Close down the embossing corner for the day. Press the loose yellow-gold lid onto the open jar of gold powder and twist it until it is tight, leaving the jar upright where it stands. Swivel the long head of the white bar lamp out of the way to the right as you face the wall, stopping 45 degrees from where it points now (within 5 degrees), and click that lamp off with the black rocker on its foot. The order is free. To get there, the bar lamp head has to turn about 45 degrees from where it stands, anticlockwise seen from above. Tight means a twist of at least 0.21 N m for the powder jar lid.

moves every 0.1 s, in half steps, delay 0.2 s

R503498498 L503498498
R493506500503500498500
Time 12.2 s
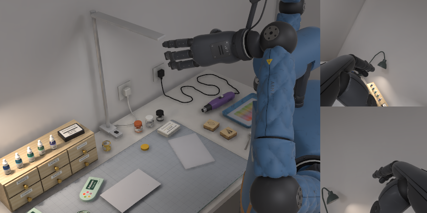C534 R539613595423554466443466575096t517487622i529606624m506607625r482607621e618656634 L519614481469536588592489537096t517513622i529394624m506393625r482393621e553650395

R474520500510502493500
R449538502517506486500
R431552504524508482500
R421560504526508481500
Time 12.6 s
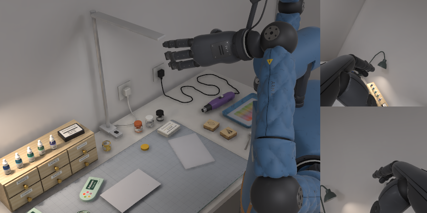C534 R535616596425559469442465574096t517487622i529606624m506607625r482607621e617656634 L519614481469536588592489537096t517513622i529394624m506393625r482393621e553650395

R417562504526508478500
R418562506526508478500
R420560505527508480500
R420562505527508480500
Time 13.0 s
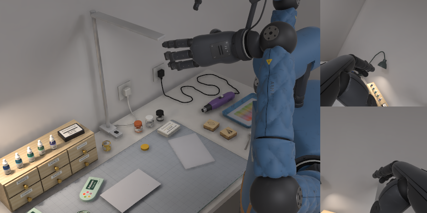C534 R517630598435574487441460570096t517487622i529606623m506607625r482607621e612650632 L519614481469536588592489537096t517513622i529394624m506393625r482393621e553650395

R418562503527508480500
R417564504527508480500e427466476
R418564506526508481500e404482489
R427560505526508481500e401494491 L503498501
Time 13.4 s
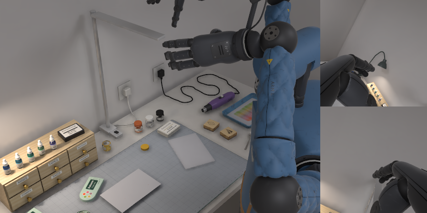C534 R497647600449585510437455564096t517487622i529606623m506607625r482607621e598639625 L519614481469536588592489537096t517513622i529394624m506393625r482393621e553650395

R441556505527508480500e409498488
R456562505522506483500e421510497
R464572507511504491500e441518505
R476584511503502498500e464522514
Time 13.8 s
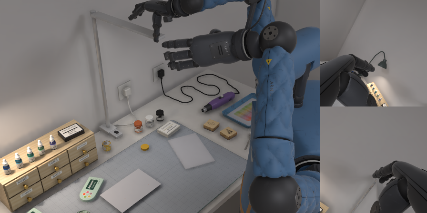C534 R484659601462588528434453559096t517487622i529606623m506607625r482607621e582638623 L519614481469536588592489537096t517513622i529394624m506393625r482393621e553650395

R492590513e478526521
R506586513
R517578515
R523554521
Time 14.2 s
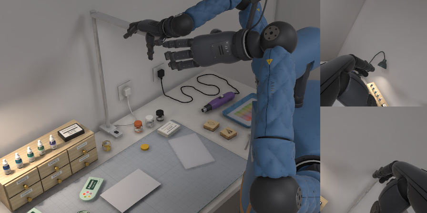C534 R480680604464588531434453558096t517487622i529606623m506607625r482607621e573644627 L519614481469536588592489537096t517513622i529394624m506393625r482393621e553650395

R527526527
R535506535500502500500e534520526
R542500542502506499500
R545498550500508500500
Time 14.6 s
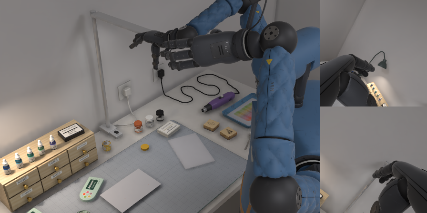C534 R485688610464588531434453559096t517487622i529606623m506607625r482607621e578650633 L519614481469536588592489537096t517513622i529394624m506393625r482393621e553650395

R548498559498512501500
R551498567498516501500
R546496570498516501500
R542496571498516501500
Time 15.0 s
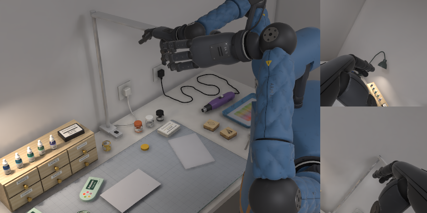C534 R492689619466588533437452561096t517487622i529606623m506607625r482606621e584656639 L518614480469536588592489537096t517513622i529394624m506393625r482393621e553650394

R539498570498516501500r500502499
R534498574498516501500r500503499e518568527
R532496577498516501500e511572524
R527496578498516501500r500505499e514552515
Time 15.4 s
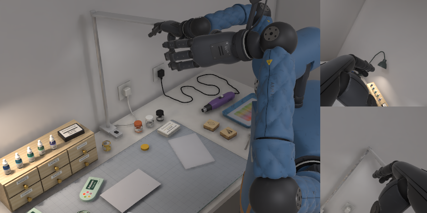C534 R500689632469588536442453566096t517487622i529606623m506607625r482604622e592668646 L519614480469536588592489537096t517513622i529394624m506393625r482393621e553650395

R524496577498516501500e528516503
R520498578500516500500r499506498e534494497
R517494577500514500500r499507497e528492496
R515494574498514501500
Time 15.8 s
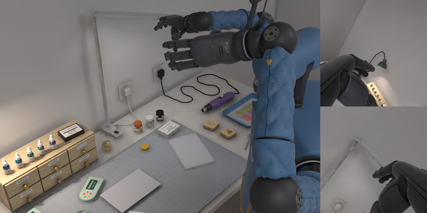C534 R504689647472588538447453571096t517487622i529606623m506607625r482604623e596679649 L519614481469536588592489537096t517513622i529394624m506393625r482393621e553650394

R511494572499514503500r499509497
R509494566499512503500r499510496
R509494558498510501500r499510496
R508492545r499510496
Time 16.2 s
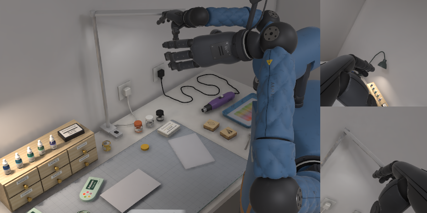C534 R505689660475588540453453575096t517487622i529606623m506607625r482604622e601678648 L519614480469536588592489537096t517513622i529394623m506393625r482393621e553650394

R508492526501506502500r499511496
hold
Rr499511496
Rr499511496
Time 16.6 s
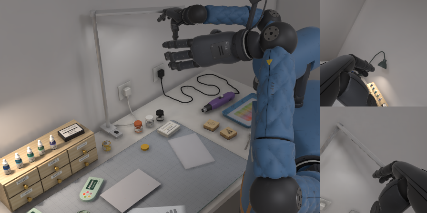C534 R505689666477588541455453576096t517487622i529606623m506607625r482605622e602677648 L519614481469536588592489537096t517513622i529394624m506393625r482393621e553650394

R509490496
R510490475r499511495
R503500450498500501500
R493520431r500501499e462524511
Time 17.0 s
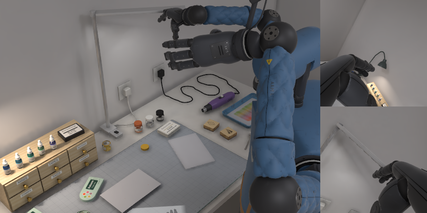C534 R506689665477588541456453576096t517487622i529606623m506607625r482609620e602677648 L519614481469536588592489537096t517513622i529394624m506393625r482393621e553650394

R480546432499494498500r501493503e456536512
R469570446499488498500r501492504e462542511
R464582459497488499500e466544510
R463586462497488499500r500497501e457554507
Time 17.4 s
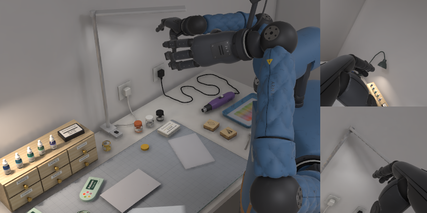C534 R502696652476589540453454575096t517487622i529606623m506607625r482611619e595681650 L519614481469536588592489537096t517513622i529394624m506393625r482393621e553650395

R463588462496488498500e454576506
R463586462496488498500e454592503
R461584463497488499500e459596496
R463582462500486500500
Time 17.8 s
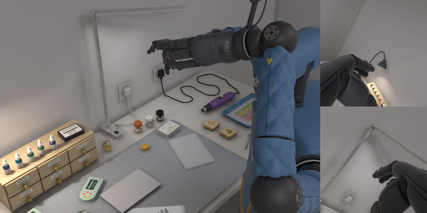C534 R493719642474590535445457571096t517487622i529606623m506607625r482607621e584699651 L519614481469536588592489537096t517513622i529394624m506393625r482393621e553650394

R469572468499488498500
R477550477
R488526486498496501500
R497508492
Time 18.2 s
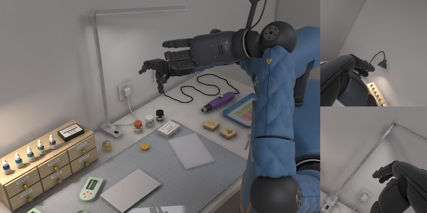C534 R486733636472591532439458567096t517487622i529606623m506607625r482607621e579711649 L519614481469536588592489537096t517513622i529394624m506393625r482393621e553650394

hold
hold
hold
hold
hold
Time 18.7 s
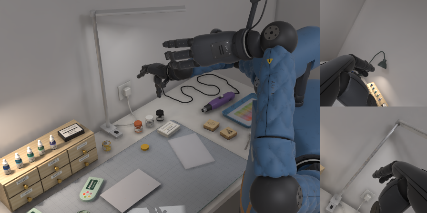C534 R484736635471591531439458567096t517487622i529606623m506607625r482607621e578715649 L519614481469536588592489537096t517513622i529394624m506393625r482393621e553650394

R506494498
hold
hold
R502496499
hold
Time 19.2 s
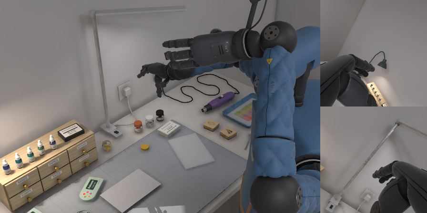C534 R485735635471591531439458567096t517487622i529606623m506607625r482607621e578714649 L519614481469536588592489537096t517513622i529394624m506393625r482393621e553650394

hold
R503502498e497506499 L503504498e492510505
R503512498e497508502 L502514499e480522510
R502524499e497516502 L499524498e476534511
R500532500500500500500e497522502 L501532497e478542510
R502542499e497530502 L502542496e477548508
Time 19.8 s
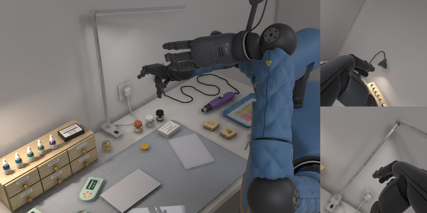C534 R485737635471591531439458567096t517487622i529606623m506607625r482607621e578715649 L519616481469536588592489537096t517513622i529394624m506393625r482393621e551652395

R503548498e498532501 L503550498e476552506
R504548499e498532501 L503548498e479550504
R503542501e497532502 L502540499e483544507
R502536499500500500500e494532502 L502538499e484542508
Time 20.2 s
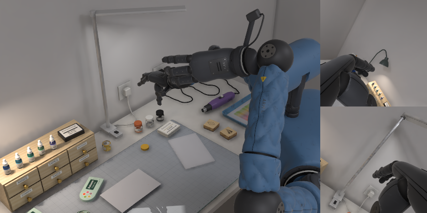C534 R485747635471591531439458567096t517487622i529606623m506607625r482607621e578720650 L518625481469536588592489537096t517513622i529394624m506393625r482393621e546662397

R502536499e494532502 L503538498e483544507
R502538499e497532502 L503540498e483544507
R503540498e497532502 L502542499e484544505
R503540498e497532502 L503542498e484544505
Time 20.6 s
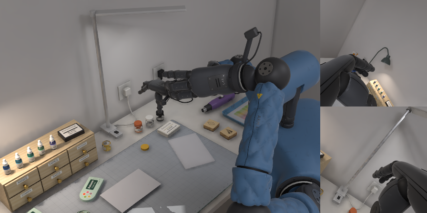C534 R484758635471591531439458567096t517487622i529606623m506607625r482607621e577728650 L518636481469536588592489537096t517513622i529394624m506393625r482393621e542675398

R502540499e496532501 L503540498e483544507
R503540501e496530501 L503540498e483542507
R504536499e496526501 L503536498e484540505
R503536498e496524501 L503536498e486538507
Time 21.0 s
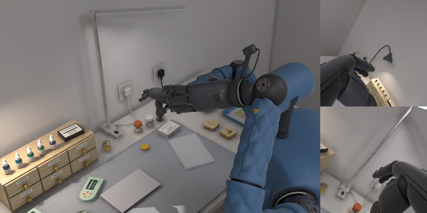C534 R484766635472591531439458567096t517487622i529606623m506607625r482607621e577733651 L518644481469536588592489537096t517513622i529394624m506393625r482393621e539682399

R502538499e494526502 L503540498e484540505
R502538499e494524502 L503540498e483540507
R504536499e496520501 L503536498e483538507
R504530499500500500500e496516501 L503532498e486536507
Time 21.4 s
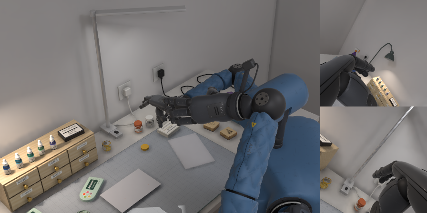C534 R484776635472591531439458567096t517487622i529606623m506607625r482607621e576738651 L518655481469536588592489537096t517513622i529394624m506393625r482393621e535693401

R503534498e494516499 L506536498e484538508
R503536498e493512497 L506538498e482538509
R503528501e496506498 L504530499e483534511
R504518499e498500497 L506518498e488526510
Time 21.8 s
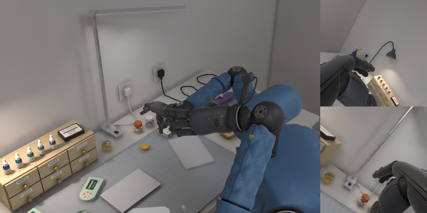C534 R485784635472591531439458567096t517487622i529606623m506607625r482607621e576740651 L518662481469536588592489537096t517513622i529394624m506393625r482393621e533698402

Re498496497 L508508497e491516508
L508500497e493506504
hold
hold
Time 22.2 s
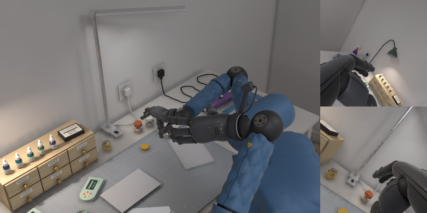C534 R485788635472591531439458567096t517487622i529606623m506607625r482607621e576739650 L519667481469536588592489537096t517513622i529394624m506393625r482393621e530703404

hold
hold
Rm500499500 L503500498
Rm500485500r501492501
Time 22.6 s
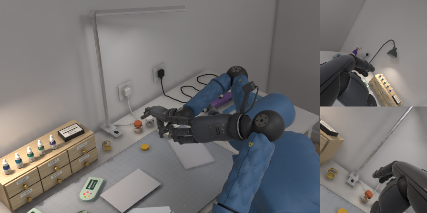C534 R485788635472591531439458567096t517487622i529606623m506607625r482607621e576739650 L519667481469536588592489537096t517513622i529394624m506393625r482393621e530703404

Rm500453486r503467497
Ri500499500m500445466r505441475
Rm500458454r504445451
Rm500482465r502470455
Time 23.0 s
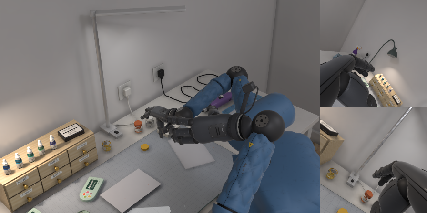C534 R485788635472591531439458567093t517487622i529606623m506586623r483594622e576739650 L519667481469536588592489537096t517513622i529394624m506393625r482393621e530703404

Rr500492474
Rr500498491
Rr500500494
R501502502497502502500t500505502i499490502m500500499
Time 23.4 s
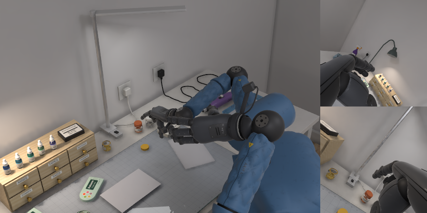C534 R485788635472591531439458567071t517487622i529605624m506544577r487540572e576739650 L519667481469536588592489537096t517513622i529394623m506393625r482393621e530703404

R500508507491506504500t500511502i498484502
R498516511483512507500i499485501
R495524515476516511500t500510500i499489499
R495530518472518511500t500511500i499491500
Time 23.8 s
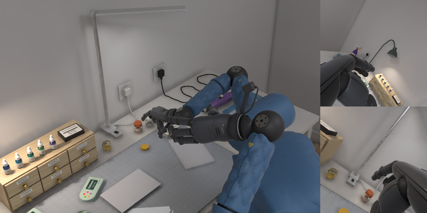C534 R484789635471591528441460570061t517492623i528596625m506544575r487540567e576739650 L519667481469536588592489537096t517513622i529394623m506393625r482393621e530703404

R496530519470520512500t500511500i500495500
R496530519470520512500t500502500i500496500
R495528518469520511500t500509500i499488499m500500498r500500498
R495530518469518511500t500503500i500499500m500499500r500500501
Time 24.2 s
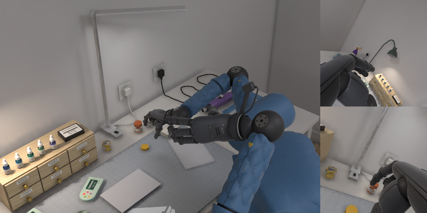C534 R483796639466593514454471584041t517506624i527583625m506544575r487540567e576739650 L519667481469536588592489537096t517513622i529394623m506393625r482393621e530703404

R495530518472518511500t500502500r500500501
R497528517472520511500t500499500i500502500m500500501r500500501
R497524514470520512500t500501500i500502500
R497524514475516509500
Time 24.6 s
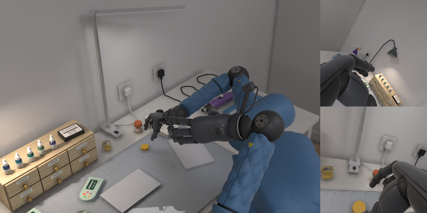C534 R481804643459591496470491595035t517510624i527580625m506543575r487540567e577740651 L519667481469536588592489537096t517513622i529394624m506393625r482393621e530703404

R497528514484510505500
R498534511492506503500
R497536509
R497528507
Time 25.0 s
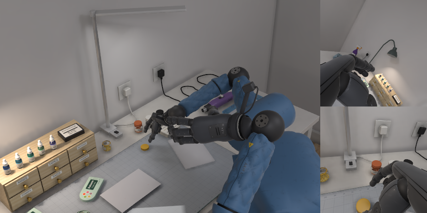C534 R479810645453587486480505598035t517511624i527581625m506544575r487540567e577741651 L519667481469536588592489537096t517513622i529394624m506393625r482393621e530703404

hold
hold
hold
hold
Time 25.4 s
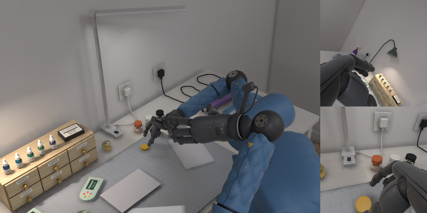C534 R478816647452587486481506598035t517511624i527581625m506544575r487540567e576745651 L519667481469536588592489537096t517513622i529394623m506393625r482393621e530704404

R493512497
R485528495
R485534495
R490528495
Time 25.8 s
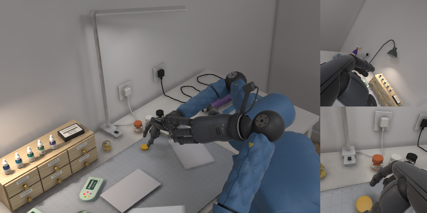C534 R477818647452587486481506598035t517511624i527581625m506544575r487540567e575746651 L519667481469536588592489537096t517513622i529394624m506393625r482393621e530703404

R495524496
R501520497
R502512499
hold
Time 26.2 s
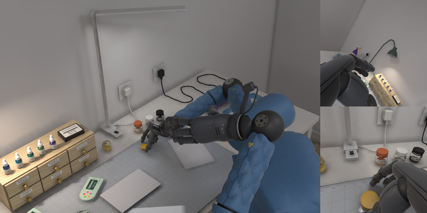C534 R475825646452587486481506598035t517511624i527581625m506544575r487540567e573754651 L519667481469536588592489537096t517513622i529394623m506393625r482393621e530703404

hold
hold
R503502498500500500500t499505500i500495500
hold
hold
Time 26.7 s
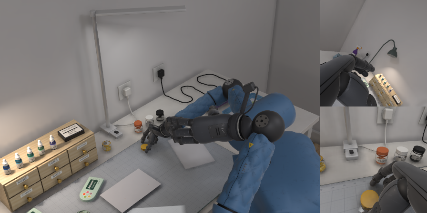C534 R475825647452586485481506598035t518511624i527581625m506544575r487540567e572755651 L519667481469536588592489537096t517513622i529394624m506393625r482393621e530704404

Ri500495500
Ri500495500
Ri500495500
Rt499504500i500495500
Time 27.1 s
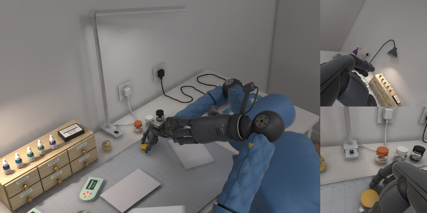C534 R475825646452586485481506598030t518512624i526575625m506544575r487540567e572755651 L519667481469536588592489537096t517513622i529394624m506393625r482393621e530704404

Rt499505500i500495500
Ri500495500
Rt499506500i500495500
Ri500495500
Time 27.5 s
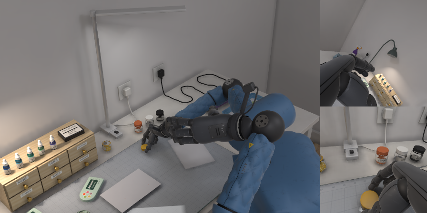C534 R475825646452586485481506598027t518513624i525569625m506544575r487540567e572755651 L519667481469536588592489537096t517513622i529394624m506393625r482393621e530704404

Rt499507499i500494500
Rt499505499i500497499
Rt499511498i499492497m500500498r500500498
Rt500517497i499486495m500500497r500500497
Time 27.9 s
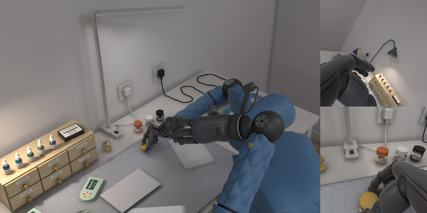C534 R475825646452586485481506598023t518514624i525565626m506544575r487540567e572755651 L519667481469536588592489537096t517513622i529394623m506393625r482393621e530704404

Rt500519497i499485495m500500497r500500497
R502494499i499485495m500500497r500500497
R498478501m500500497r500500497
R491454501500496500500t502518497m500500497r500500497
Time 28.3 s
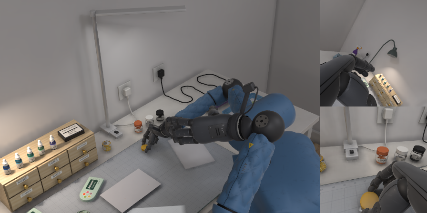C534 R475825646452586485481506598022t518516624i525564625m506544572r487540564e572755651 L519667481469536588592489537096t517513622i529394624m506393625r482393621e530704404

R479434501500494500500t504513499i499489497m500500497r500500497
R465428501501494502500t504508499i499493498m500500497r500500497
R450434504500494500500m500500497
R436450508500492500500m500500497r500501498
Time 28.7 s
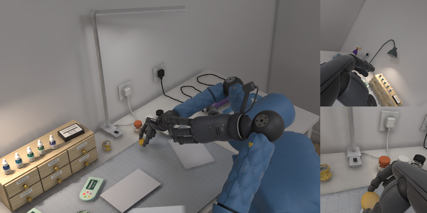C534 R471815647452586484479506598021t516516623i525564625m506544568r487540560e573752651 L519667481469536588592489537096t517513622i529394623m506393625r482393621e530703404

R424474509500488500500
R418494510501486502500t501510499i499490497m500501498r500501499
R417506511501488502500i499491497r500501499
R429510508503490501500t502511499i499489497r500501499
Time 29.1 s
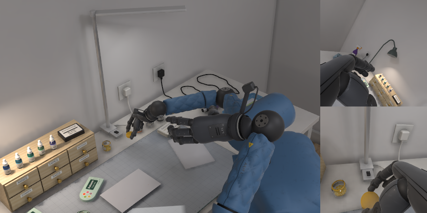C534 R456807649454587480471507596022t517516623i525565625m506544565r487541558e565764649 L519667481469536588592489537096t517513622i529394624m506393625r482393621e530703404

R450508504503494501500t503513499i499488497r500501499
R471502503501496502500t503515498i499487496
Rt502513498i499488496
Rt502508499i499492497
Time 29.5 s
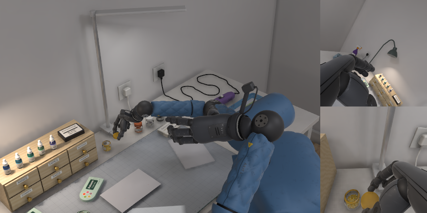C534 R442810650456587477465507593022t517516624i525564625m506545564r486543556e551776643 L519667481469536588592489537096t517513622i529394624m506393625r482393621e530703404

R503498498
Ri499492498
Rr500500501
R499496498
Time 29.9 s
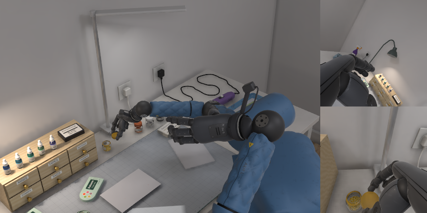C534 R441810650455586477465506593023t518516624i525564625m506545564r486543556e551776642 L519667481469536588592489537096t517513622i529394623m506393625r482393621e530703404

R482498498
R463500495
R453502490
R453504490503502501500
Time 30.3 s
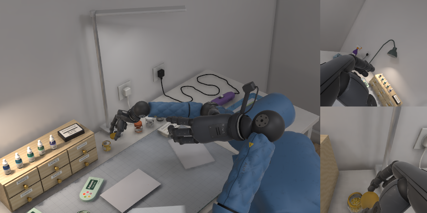C534 R438810650455586477465506593023t518516624i525565625m506545564r486543557e549777641 L519667481469536588592489537096t517513622i529394624m506393625r482393621e530703404

R470510494
R488516496500500500500t502509499i499490497
R499512498500494500500i499491497
R502508499501488502500
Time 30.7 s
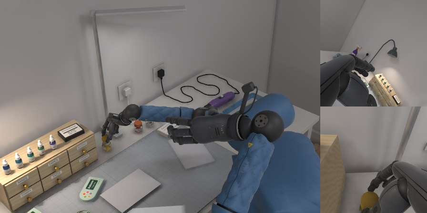C534 R430813649455587478465506594023t518516624i525565625m506545564r486543557e539780636 L519667481469536588592489537096t517513622i529394624m506393625r482393621e530703404

R501506502501482502500
R501504502500476500500
R500504500500472500500
R499504498500470500500
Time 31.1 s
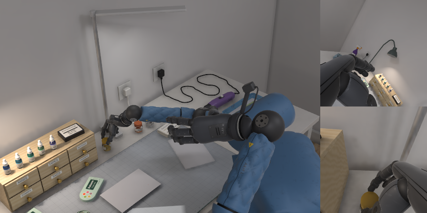C534 R429815649458587474455505589023t518516624i525564625m506545564r486543557e540780636 L519667481469536588592489537096t517513622i529394623m506393625r482393621e530703404

R500504500500474500500
R500506500500482500500t500510499i499490498
R502508499500502500500t500512499i499489497r500500499
R505508497499522498500t500515498i499488496
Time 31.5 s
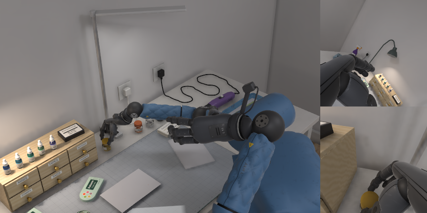C534 R429816649464587466438505579023t519515624i525564624m506545564r486543557e540779636 L519667481469536588592489537096t517513622i529394624m506393625r482393621e530703404

R507508496499532498500t501517498i499487496
R506508494502536499500t502518497i499485495
R507506496502536499500t502518497
R507506496500536500500
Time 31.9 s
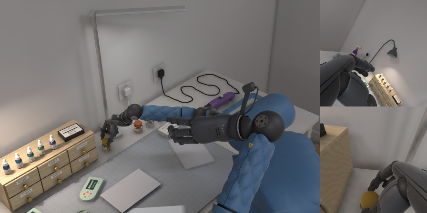C534 R429817649459586471451506587022t518516624i525563625m506545564r486543556e540780636 L519667481469536588592489537096t517513622i529394624m506393625r482393621e530703404

R507506496500536500500
R507506496502536499500
R506506494502536499500
R506504494499536498500
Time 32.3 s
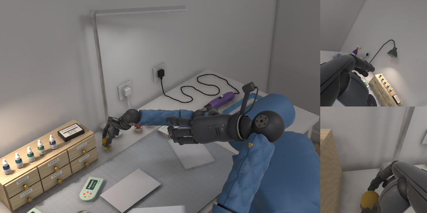C534 R430817649452586482475506597021t518517623i525564625m506545564r486543556e539782634 L519667481469536588592489537096t517513622i529394624m506393625r482393621e530704404

R504502495499534498500e471496481
R504500495502532499500e470488484
R505500497502522499500
hold
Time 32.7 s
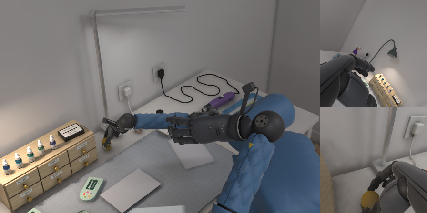C534 R430817649450586496502506600021t517517623i525564625m506545564r486543556e533781630 L519667481469536588592489537096t517513622i529394623m506393625r482393621e530703404

hold
hold
hold
hold
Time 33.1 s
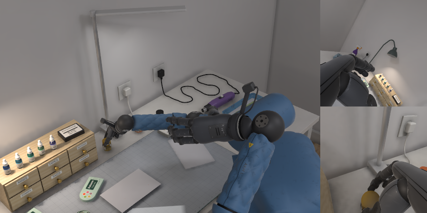C534 R430817648450586498506506600021t517517623i525564625m506545564r486543556e532781630 L519667481469536588592489537096t517513622i529394624m506393625r482393621e530703404

R502496499500500500500
hold
hold
hold
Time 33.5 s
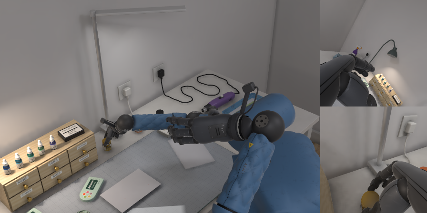C534 R430816648450587497505506600021t517517623i525564625m506545564r486543556e532781630 L519667481469536588592489537096t517513622i529394624m506393625r482393621e530703404

Rt503513498i499488496
Rt501504500i500496499
Rt500499500i500501500
Rt500499500i500501500
Rt500498500i500501500
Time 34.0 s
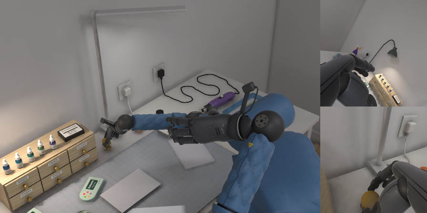C534 R430816649450587497506506600022t517516624i525565625m506545564r486543556e532781630 L519667481469536588592489537096t517513622i529394624m506393625r482393621e530703404

Rt500498500i500502500
Rt500495500i501507500m500500502r500499502
Ri501511500m500499505r500499505
Rt500499500m500498507r500499505
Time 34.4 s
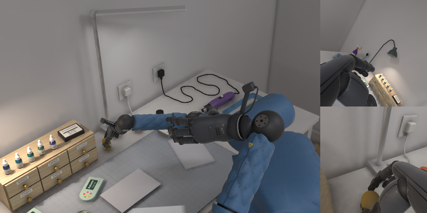C534 R430816649450587497506506600026t517514624i525567625m506545564r486543556e532781630 L519667481469536588592489537096t517513622i529394624m506393625r482393621e530703404

Rt500502500m500499507r500499506
R503496498t500504500i500501500m500500506r500499505
R507498496t500504500r500499504
R512500492
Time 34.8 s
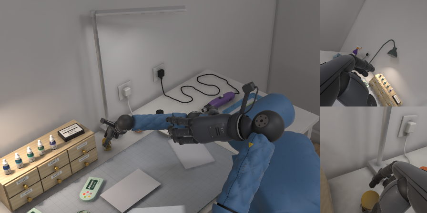C534 R430817648450587497506506600032t517511624i526577625m506543571r487541562e532781630 L519667481469536588592489537096t517513622i529394624m506393625r482393621e530703404

Rr500500501e499496503
R503496498500502500500r500500501
R501494497
hold
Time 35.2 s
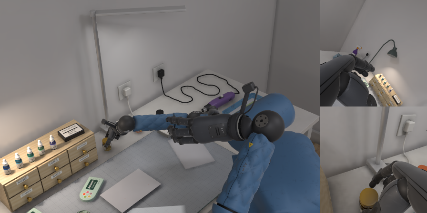C534 R432817648450587498506506600029t517515624i526577625m506544574r487540566e533781631 L519667481469536588592489537096t517513622i529394623m506393625r482393621e530703404

hold
hold
Rt500505500i500495500 Lt500495501i499505501m500506500r501506500
Lt500489502i499511501m500511500r501511500
Ri500494500 Li499511501m500512500r501512500
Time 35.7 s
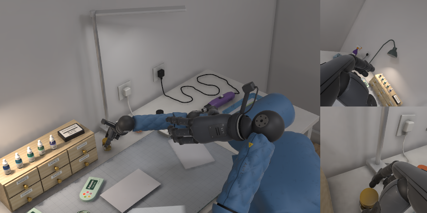C534 R432817647450587498507506600029t517515624i526577625m506544574r487540567e533780631 L519667481469536588592489537096t517513622i529394624m506393625r482393621e530703404

Rt500504500i500494500 Lt500488500i499512500m500512500r501512500
Rt500504500i500494500 Lt500498500i500501500m500501500r501506500
Ri500495499 Lt500489501i500505501m500502500r500505500
Rt501514497i499485496m500500498r500500498 Lt500498500i500503500m500504500r500503500
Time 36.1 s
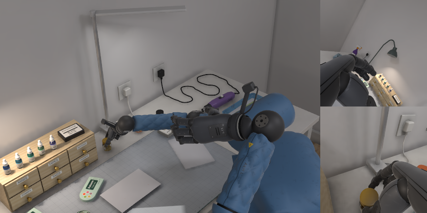C534 R432817647450587498507506600021t517520624i526571625m506544574r487540567e533780631 L519667481469536588592489537074t517499624i528409625m506408625r483408621e530703404

Rt502525493i498476491m500500497r500500497 Lt500497500i500503500m500505500r500503500
Rt503529491i498474489m500500497 Lt500500499i500502499m500505500
Rt504529491i498472489m500500497r500500497 Lt500496500i500501500m500502500
Rm500500497r500500497 Lt500485500i499508500m500505500
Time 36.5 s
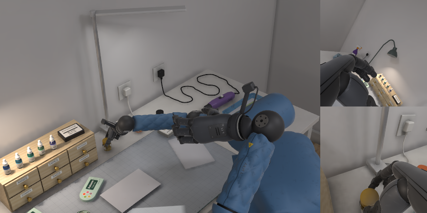C534 R432817647450587498507506600018t515522623i525568625m506544572r487540564e533780631 L519667481469536588592489537067t517495624i527412625m506412625r484412621e530703404

Rt507529491m500500497r500500497 Lt500499500i500501500m500501500
R503488498m500500497r500500497 Lt500503500
R508472495e500480507 Lm500498500
R518452488501494502500m500500497r500501497e511470521
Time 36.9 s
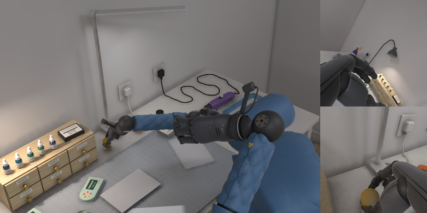C534 R432817647450587498507506600017t514522623i525568625m506544568r487540561e533780631 L519667481469536588592489537056t517488624i527416625m506414625r484412621e530703404

R532440479500486500500 Li500499500
R541432468500478500500
R549424461500476500500i498472489m500501498r500501499
R553422456500476500500
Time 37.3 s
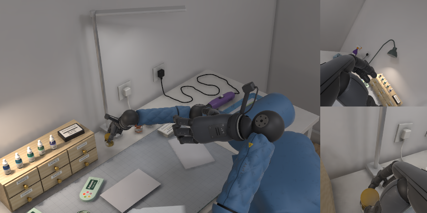C534 R436807644450586495500506600017t514522623i525568625m506544565r487541558e536775635 L519667481469536588592489537063t517493624i527413625m506413625r484412621e530703404

R551424450499476498500
R546430446499474498500
R539440443500474500500
R532452450500472500500t508529491r500501499
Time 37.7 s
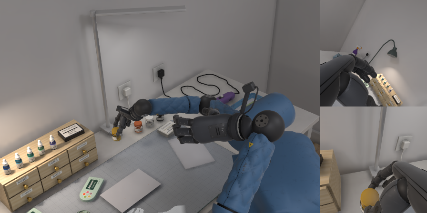C534 R447791634452587486482506598018t514522623i525568625m506545564r487542557e545769642 L519667481469536588592489537063t517493624i527413625m506413625r484412621e530703404

R523464461500466500500
R517472467500462500500 L498508504503502501500
R516476466499462498500 L489524517504506499500e494524480
R516476463499462498500 L476546530507512500500e486540475
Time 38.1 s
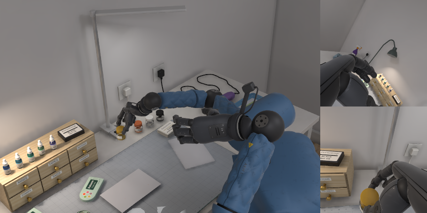C534 R453782624457587476459505591018t516522623i525568625m506545564r486543556e551764646 L519667481469536588592489537063t517493624i527413625m506413625r484412621e530703404

R518474457498462501500 L468566542510518501500e466560481
R516472456498464501500 L462578551510522501500
R517474453500464500500 L461580554512522500500e443586504
R519474452500462500500 L461580554513520501500e442592514
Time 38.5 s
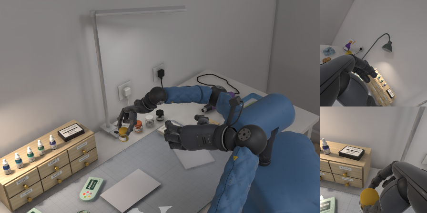C534 R457777615466587464435506576018t517522623i525568625m506545564r486543556e556761648 L513679490478531593596488527063t517493624i527413625m506413625r484413621e526712400

R519472452500462500500 L462580556513520501500e454592511
R519472452500464500500 L462580556512522500500e462596508
R518474447500464500500 L461580554512522500500
R517474449500464500500 L458580553513522501500
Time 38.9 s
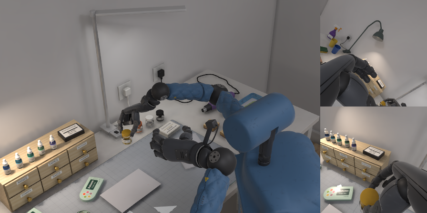C534 R461772603479587455415506552018t517522623i525568625m506545564r486543556e556759648 L503699504496521598599486507063t517493624i527413625m506413625r484413621e513735402

R518474450500462500500 L460580555513520501500
R519474449499462498500 L461580554512520500500
R519472449497464499500 L461580554512520500500
R517474449498464501500 L460580555512520500500
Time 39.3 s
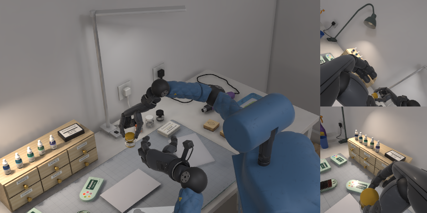C534 R465767593490587452405506530018t517522623i525568625m506545564r486543556e554760647 L496714515510513599599486492063t517493624i527413625m506413625r484413621e509752406

R517474449500462500500 L461580557513520501500e503580529
R518474447500462500500 L460580555513520501500
R518474447500464500500 L460580555512522500500
R518474447500464500500 L461580557512522500500
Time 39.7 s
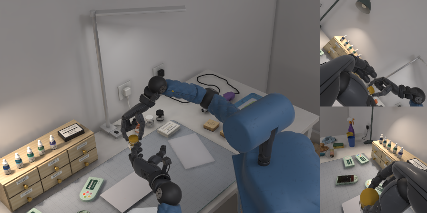C534 R469762581506587451400506498018t517522623i525568625m506545564r486543556e545761643 L486734529527503596596489473063t517493624i527413625m506413625r484413621e508775414

R518474447500464500500 L461580557512520500500
R517476449500464500500 L463576553512518500500
R515478454500468500500 L464568547511516502500
R516478459500472500500 L468562542508516502500
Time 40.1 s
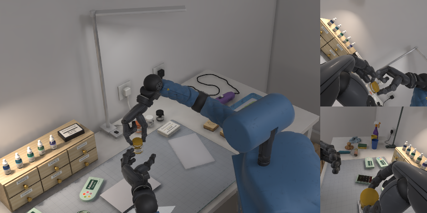C534 R473757571518587454403506475018t517522623i525568625m506545564r486543556e538762639 L478750540541496591590490459063t517493624i527413625m506413625r484413621e508782420

R513482465500476500500 L477548534508514502500
R510486475500482500500 L488534525506510501500
R507492486 L496516512
L501500502501500502500
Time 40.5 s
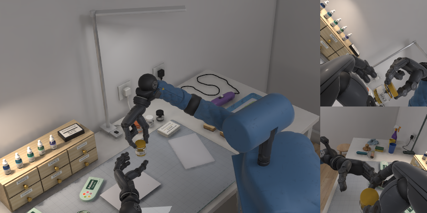C534 R475754564527587458411506455018t517522623i525568625m506545564r486543556e529761634 L472763549551490585585494448063t517493624i527413625m506413625r484413621e510793434

hold
hold
hold
hold
R501496497 L505496497
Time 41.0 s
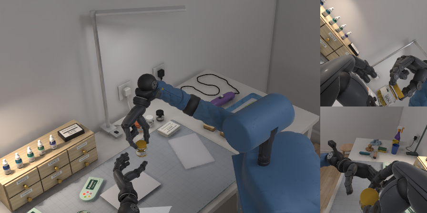C534 R476753563528587459411506454018t517522623i525568625m506545564r486543556e528761633 L471764550552489585585495447063t517493624i527413625m506413625r484413621e511795438

L505494497
R502498496 Le498492497
hold
L502496496
hold
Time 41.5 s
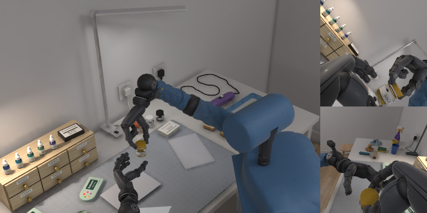C534 R476753563528587459411506454018t517522623i525568625m506545564r486543556e528761633 L472764550552489585585495447063t517493624i527413625m506413625r484413621e511794437

L507496503
L514494517
L521492529
L526490536
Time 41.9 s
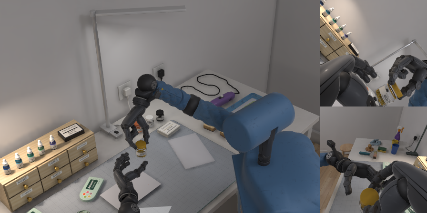C534 R476753563528587459411506454018t517522623i525568625m506545564r486543556e528761633 L472764550552489585585495447063t517493624i527413625m506413625r484413621e511794437

L527490537
L528492539
L526492536
L522492531
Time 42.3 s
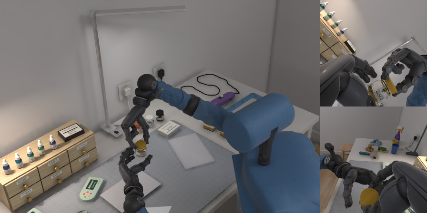C534 R476753563528587459411506454018t517522623i525568625m506545564r486543556e528761633 L476763558552489585585495447063t517493624i527413625m506413625r484413621e509792441

L516494521
L510496508
hold
hold
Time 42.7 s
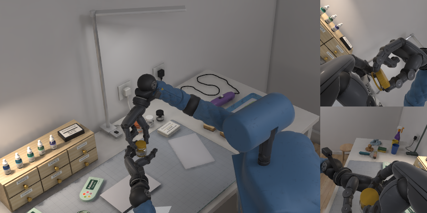C534 R476753563528587459411506454018t517522623i525568625m506545564r486543556e528761633 L480762565552489585585495447063t517493624i527413625m506413625r484413621e508790445

L503496498
Lt500497500i500505500m500505500r500505500
hold
Li500505500m500505500r500505500
Lt500498500i500505500m500505500r500505500
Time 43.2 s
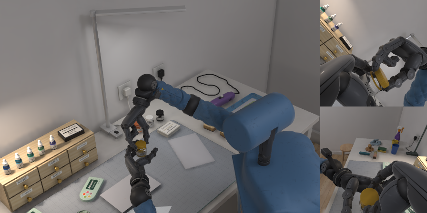C534 R476753563528587459411506454018t517522623i525568625m506545564r486543556e528761633 L481762565552490585585495447060t517492624i527416625m506415625r484415621e508790445

Lt500497500i500505500m500505500r500505500
Li500505500m500505500r500505500
Lt500497500i500505500m500505500r500505500
Lt500497500i500505500m500505500r500505500
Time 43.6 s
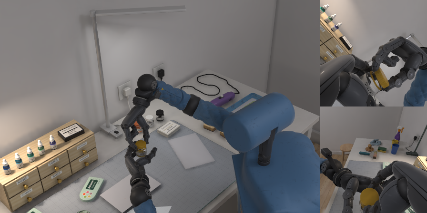C534 R476753563528587459411506454018t517522623i525568625m506545564r486543556e528761633 L481762565552490585585495447052t517489624i526421625m506421625r484420621e508790445

Lt500496500i499505500m500505500r500505500
Lt500495500i499505500m500505500r500505500
Lt500495500i499505500m500505500r500505500
Lt500495500i499506500m500505500r500505500
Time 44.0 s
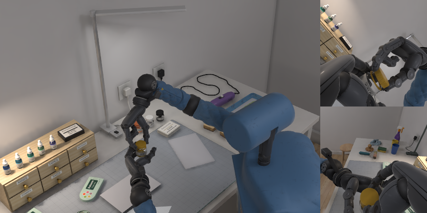C534 R476753563528587459411506454018t517522623i525568625m506545564r486543556e528761633 L481762565552490585585495447041t517485624i526428625m506428625r485427621e508790445

Lt500494500i499506500m500505500r500505500
Lt500494500i499506500m500505500r500505500
Lt500494500i499506500m500505500r500505500
Lt500493500i500500499m500505500r500505500
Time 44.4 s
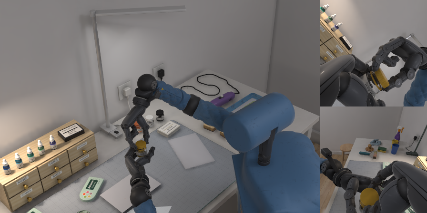C534 R476753563528587459411506454018t517522623i525568625m506545564r486543556e528761633 L481762565552490585585495447030t517480624i525434625m506433625r486433621e508790445

Lt500493500i500499500m500505500r500505500
Lt500498500m500506500r500505500
Lm500506500r500505500
Lt500501499m500506499r500505500
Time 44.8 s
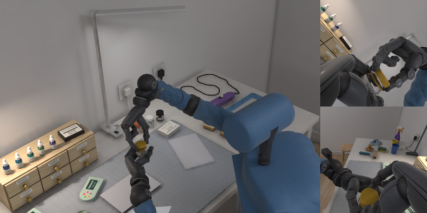C534 R476753563528587459411506454018t517522623i525568625m506545564r486543556e528761633 L481762565552489585585495447018t517472624i525436625m506439625r486439621e508790445

Lm500506499r500505500
Lt501487497i499507498m500502499r500503500
Lt502477494i499513496m500503498
Lt503470489i499517494m500505496
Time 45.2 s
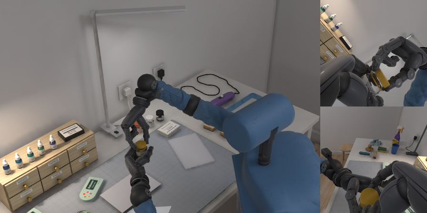C534 R476753563528587459411506454018t517522623i525568625m506545564r486543556e528761633 L481762565552489585585495447015t517473624i525435625m506447624r487445621e508790445

R502496499500504500500 L500498500497496499500t503474490m500507496
R504496499500516500500 L501498502497488499500
R507496500500524500500 L506498501500484500500t504478492
R507496500500526500500 L509498499501486502500t505478492e498498494
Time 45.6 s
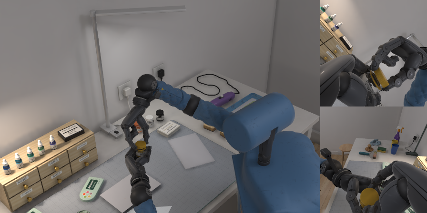C534 R475753563527587458411506455018t516522623i525568625m506545564r486543556e528761633 L480762566551490585585494448005t516465622i525439624m506448623r487446621e507789444

R504496499500524500500 L507498500502486499500e508520505
R504496499500524500500 L507496503502486499500
R504496499500524500500t508529491 L503496501501484502500
R506496498500534500500 L503496501501478502500
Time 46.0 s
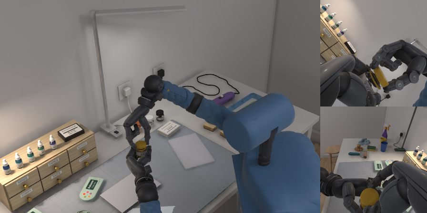C534 R476754563519587454404506472018t516522623i525568625m506545564r486543556e532760636 L480762566541490591591494458005t516465622i525439624m506448622r487446621e507788442

R508496497500546500500 L501496502500470500500e557576554
R509496499501554502500 L501498502500466500500e556566557
R509496499501556502500 L500498500500464500500e552552554
R508498497500556500500 L498498501500464500500e549540554
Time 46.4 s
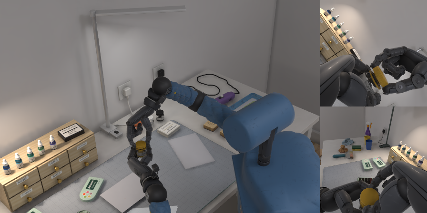C534 R476753563504587450400506503018t517522623i525568625m506545564r486543556e534758638 L479762567523490597597495477005t516465622i525439624m506448622r487446621e519806453

R509496496500556500500 L498496501500462500500e546530551
R508496495500556500500e470474479 L500498500500462500500e542522549
R510496493500556500500e474454479 L500498500500464500500e535514546
R508496495501556502500e476440478 L500498500500464500500e528508544
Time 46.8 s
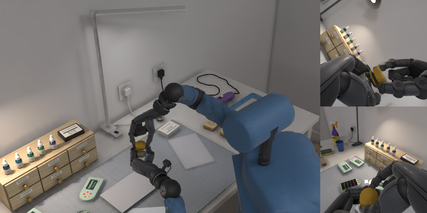C534 R477754563486587452408506539018t518522624i525568625m506545564r486543556e532755636 L478762567499490599600495500005t516465622i525439624m506448622r487446621e526811462

R508496495501556502500e474434471 L500498500500464500500e522502541
R507496496500548500500e477442472 L500498500502470499500e515498533
R504496495500536500500e485452477 L501498497500476500500e508494523
R502496496500522500500 L501498497500486500500
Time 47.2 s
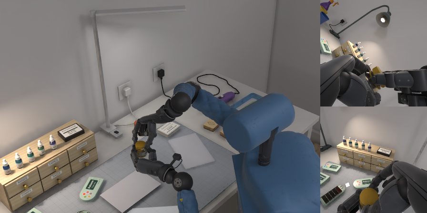C534 R478754563468587462432506573018t518522624i525568625m506545564r486543556e526743631 L476762567473490596596495527005t516465622i525439624m506448623r487446621e533814471

R503496498501510502500
hold
Lt506478491
Rt503527492i498475491
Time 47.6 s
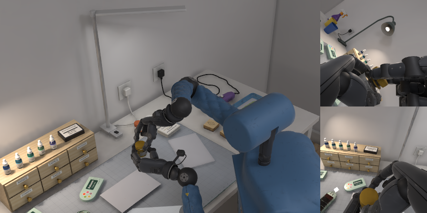C534 R478754563461587469446506584018t518522624i525568625m506545564r486543556e524736627 L475762567462489592593495537005t516465622i525439624m506448623r487446621e534813474

Rt501512497i499488497
Rt500499500i500501500
Rt500499500
Rt500499500i500501500 Lt503478493i499515495m500505498
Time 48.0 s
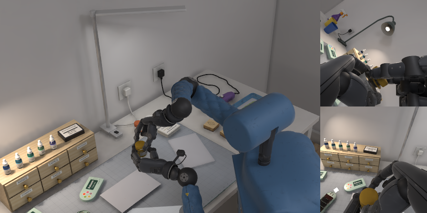C534 R478754563461587469446506584019t518521624i525569625m506545564r486543556e524736627 L475762567462489592593495537004t518465621i525439624m506448622r487446621e534813474

Rt500499500i500501500
Rt500497500i500503500
Rt499492500i501509500m500499505r500498504
Rt499494500i501508500m500500506r500497506
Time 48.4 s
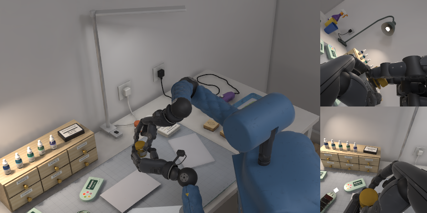C534 R478754563461587469446506584023t519519624i526571625m506545564r486543556e524736627 L475762567462489592593495537005t517465622i525439623m506449623r487446621e534813474

Rt499497500m500500506r500498507
Rt499500500i500501500m500500506r500499506
R502496499500490500500m500499505r500500504e516494513 L503496498500506500500e481494486
R500494500500476500500r500500503e533492529 L504496499500514500500e460484464
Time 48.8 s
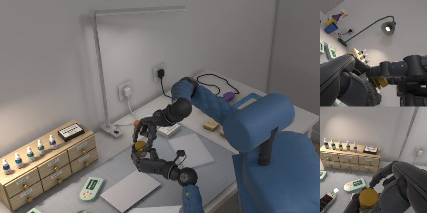C534 R478754563461587469446506584033t518513624i526579625m506544569r487540562e524736627 L475762567462489592593495537005t516465622i525439623m506448623r487446621e534813474

R498494501500460500500m500500502 L506496498500526500500e440472441
R497496502500444500500 L506496498500536500500e425458422
R494498502500436500500 L505498497500540500500e424446416
R494496502500434500500 L505498497498542501500t505477491
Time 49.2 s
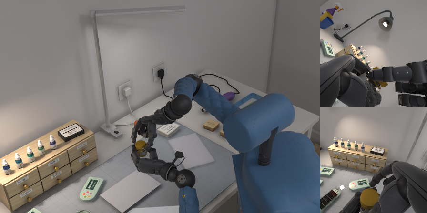C534 R478753563467587463433506574032t517513624i526579625m506544574r487540566e530736632 L476762568472489595596495527005t516465622i525439623m506448623r487446621e527810467

R496496501500434500500 L507496496498542501500
R494496499498434501500 L507496496500542500500
R494496499498434501500 L507496496500542500500
R493498497500436500500 L506498494500542500500
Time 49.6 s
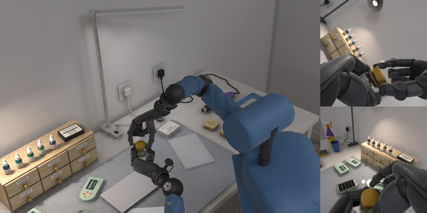C534 R477753563489587452406506533032t517513624i526579625m506544575r487540567e540743641 L478762568502490599600495497004t517465622i525439623m506449623r487446621e514800451

R495498496500436500500 L506496494500542500500
R496496493500434500500 L504496495500542500500
R497496495501444502500 L504496495500536500500
R499498496501458502500 L503496493500526500500
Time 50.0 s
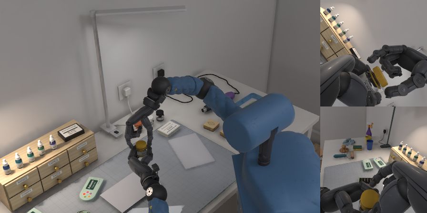C534 R476753563516586452402507479032t517513624i526579625m506544575r487540567e539748641 L480762567537489592592495462004t517465622i525439623m506449623r487446621e503778440

R502498496500476500500 L504498495498516501500
R502498496500490500500
hold
hold
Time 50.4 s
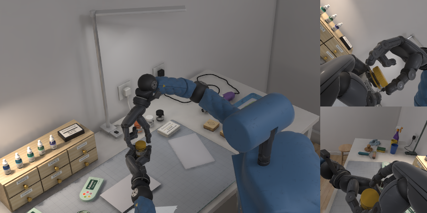C534 R476753562528586458411506454032t517513624i526579625m506544575r487540567e535749638 L481762566552489585585494448004t517465622i525439623m506449623r487446621e500766439

Rt500501500i500499500
Rt500505500i500495500
hold
Rt500505500i500495500
Rt500504500i500494500
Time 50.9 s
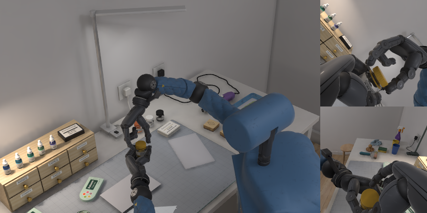C534 R475753562528586458412506453028t517515624i526576625m506544575r487540567e535749638 L481762566552490585585494447004t517465622i525439623m506449623r487446621e500766439

Rt500504500i500494500
Rt500499500i500494500
Rt500501500i500498500
Rt501513498i499488497m500500498r500500499
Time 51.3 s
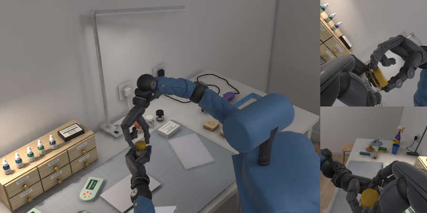C534 R476753562528587458412506454022t517519624i526571625m506544575r487540567e535749638 L481762566552490585585494447004t517464622i525439623m506448623r487446621e500766439

Rt502524494i498479492m500500497r500500497
Rt503530491i498473489m500500497 Lt503479492
R503496501500508500500m500500497r500500497 L502496499501494502500
R503496501500518500500t505529491i498473489m500500497r500500497 L502496499501488502500
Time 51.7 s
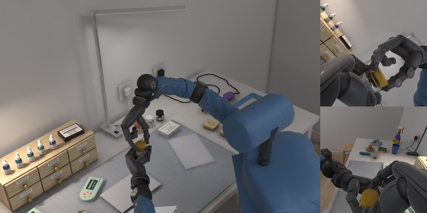C534 R476753562528587458412506454019t516520624i525568625m506544573r487540565e535749638 L481762566552490585585494447004t517465622i525439623m506449623r487446621e500766439

R506496501500532500500m500500497r500500497 L502498499500480500500
R508498502501544502500t507528492m500500497r500500497 L503498501500472500500
R508498502501550502500 L502496499501468502500
R507496500500552500500m500500497r500501497 L502496499501468502500e537592528
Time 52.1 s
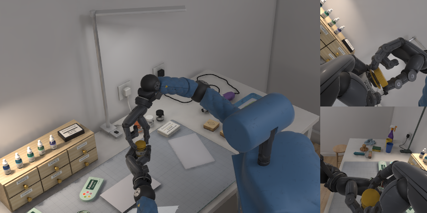C534 R476753563522586455406506466017t514522623i525568625m506544569r487540561e538748640 L480762567545490589589495455004t517464621i525438624m506449623r487446621e501773439

R507496500500552500500 L499496498502466499500
R509498499500552500500m500500497 L499496498502466499500
R508498497500552500500t508528492i498472489r500501499e494482494 L499496498503466501500e541562545
R508496497500552500500 L499496498503466501500
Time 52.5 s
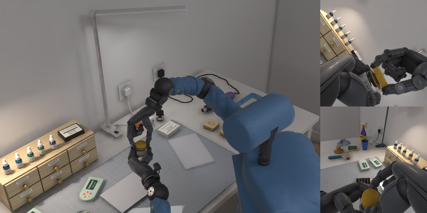C534 R476753563501587450401506508018t514522623i525567625m506544566r487541558e542746642 L479762567520490598598495480004t516464621i525438624m506449623r487446621e511796447

R508496497500548500500 L498498497500468500500e533536543
R508498497500544500500 L498498497499470498500e519516533
R507498496501540502500 L501498497502472499500e506504524
R507496496501536502500 L499498496502476499500t507479493m500506497e500498519
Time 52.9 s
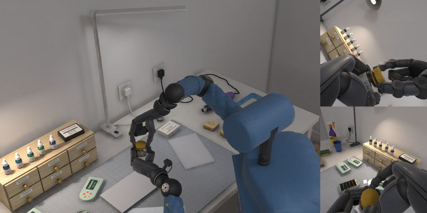C534 R477754563483587453410507544018t516522623i525568625m506544564r487542557e538741639 L477762567496490599600496504004t515464621i525439623m506448623r487446621e518804456

R505496497501534502500 L499498496502480499500e499494517
R506496498501532502500 L501496497500480500500e500494519
R506496498501528502500 L501498497499482498500e500494519
R504496499500526500500e486474483 L501498494501484497500t504484494i499514495e498494516
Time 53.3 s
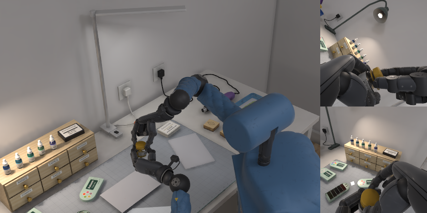C534 R478754563473587458423506564018t516521623i525567625m506544564r487542557e533739636 L476762567481489598598495519002t516463621i525439623m506449622r487446621e518803459

R503496501500524500500e493466486 L500498493502484499500e498492511
R503496501501522502500e496468486 L501496494500486500500
R503496501503520501500e495472484 L501496494500488500500e495490510
R503498501503518501500 L502498492499488498500e493488507
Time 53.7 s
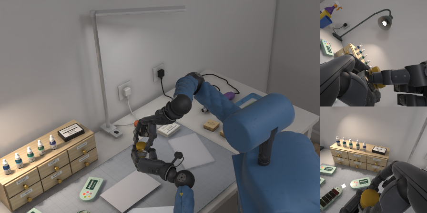C534 R478754562465586464437507578018t514521623i525567625m506544564r487542557e530732631 L476761568468489594595495531000t517461621i525441623m506450622r487446621e518801463

R501496502501514502500t510529492m500501499r500501499 L502498492499490498500
Re499492496
hold
L503498493
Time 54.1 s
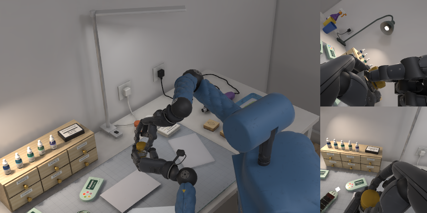C534 R478754562461587468445506583018t513521623i525566625m506544564r487542557e528729629 L475761567463490592593495537000t517461621i525441623m506450622r487446621e517800465

Lt503485495i499511497
Rt512530492 Lt501493498i500505499m500502499
Lt500501500i500500499m500499500
Li500500499r500499500
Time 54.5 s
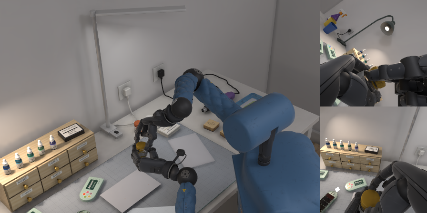C534 R478754562461587468445506583018t513521623i525566625m506545563r486543556e529728629 L475761568463490592593495537000t517461621i525440623m506450622r487446621e517800465

Lt500501500i500499500m500498500r500498500
Lt500501499i500498500r500497500
Lt500502499i500497500m500497499r500495500
Rt504531491i498474489 Lt500512501i501488501m500488501r499490500
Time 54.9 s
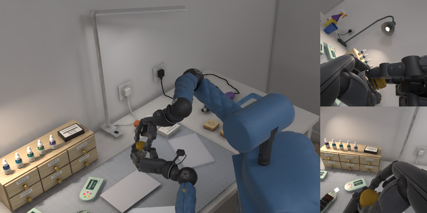C534 R478754562461587469446506584020t519520624i525566625m506545563r486543556e529728629 L475761567462490592592495538006t517465621i525438623m506447622r487445621e517800465

Lt500522502i502479501m500473501r498479500
Lt500524502i502477501m500470501
Lt500519501i502483500m500483501r498481500
Lt500510501i501493501m500490501r499488500
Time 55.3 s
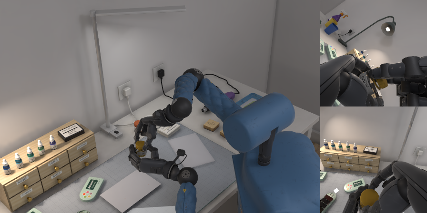C534 R478753563460586469446506584019t518520624i525567625m506545563r486543556e529728629 L475762567462490592592495538038t517480623i526422624m506428623r485429621e517800465

Li500500501r499491500
Lt500501500i500503500
hold
L508498483501504502500e486492475
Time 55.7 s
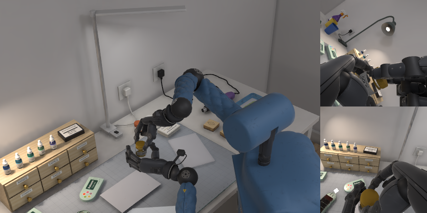C534 R478754563461587469446506584019t518520624i525567625m506545563r486543556e529728629 L475762567462490592592495538065t517494624i527411625m506413624r484414621e517800465

L516500463501508502500e476486444
R498504511e512500511 L518504440500514500500e485500422
R489514534500502500500e530504524 L518502426500520500500
R480524561500504500500e541524540 L513502422500526500500
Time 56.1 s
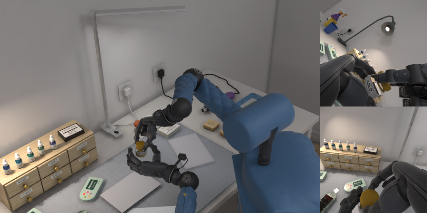C534 R478754563461587469446506584019t518520624i525567625m506545563r486543556e529728629 L477762562466489593594495534064t517493623i527413624m506413624r484413621e515799459

R472534581500506500500 L503498421500530500500e502492379
R466540591500506500500 L501496432500528500500e513500399
R465542592500508500500 L499498448500522500500e517508431
R465538592500508500500 L500494471501512502500
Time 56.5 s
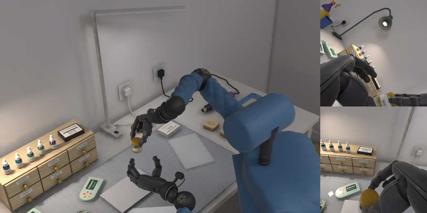C534 R472761578460587470449506586019t518520624i525567625m506545563r486543556e537733637 L480763546484490598599495515064t517493623i527413624m506413624r484413621e514799436

R468540593501506502500 L502496489
R466540594501506502500 L502498496
R465540592500508500500t504531491
R465538590500508500500
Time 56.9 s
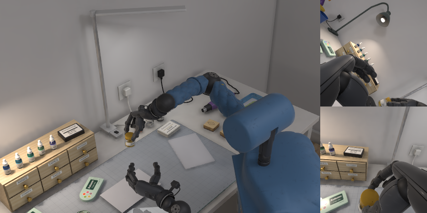C534 R463771601459587472454506588019t518520624i525567625m506545563r486543556e550744646 L480763541492490599600495507064t517493623i527413624m506413624r484413621e517800426

R466540591501508502500
R464544588501508502500
R462548585501508502500
R459550577501506502500
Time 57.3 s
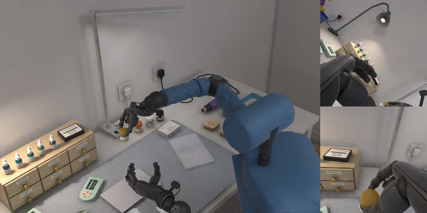C534 R456780619457587474458506591019t516521623i525567625m506545563r486543556e554747647 L480763540492490599600495507064t517493623i527413624m506413624r484413621e517800426

R457554569
R453560557
R452564548
R451566542e455510482
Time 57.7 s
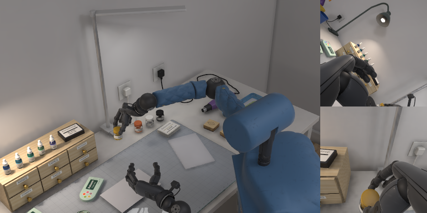C534 R446792636456587476461506592019t516521623i525567625m506545563r486543556e554750647 L480763540492490599600495508064t517493623i527413624m506413624r484413621e517800426

R450568537e447512477
R458558530
R470548520
R482534509
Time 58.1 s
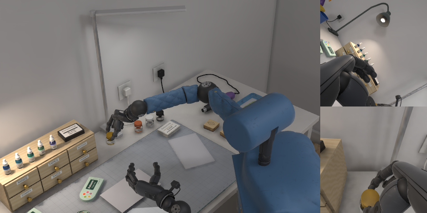C534 R434810647457587476461506592019t516521623i525567625m506545563r486543556e543754643 L480763540492490599600495508064t517493623i527413624m506413624r484413621e517800426

R491528501
R497520499
R499514498t508530491
R502506499
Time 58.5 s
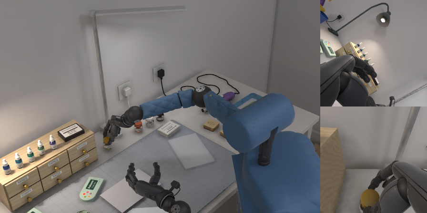C534 R431817649456587476461506592019t516521623i525567625m506545563r486543556e540757641 L480763540492490599600495507064t517493623i527413624m506413624r484413621e517800426

R503504498
hold
Rt504530492
hold
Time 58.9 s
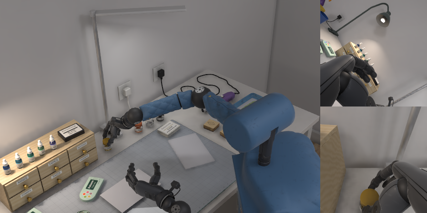C534 R431818649456586476461505592019t518520624i525567625m506545563r486543556e539757641 L480763540492490599600495507064t517493623i527413624m506413624r484413621e517800426

hold
L502498499
L500498500
hold
hold
R502496499500500500500
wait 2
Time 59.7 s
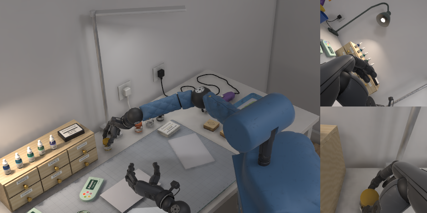C534 R431818649456586476461506592019t518520624i525567625m506545563r486543556e539757641 L480763541492490599600495507064t517493623i527413624m506413624r484413621e517800426

hold
L503498498
Rt502516497i499486496
Rt500499500i500499500
Ri500501500
Rt500499500i500501500
Rt500499500i500501500
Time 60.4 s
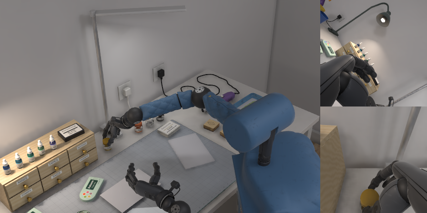C534 R431818649456586476461506592021t517519624i525568625m506545563r486543556e539757641 L480763541492490599600495507064t517493623i527413624m506413624r484413621e517800426

Rt500498500i500502500
Rt500493500i501509500m500499504r500499504
Rt500494500i501509500m500500506r500497506
Rt500498500m500500506r500497507
Ri500502500m500500506r500499505
R505492497t500502500m500500505r500500504
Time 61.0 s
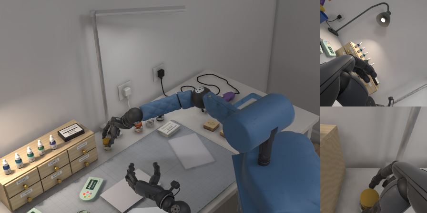C534 R431818649456586476461506592031t517513624i526576625m506544567r487541560e539757641 L480763541492490599600495507064t517493623i527413624m506413624r484413621e517800426

R509488499m500499504
R514478503r500500502
R519468507
R519464507m500500501
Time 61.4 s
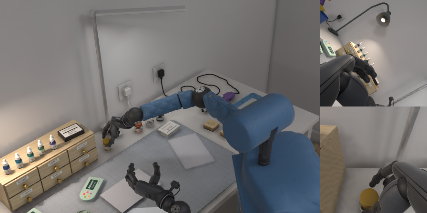C534 R432817649456586476461506592031t517514624i526579625m506544573r487540565e540757641 L480763541492490599600495507064t517493623i527413624m506413624r484413621e517800426

R516470506
R511480502501500497500
hold
hold
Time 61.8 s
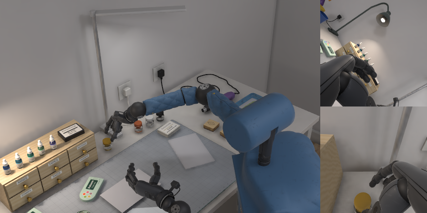C534 R435811651456586476461506592030t517514624i526579625m506544575r487540566e544755644 L480763541492490599600495507064t517493623i527413624m506413624r484413621e517800426

hold
Rt500516500i501512500
Rt499520499
Rt501527493i501512499
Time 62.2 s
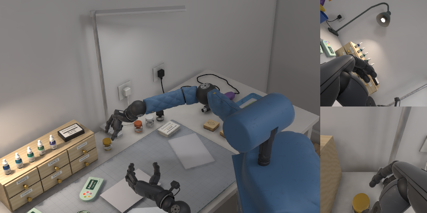C534 R435810651457587476461506592030t517515624i526579625m506544575r487540566e544755644 L480763541492490599600495507064t517493623i527413624m506413624r484413621e517800426

Rt504528490i501508499
Rt506526488i501506500
Rt506524485
Rt505521482i500503500
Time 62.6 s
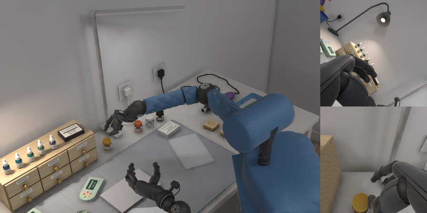C534 R435810651457587476461506592005t519547617i528594625m506544575r487540566e544755644 L480763541492490599600495507064t517493623i527413624m506413624r484413621e517800426

Rt505518483
Rt504514486
Rt503512489
Rt502508492
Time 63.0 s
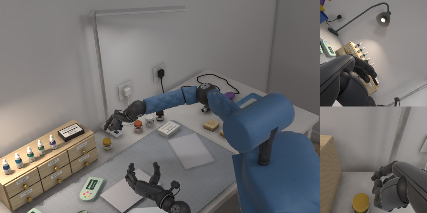C534 R435810651457587476461506592000t526574596i528598625m506544575r487540566e544755644 L480763541492490599600495507064t517493623i527413624m506413624r484413621e517800426

hold
hold
Ri500499500
hold
R503494498
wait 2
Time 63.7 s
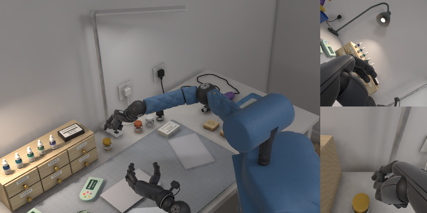C534 R435810651457587476461506592000t528580591i528599624m506544575r487540566e544755644 L480763541492490599600495507064t517493623i527413624m506413624r484413621e517800426

hold
R504496499506498498500
R511494502513496494500
R518494505522494490500
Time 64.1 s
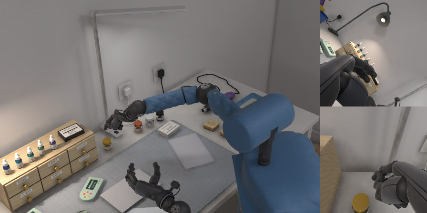C534 R436810651457587477461505592000t528580590i528599624m506544575r487540566e545755644 L480763541492490599600495507064t517493623i527413624m506413624r484413621e517800426

R520496506527492487500
R522496507529492486500
R522494507530492488500
R523496506530490488500
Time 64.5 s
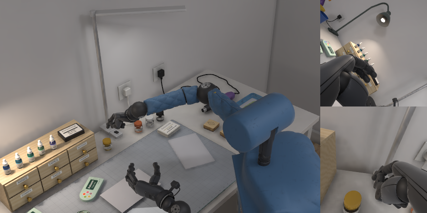C534 R439810653465593490457493590000t528580590i528599624m506544575r487540566e545754644 L480763541492490599600495507064t517493623i527413624m506413624r484413621e517800426

R523498506531490485500
R523496506531492485500
R522496505529492486500
R522498507529492486500
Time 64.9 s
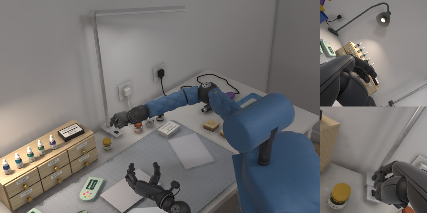C534 R445810656476596513448476582000t528580590i528599624m506544575r487540566e546754644 L480763541492490599600495507064t517493623i527413624m506413624r484413621e517800426

R519500507531490485500
R518502505532490486500
R517502503530492488500
R514502503529492486500
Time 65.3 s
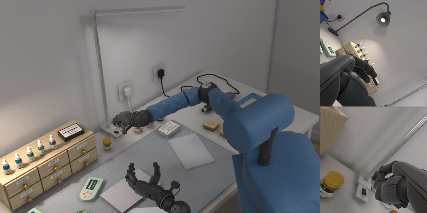C534 R449810659484594531441466573000t528580590i528599624m506544575r487540566e546754645 L480763541492490599600495507064t517493623i527413624m506413624r484413621e517800426

R512508504527492487500
R510524512518494491500e487504494
R508540519e490506495
R502542518
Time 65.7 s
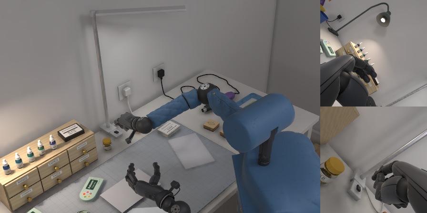C534 R452814661491586549432458561000t528580590i528599624m506544575r487540566e545755644 L480763541492490599600495507064t517493623i527413624m506413624r484413621e517800426

R498536511501500502500
R497518502
R499504498
R501496497500500500500
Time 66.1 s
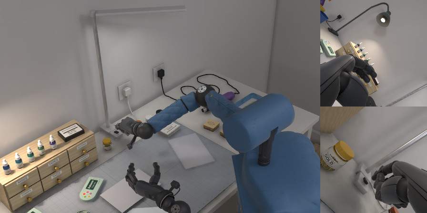C534 R451822664490586550432457560000t528580590i528599624m506544575r487540566e543757643 L480763541492490599600495507064t517493623i527413624m506413624r484413621e517800426

hold
R502496499
R503502498
R503508498
R503512498
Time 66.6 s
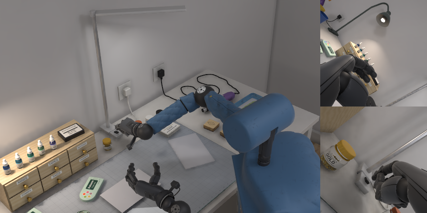C534 R451822664490586550432457560000t528580590i528599624m506544575r487540566e543757643 L480763541492490599600495507064t517493623i527413624m506413624r484413621e517800426

R503514498
R504514495
R507516493i500498501
R511522491i500495501
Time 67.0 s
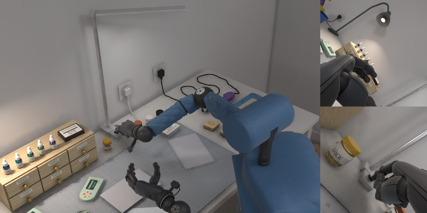C534 R451825664490586550432457560000t528581590i528600624m506544575r487540566e542758642 L480763541492490599600495507064t517493623i527413624m506413624r484413621e517800426

R509524492i499492502
R509530492i499488502
R509534492i499488503
R509536492i499488503
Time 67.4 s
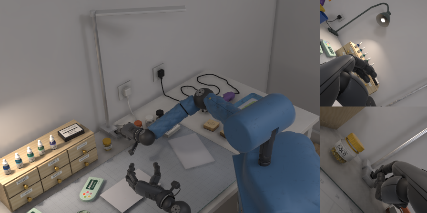C534 R452828663488585551434455560000t528581590i529605623m506544575r487540566e542760642 L480763540492489599600495507064t517493623i527413624m506413624r484413621e517800426

R508534490t500501498
R504530495e488500493
hold
Ri498480506
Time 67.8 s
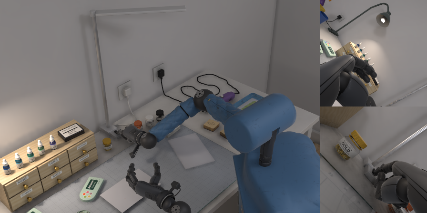C534 R454830662487585552436453561000t528582588i530614620m506544575r487540566e541761642 L480763540492489599600495507064t517493623i527413624m506413624r484413621e517800426

hold
R501520497
R498504501
R495486503
R495462503i498483505
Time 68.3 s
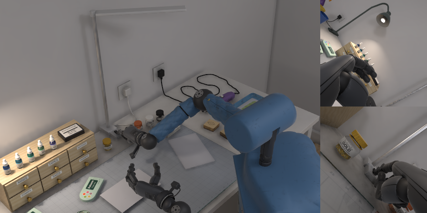C534 R454830662487584552436453561000t528582588i530614619m506544575r487540566e541761641 L480763540492489599600495507064t517493623i527413624m506413624r484413621e517800426

R502440499i499489503
R516422487i499494501
R527420475
R531426470
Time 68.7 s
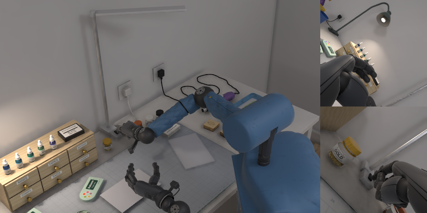C534 R453821662490586551433457560000t528581589i528599624m506544575r487540566e545756644 L479763541492490599600495507064t517493623i527413624m506413624r484413621e517800426

R528432470
R522448476
R516462485
R509480492
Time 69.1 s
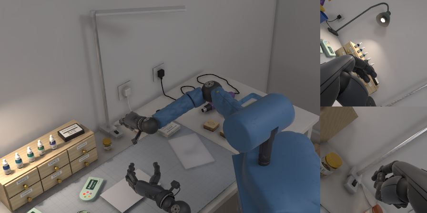C534 R459806656490586550432457560000t528581589i528598624m506544575r487540566e552753647 L480763541492490599600495507064t517493623i527413624m506413624r484413621e517800426

hold
hold
hold
R503496498
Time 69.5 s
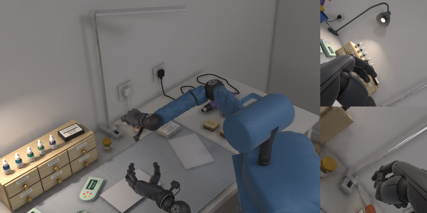C534 R460803655490586550432457560000t528581589i528598624m506544575r487540566e553752647 L480763541492490599600495507064t517493623i527413624m506413624r484413621e517800426

hold
hold
hold
hold
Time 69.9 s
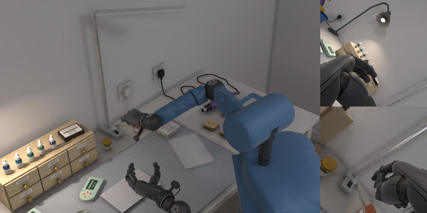C534 R460803655490586550432458560000t528581589i528598624m506544575r487540566e553752647 L480763541492490599600495507064t517493623i527413624m506413624r484413621e517800426

hold
hold
hold
hold
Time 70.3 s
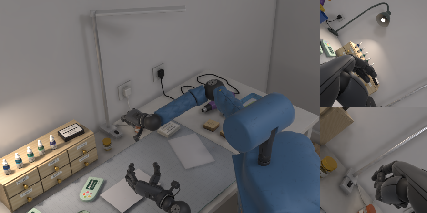C534 R460803655490586550432458560000t528581589i528598624m506544575r487540566e553752647 L480763541492490599600495507064t517493623i527413624m506413624r484413621e517800426

done
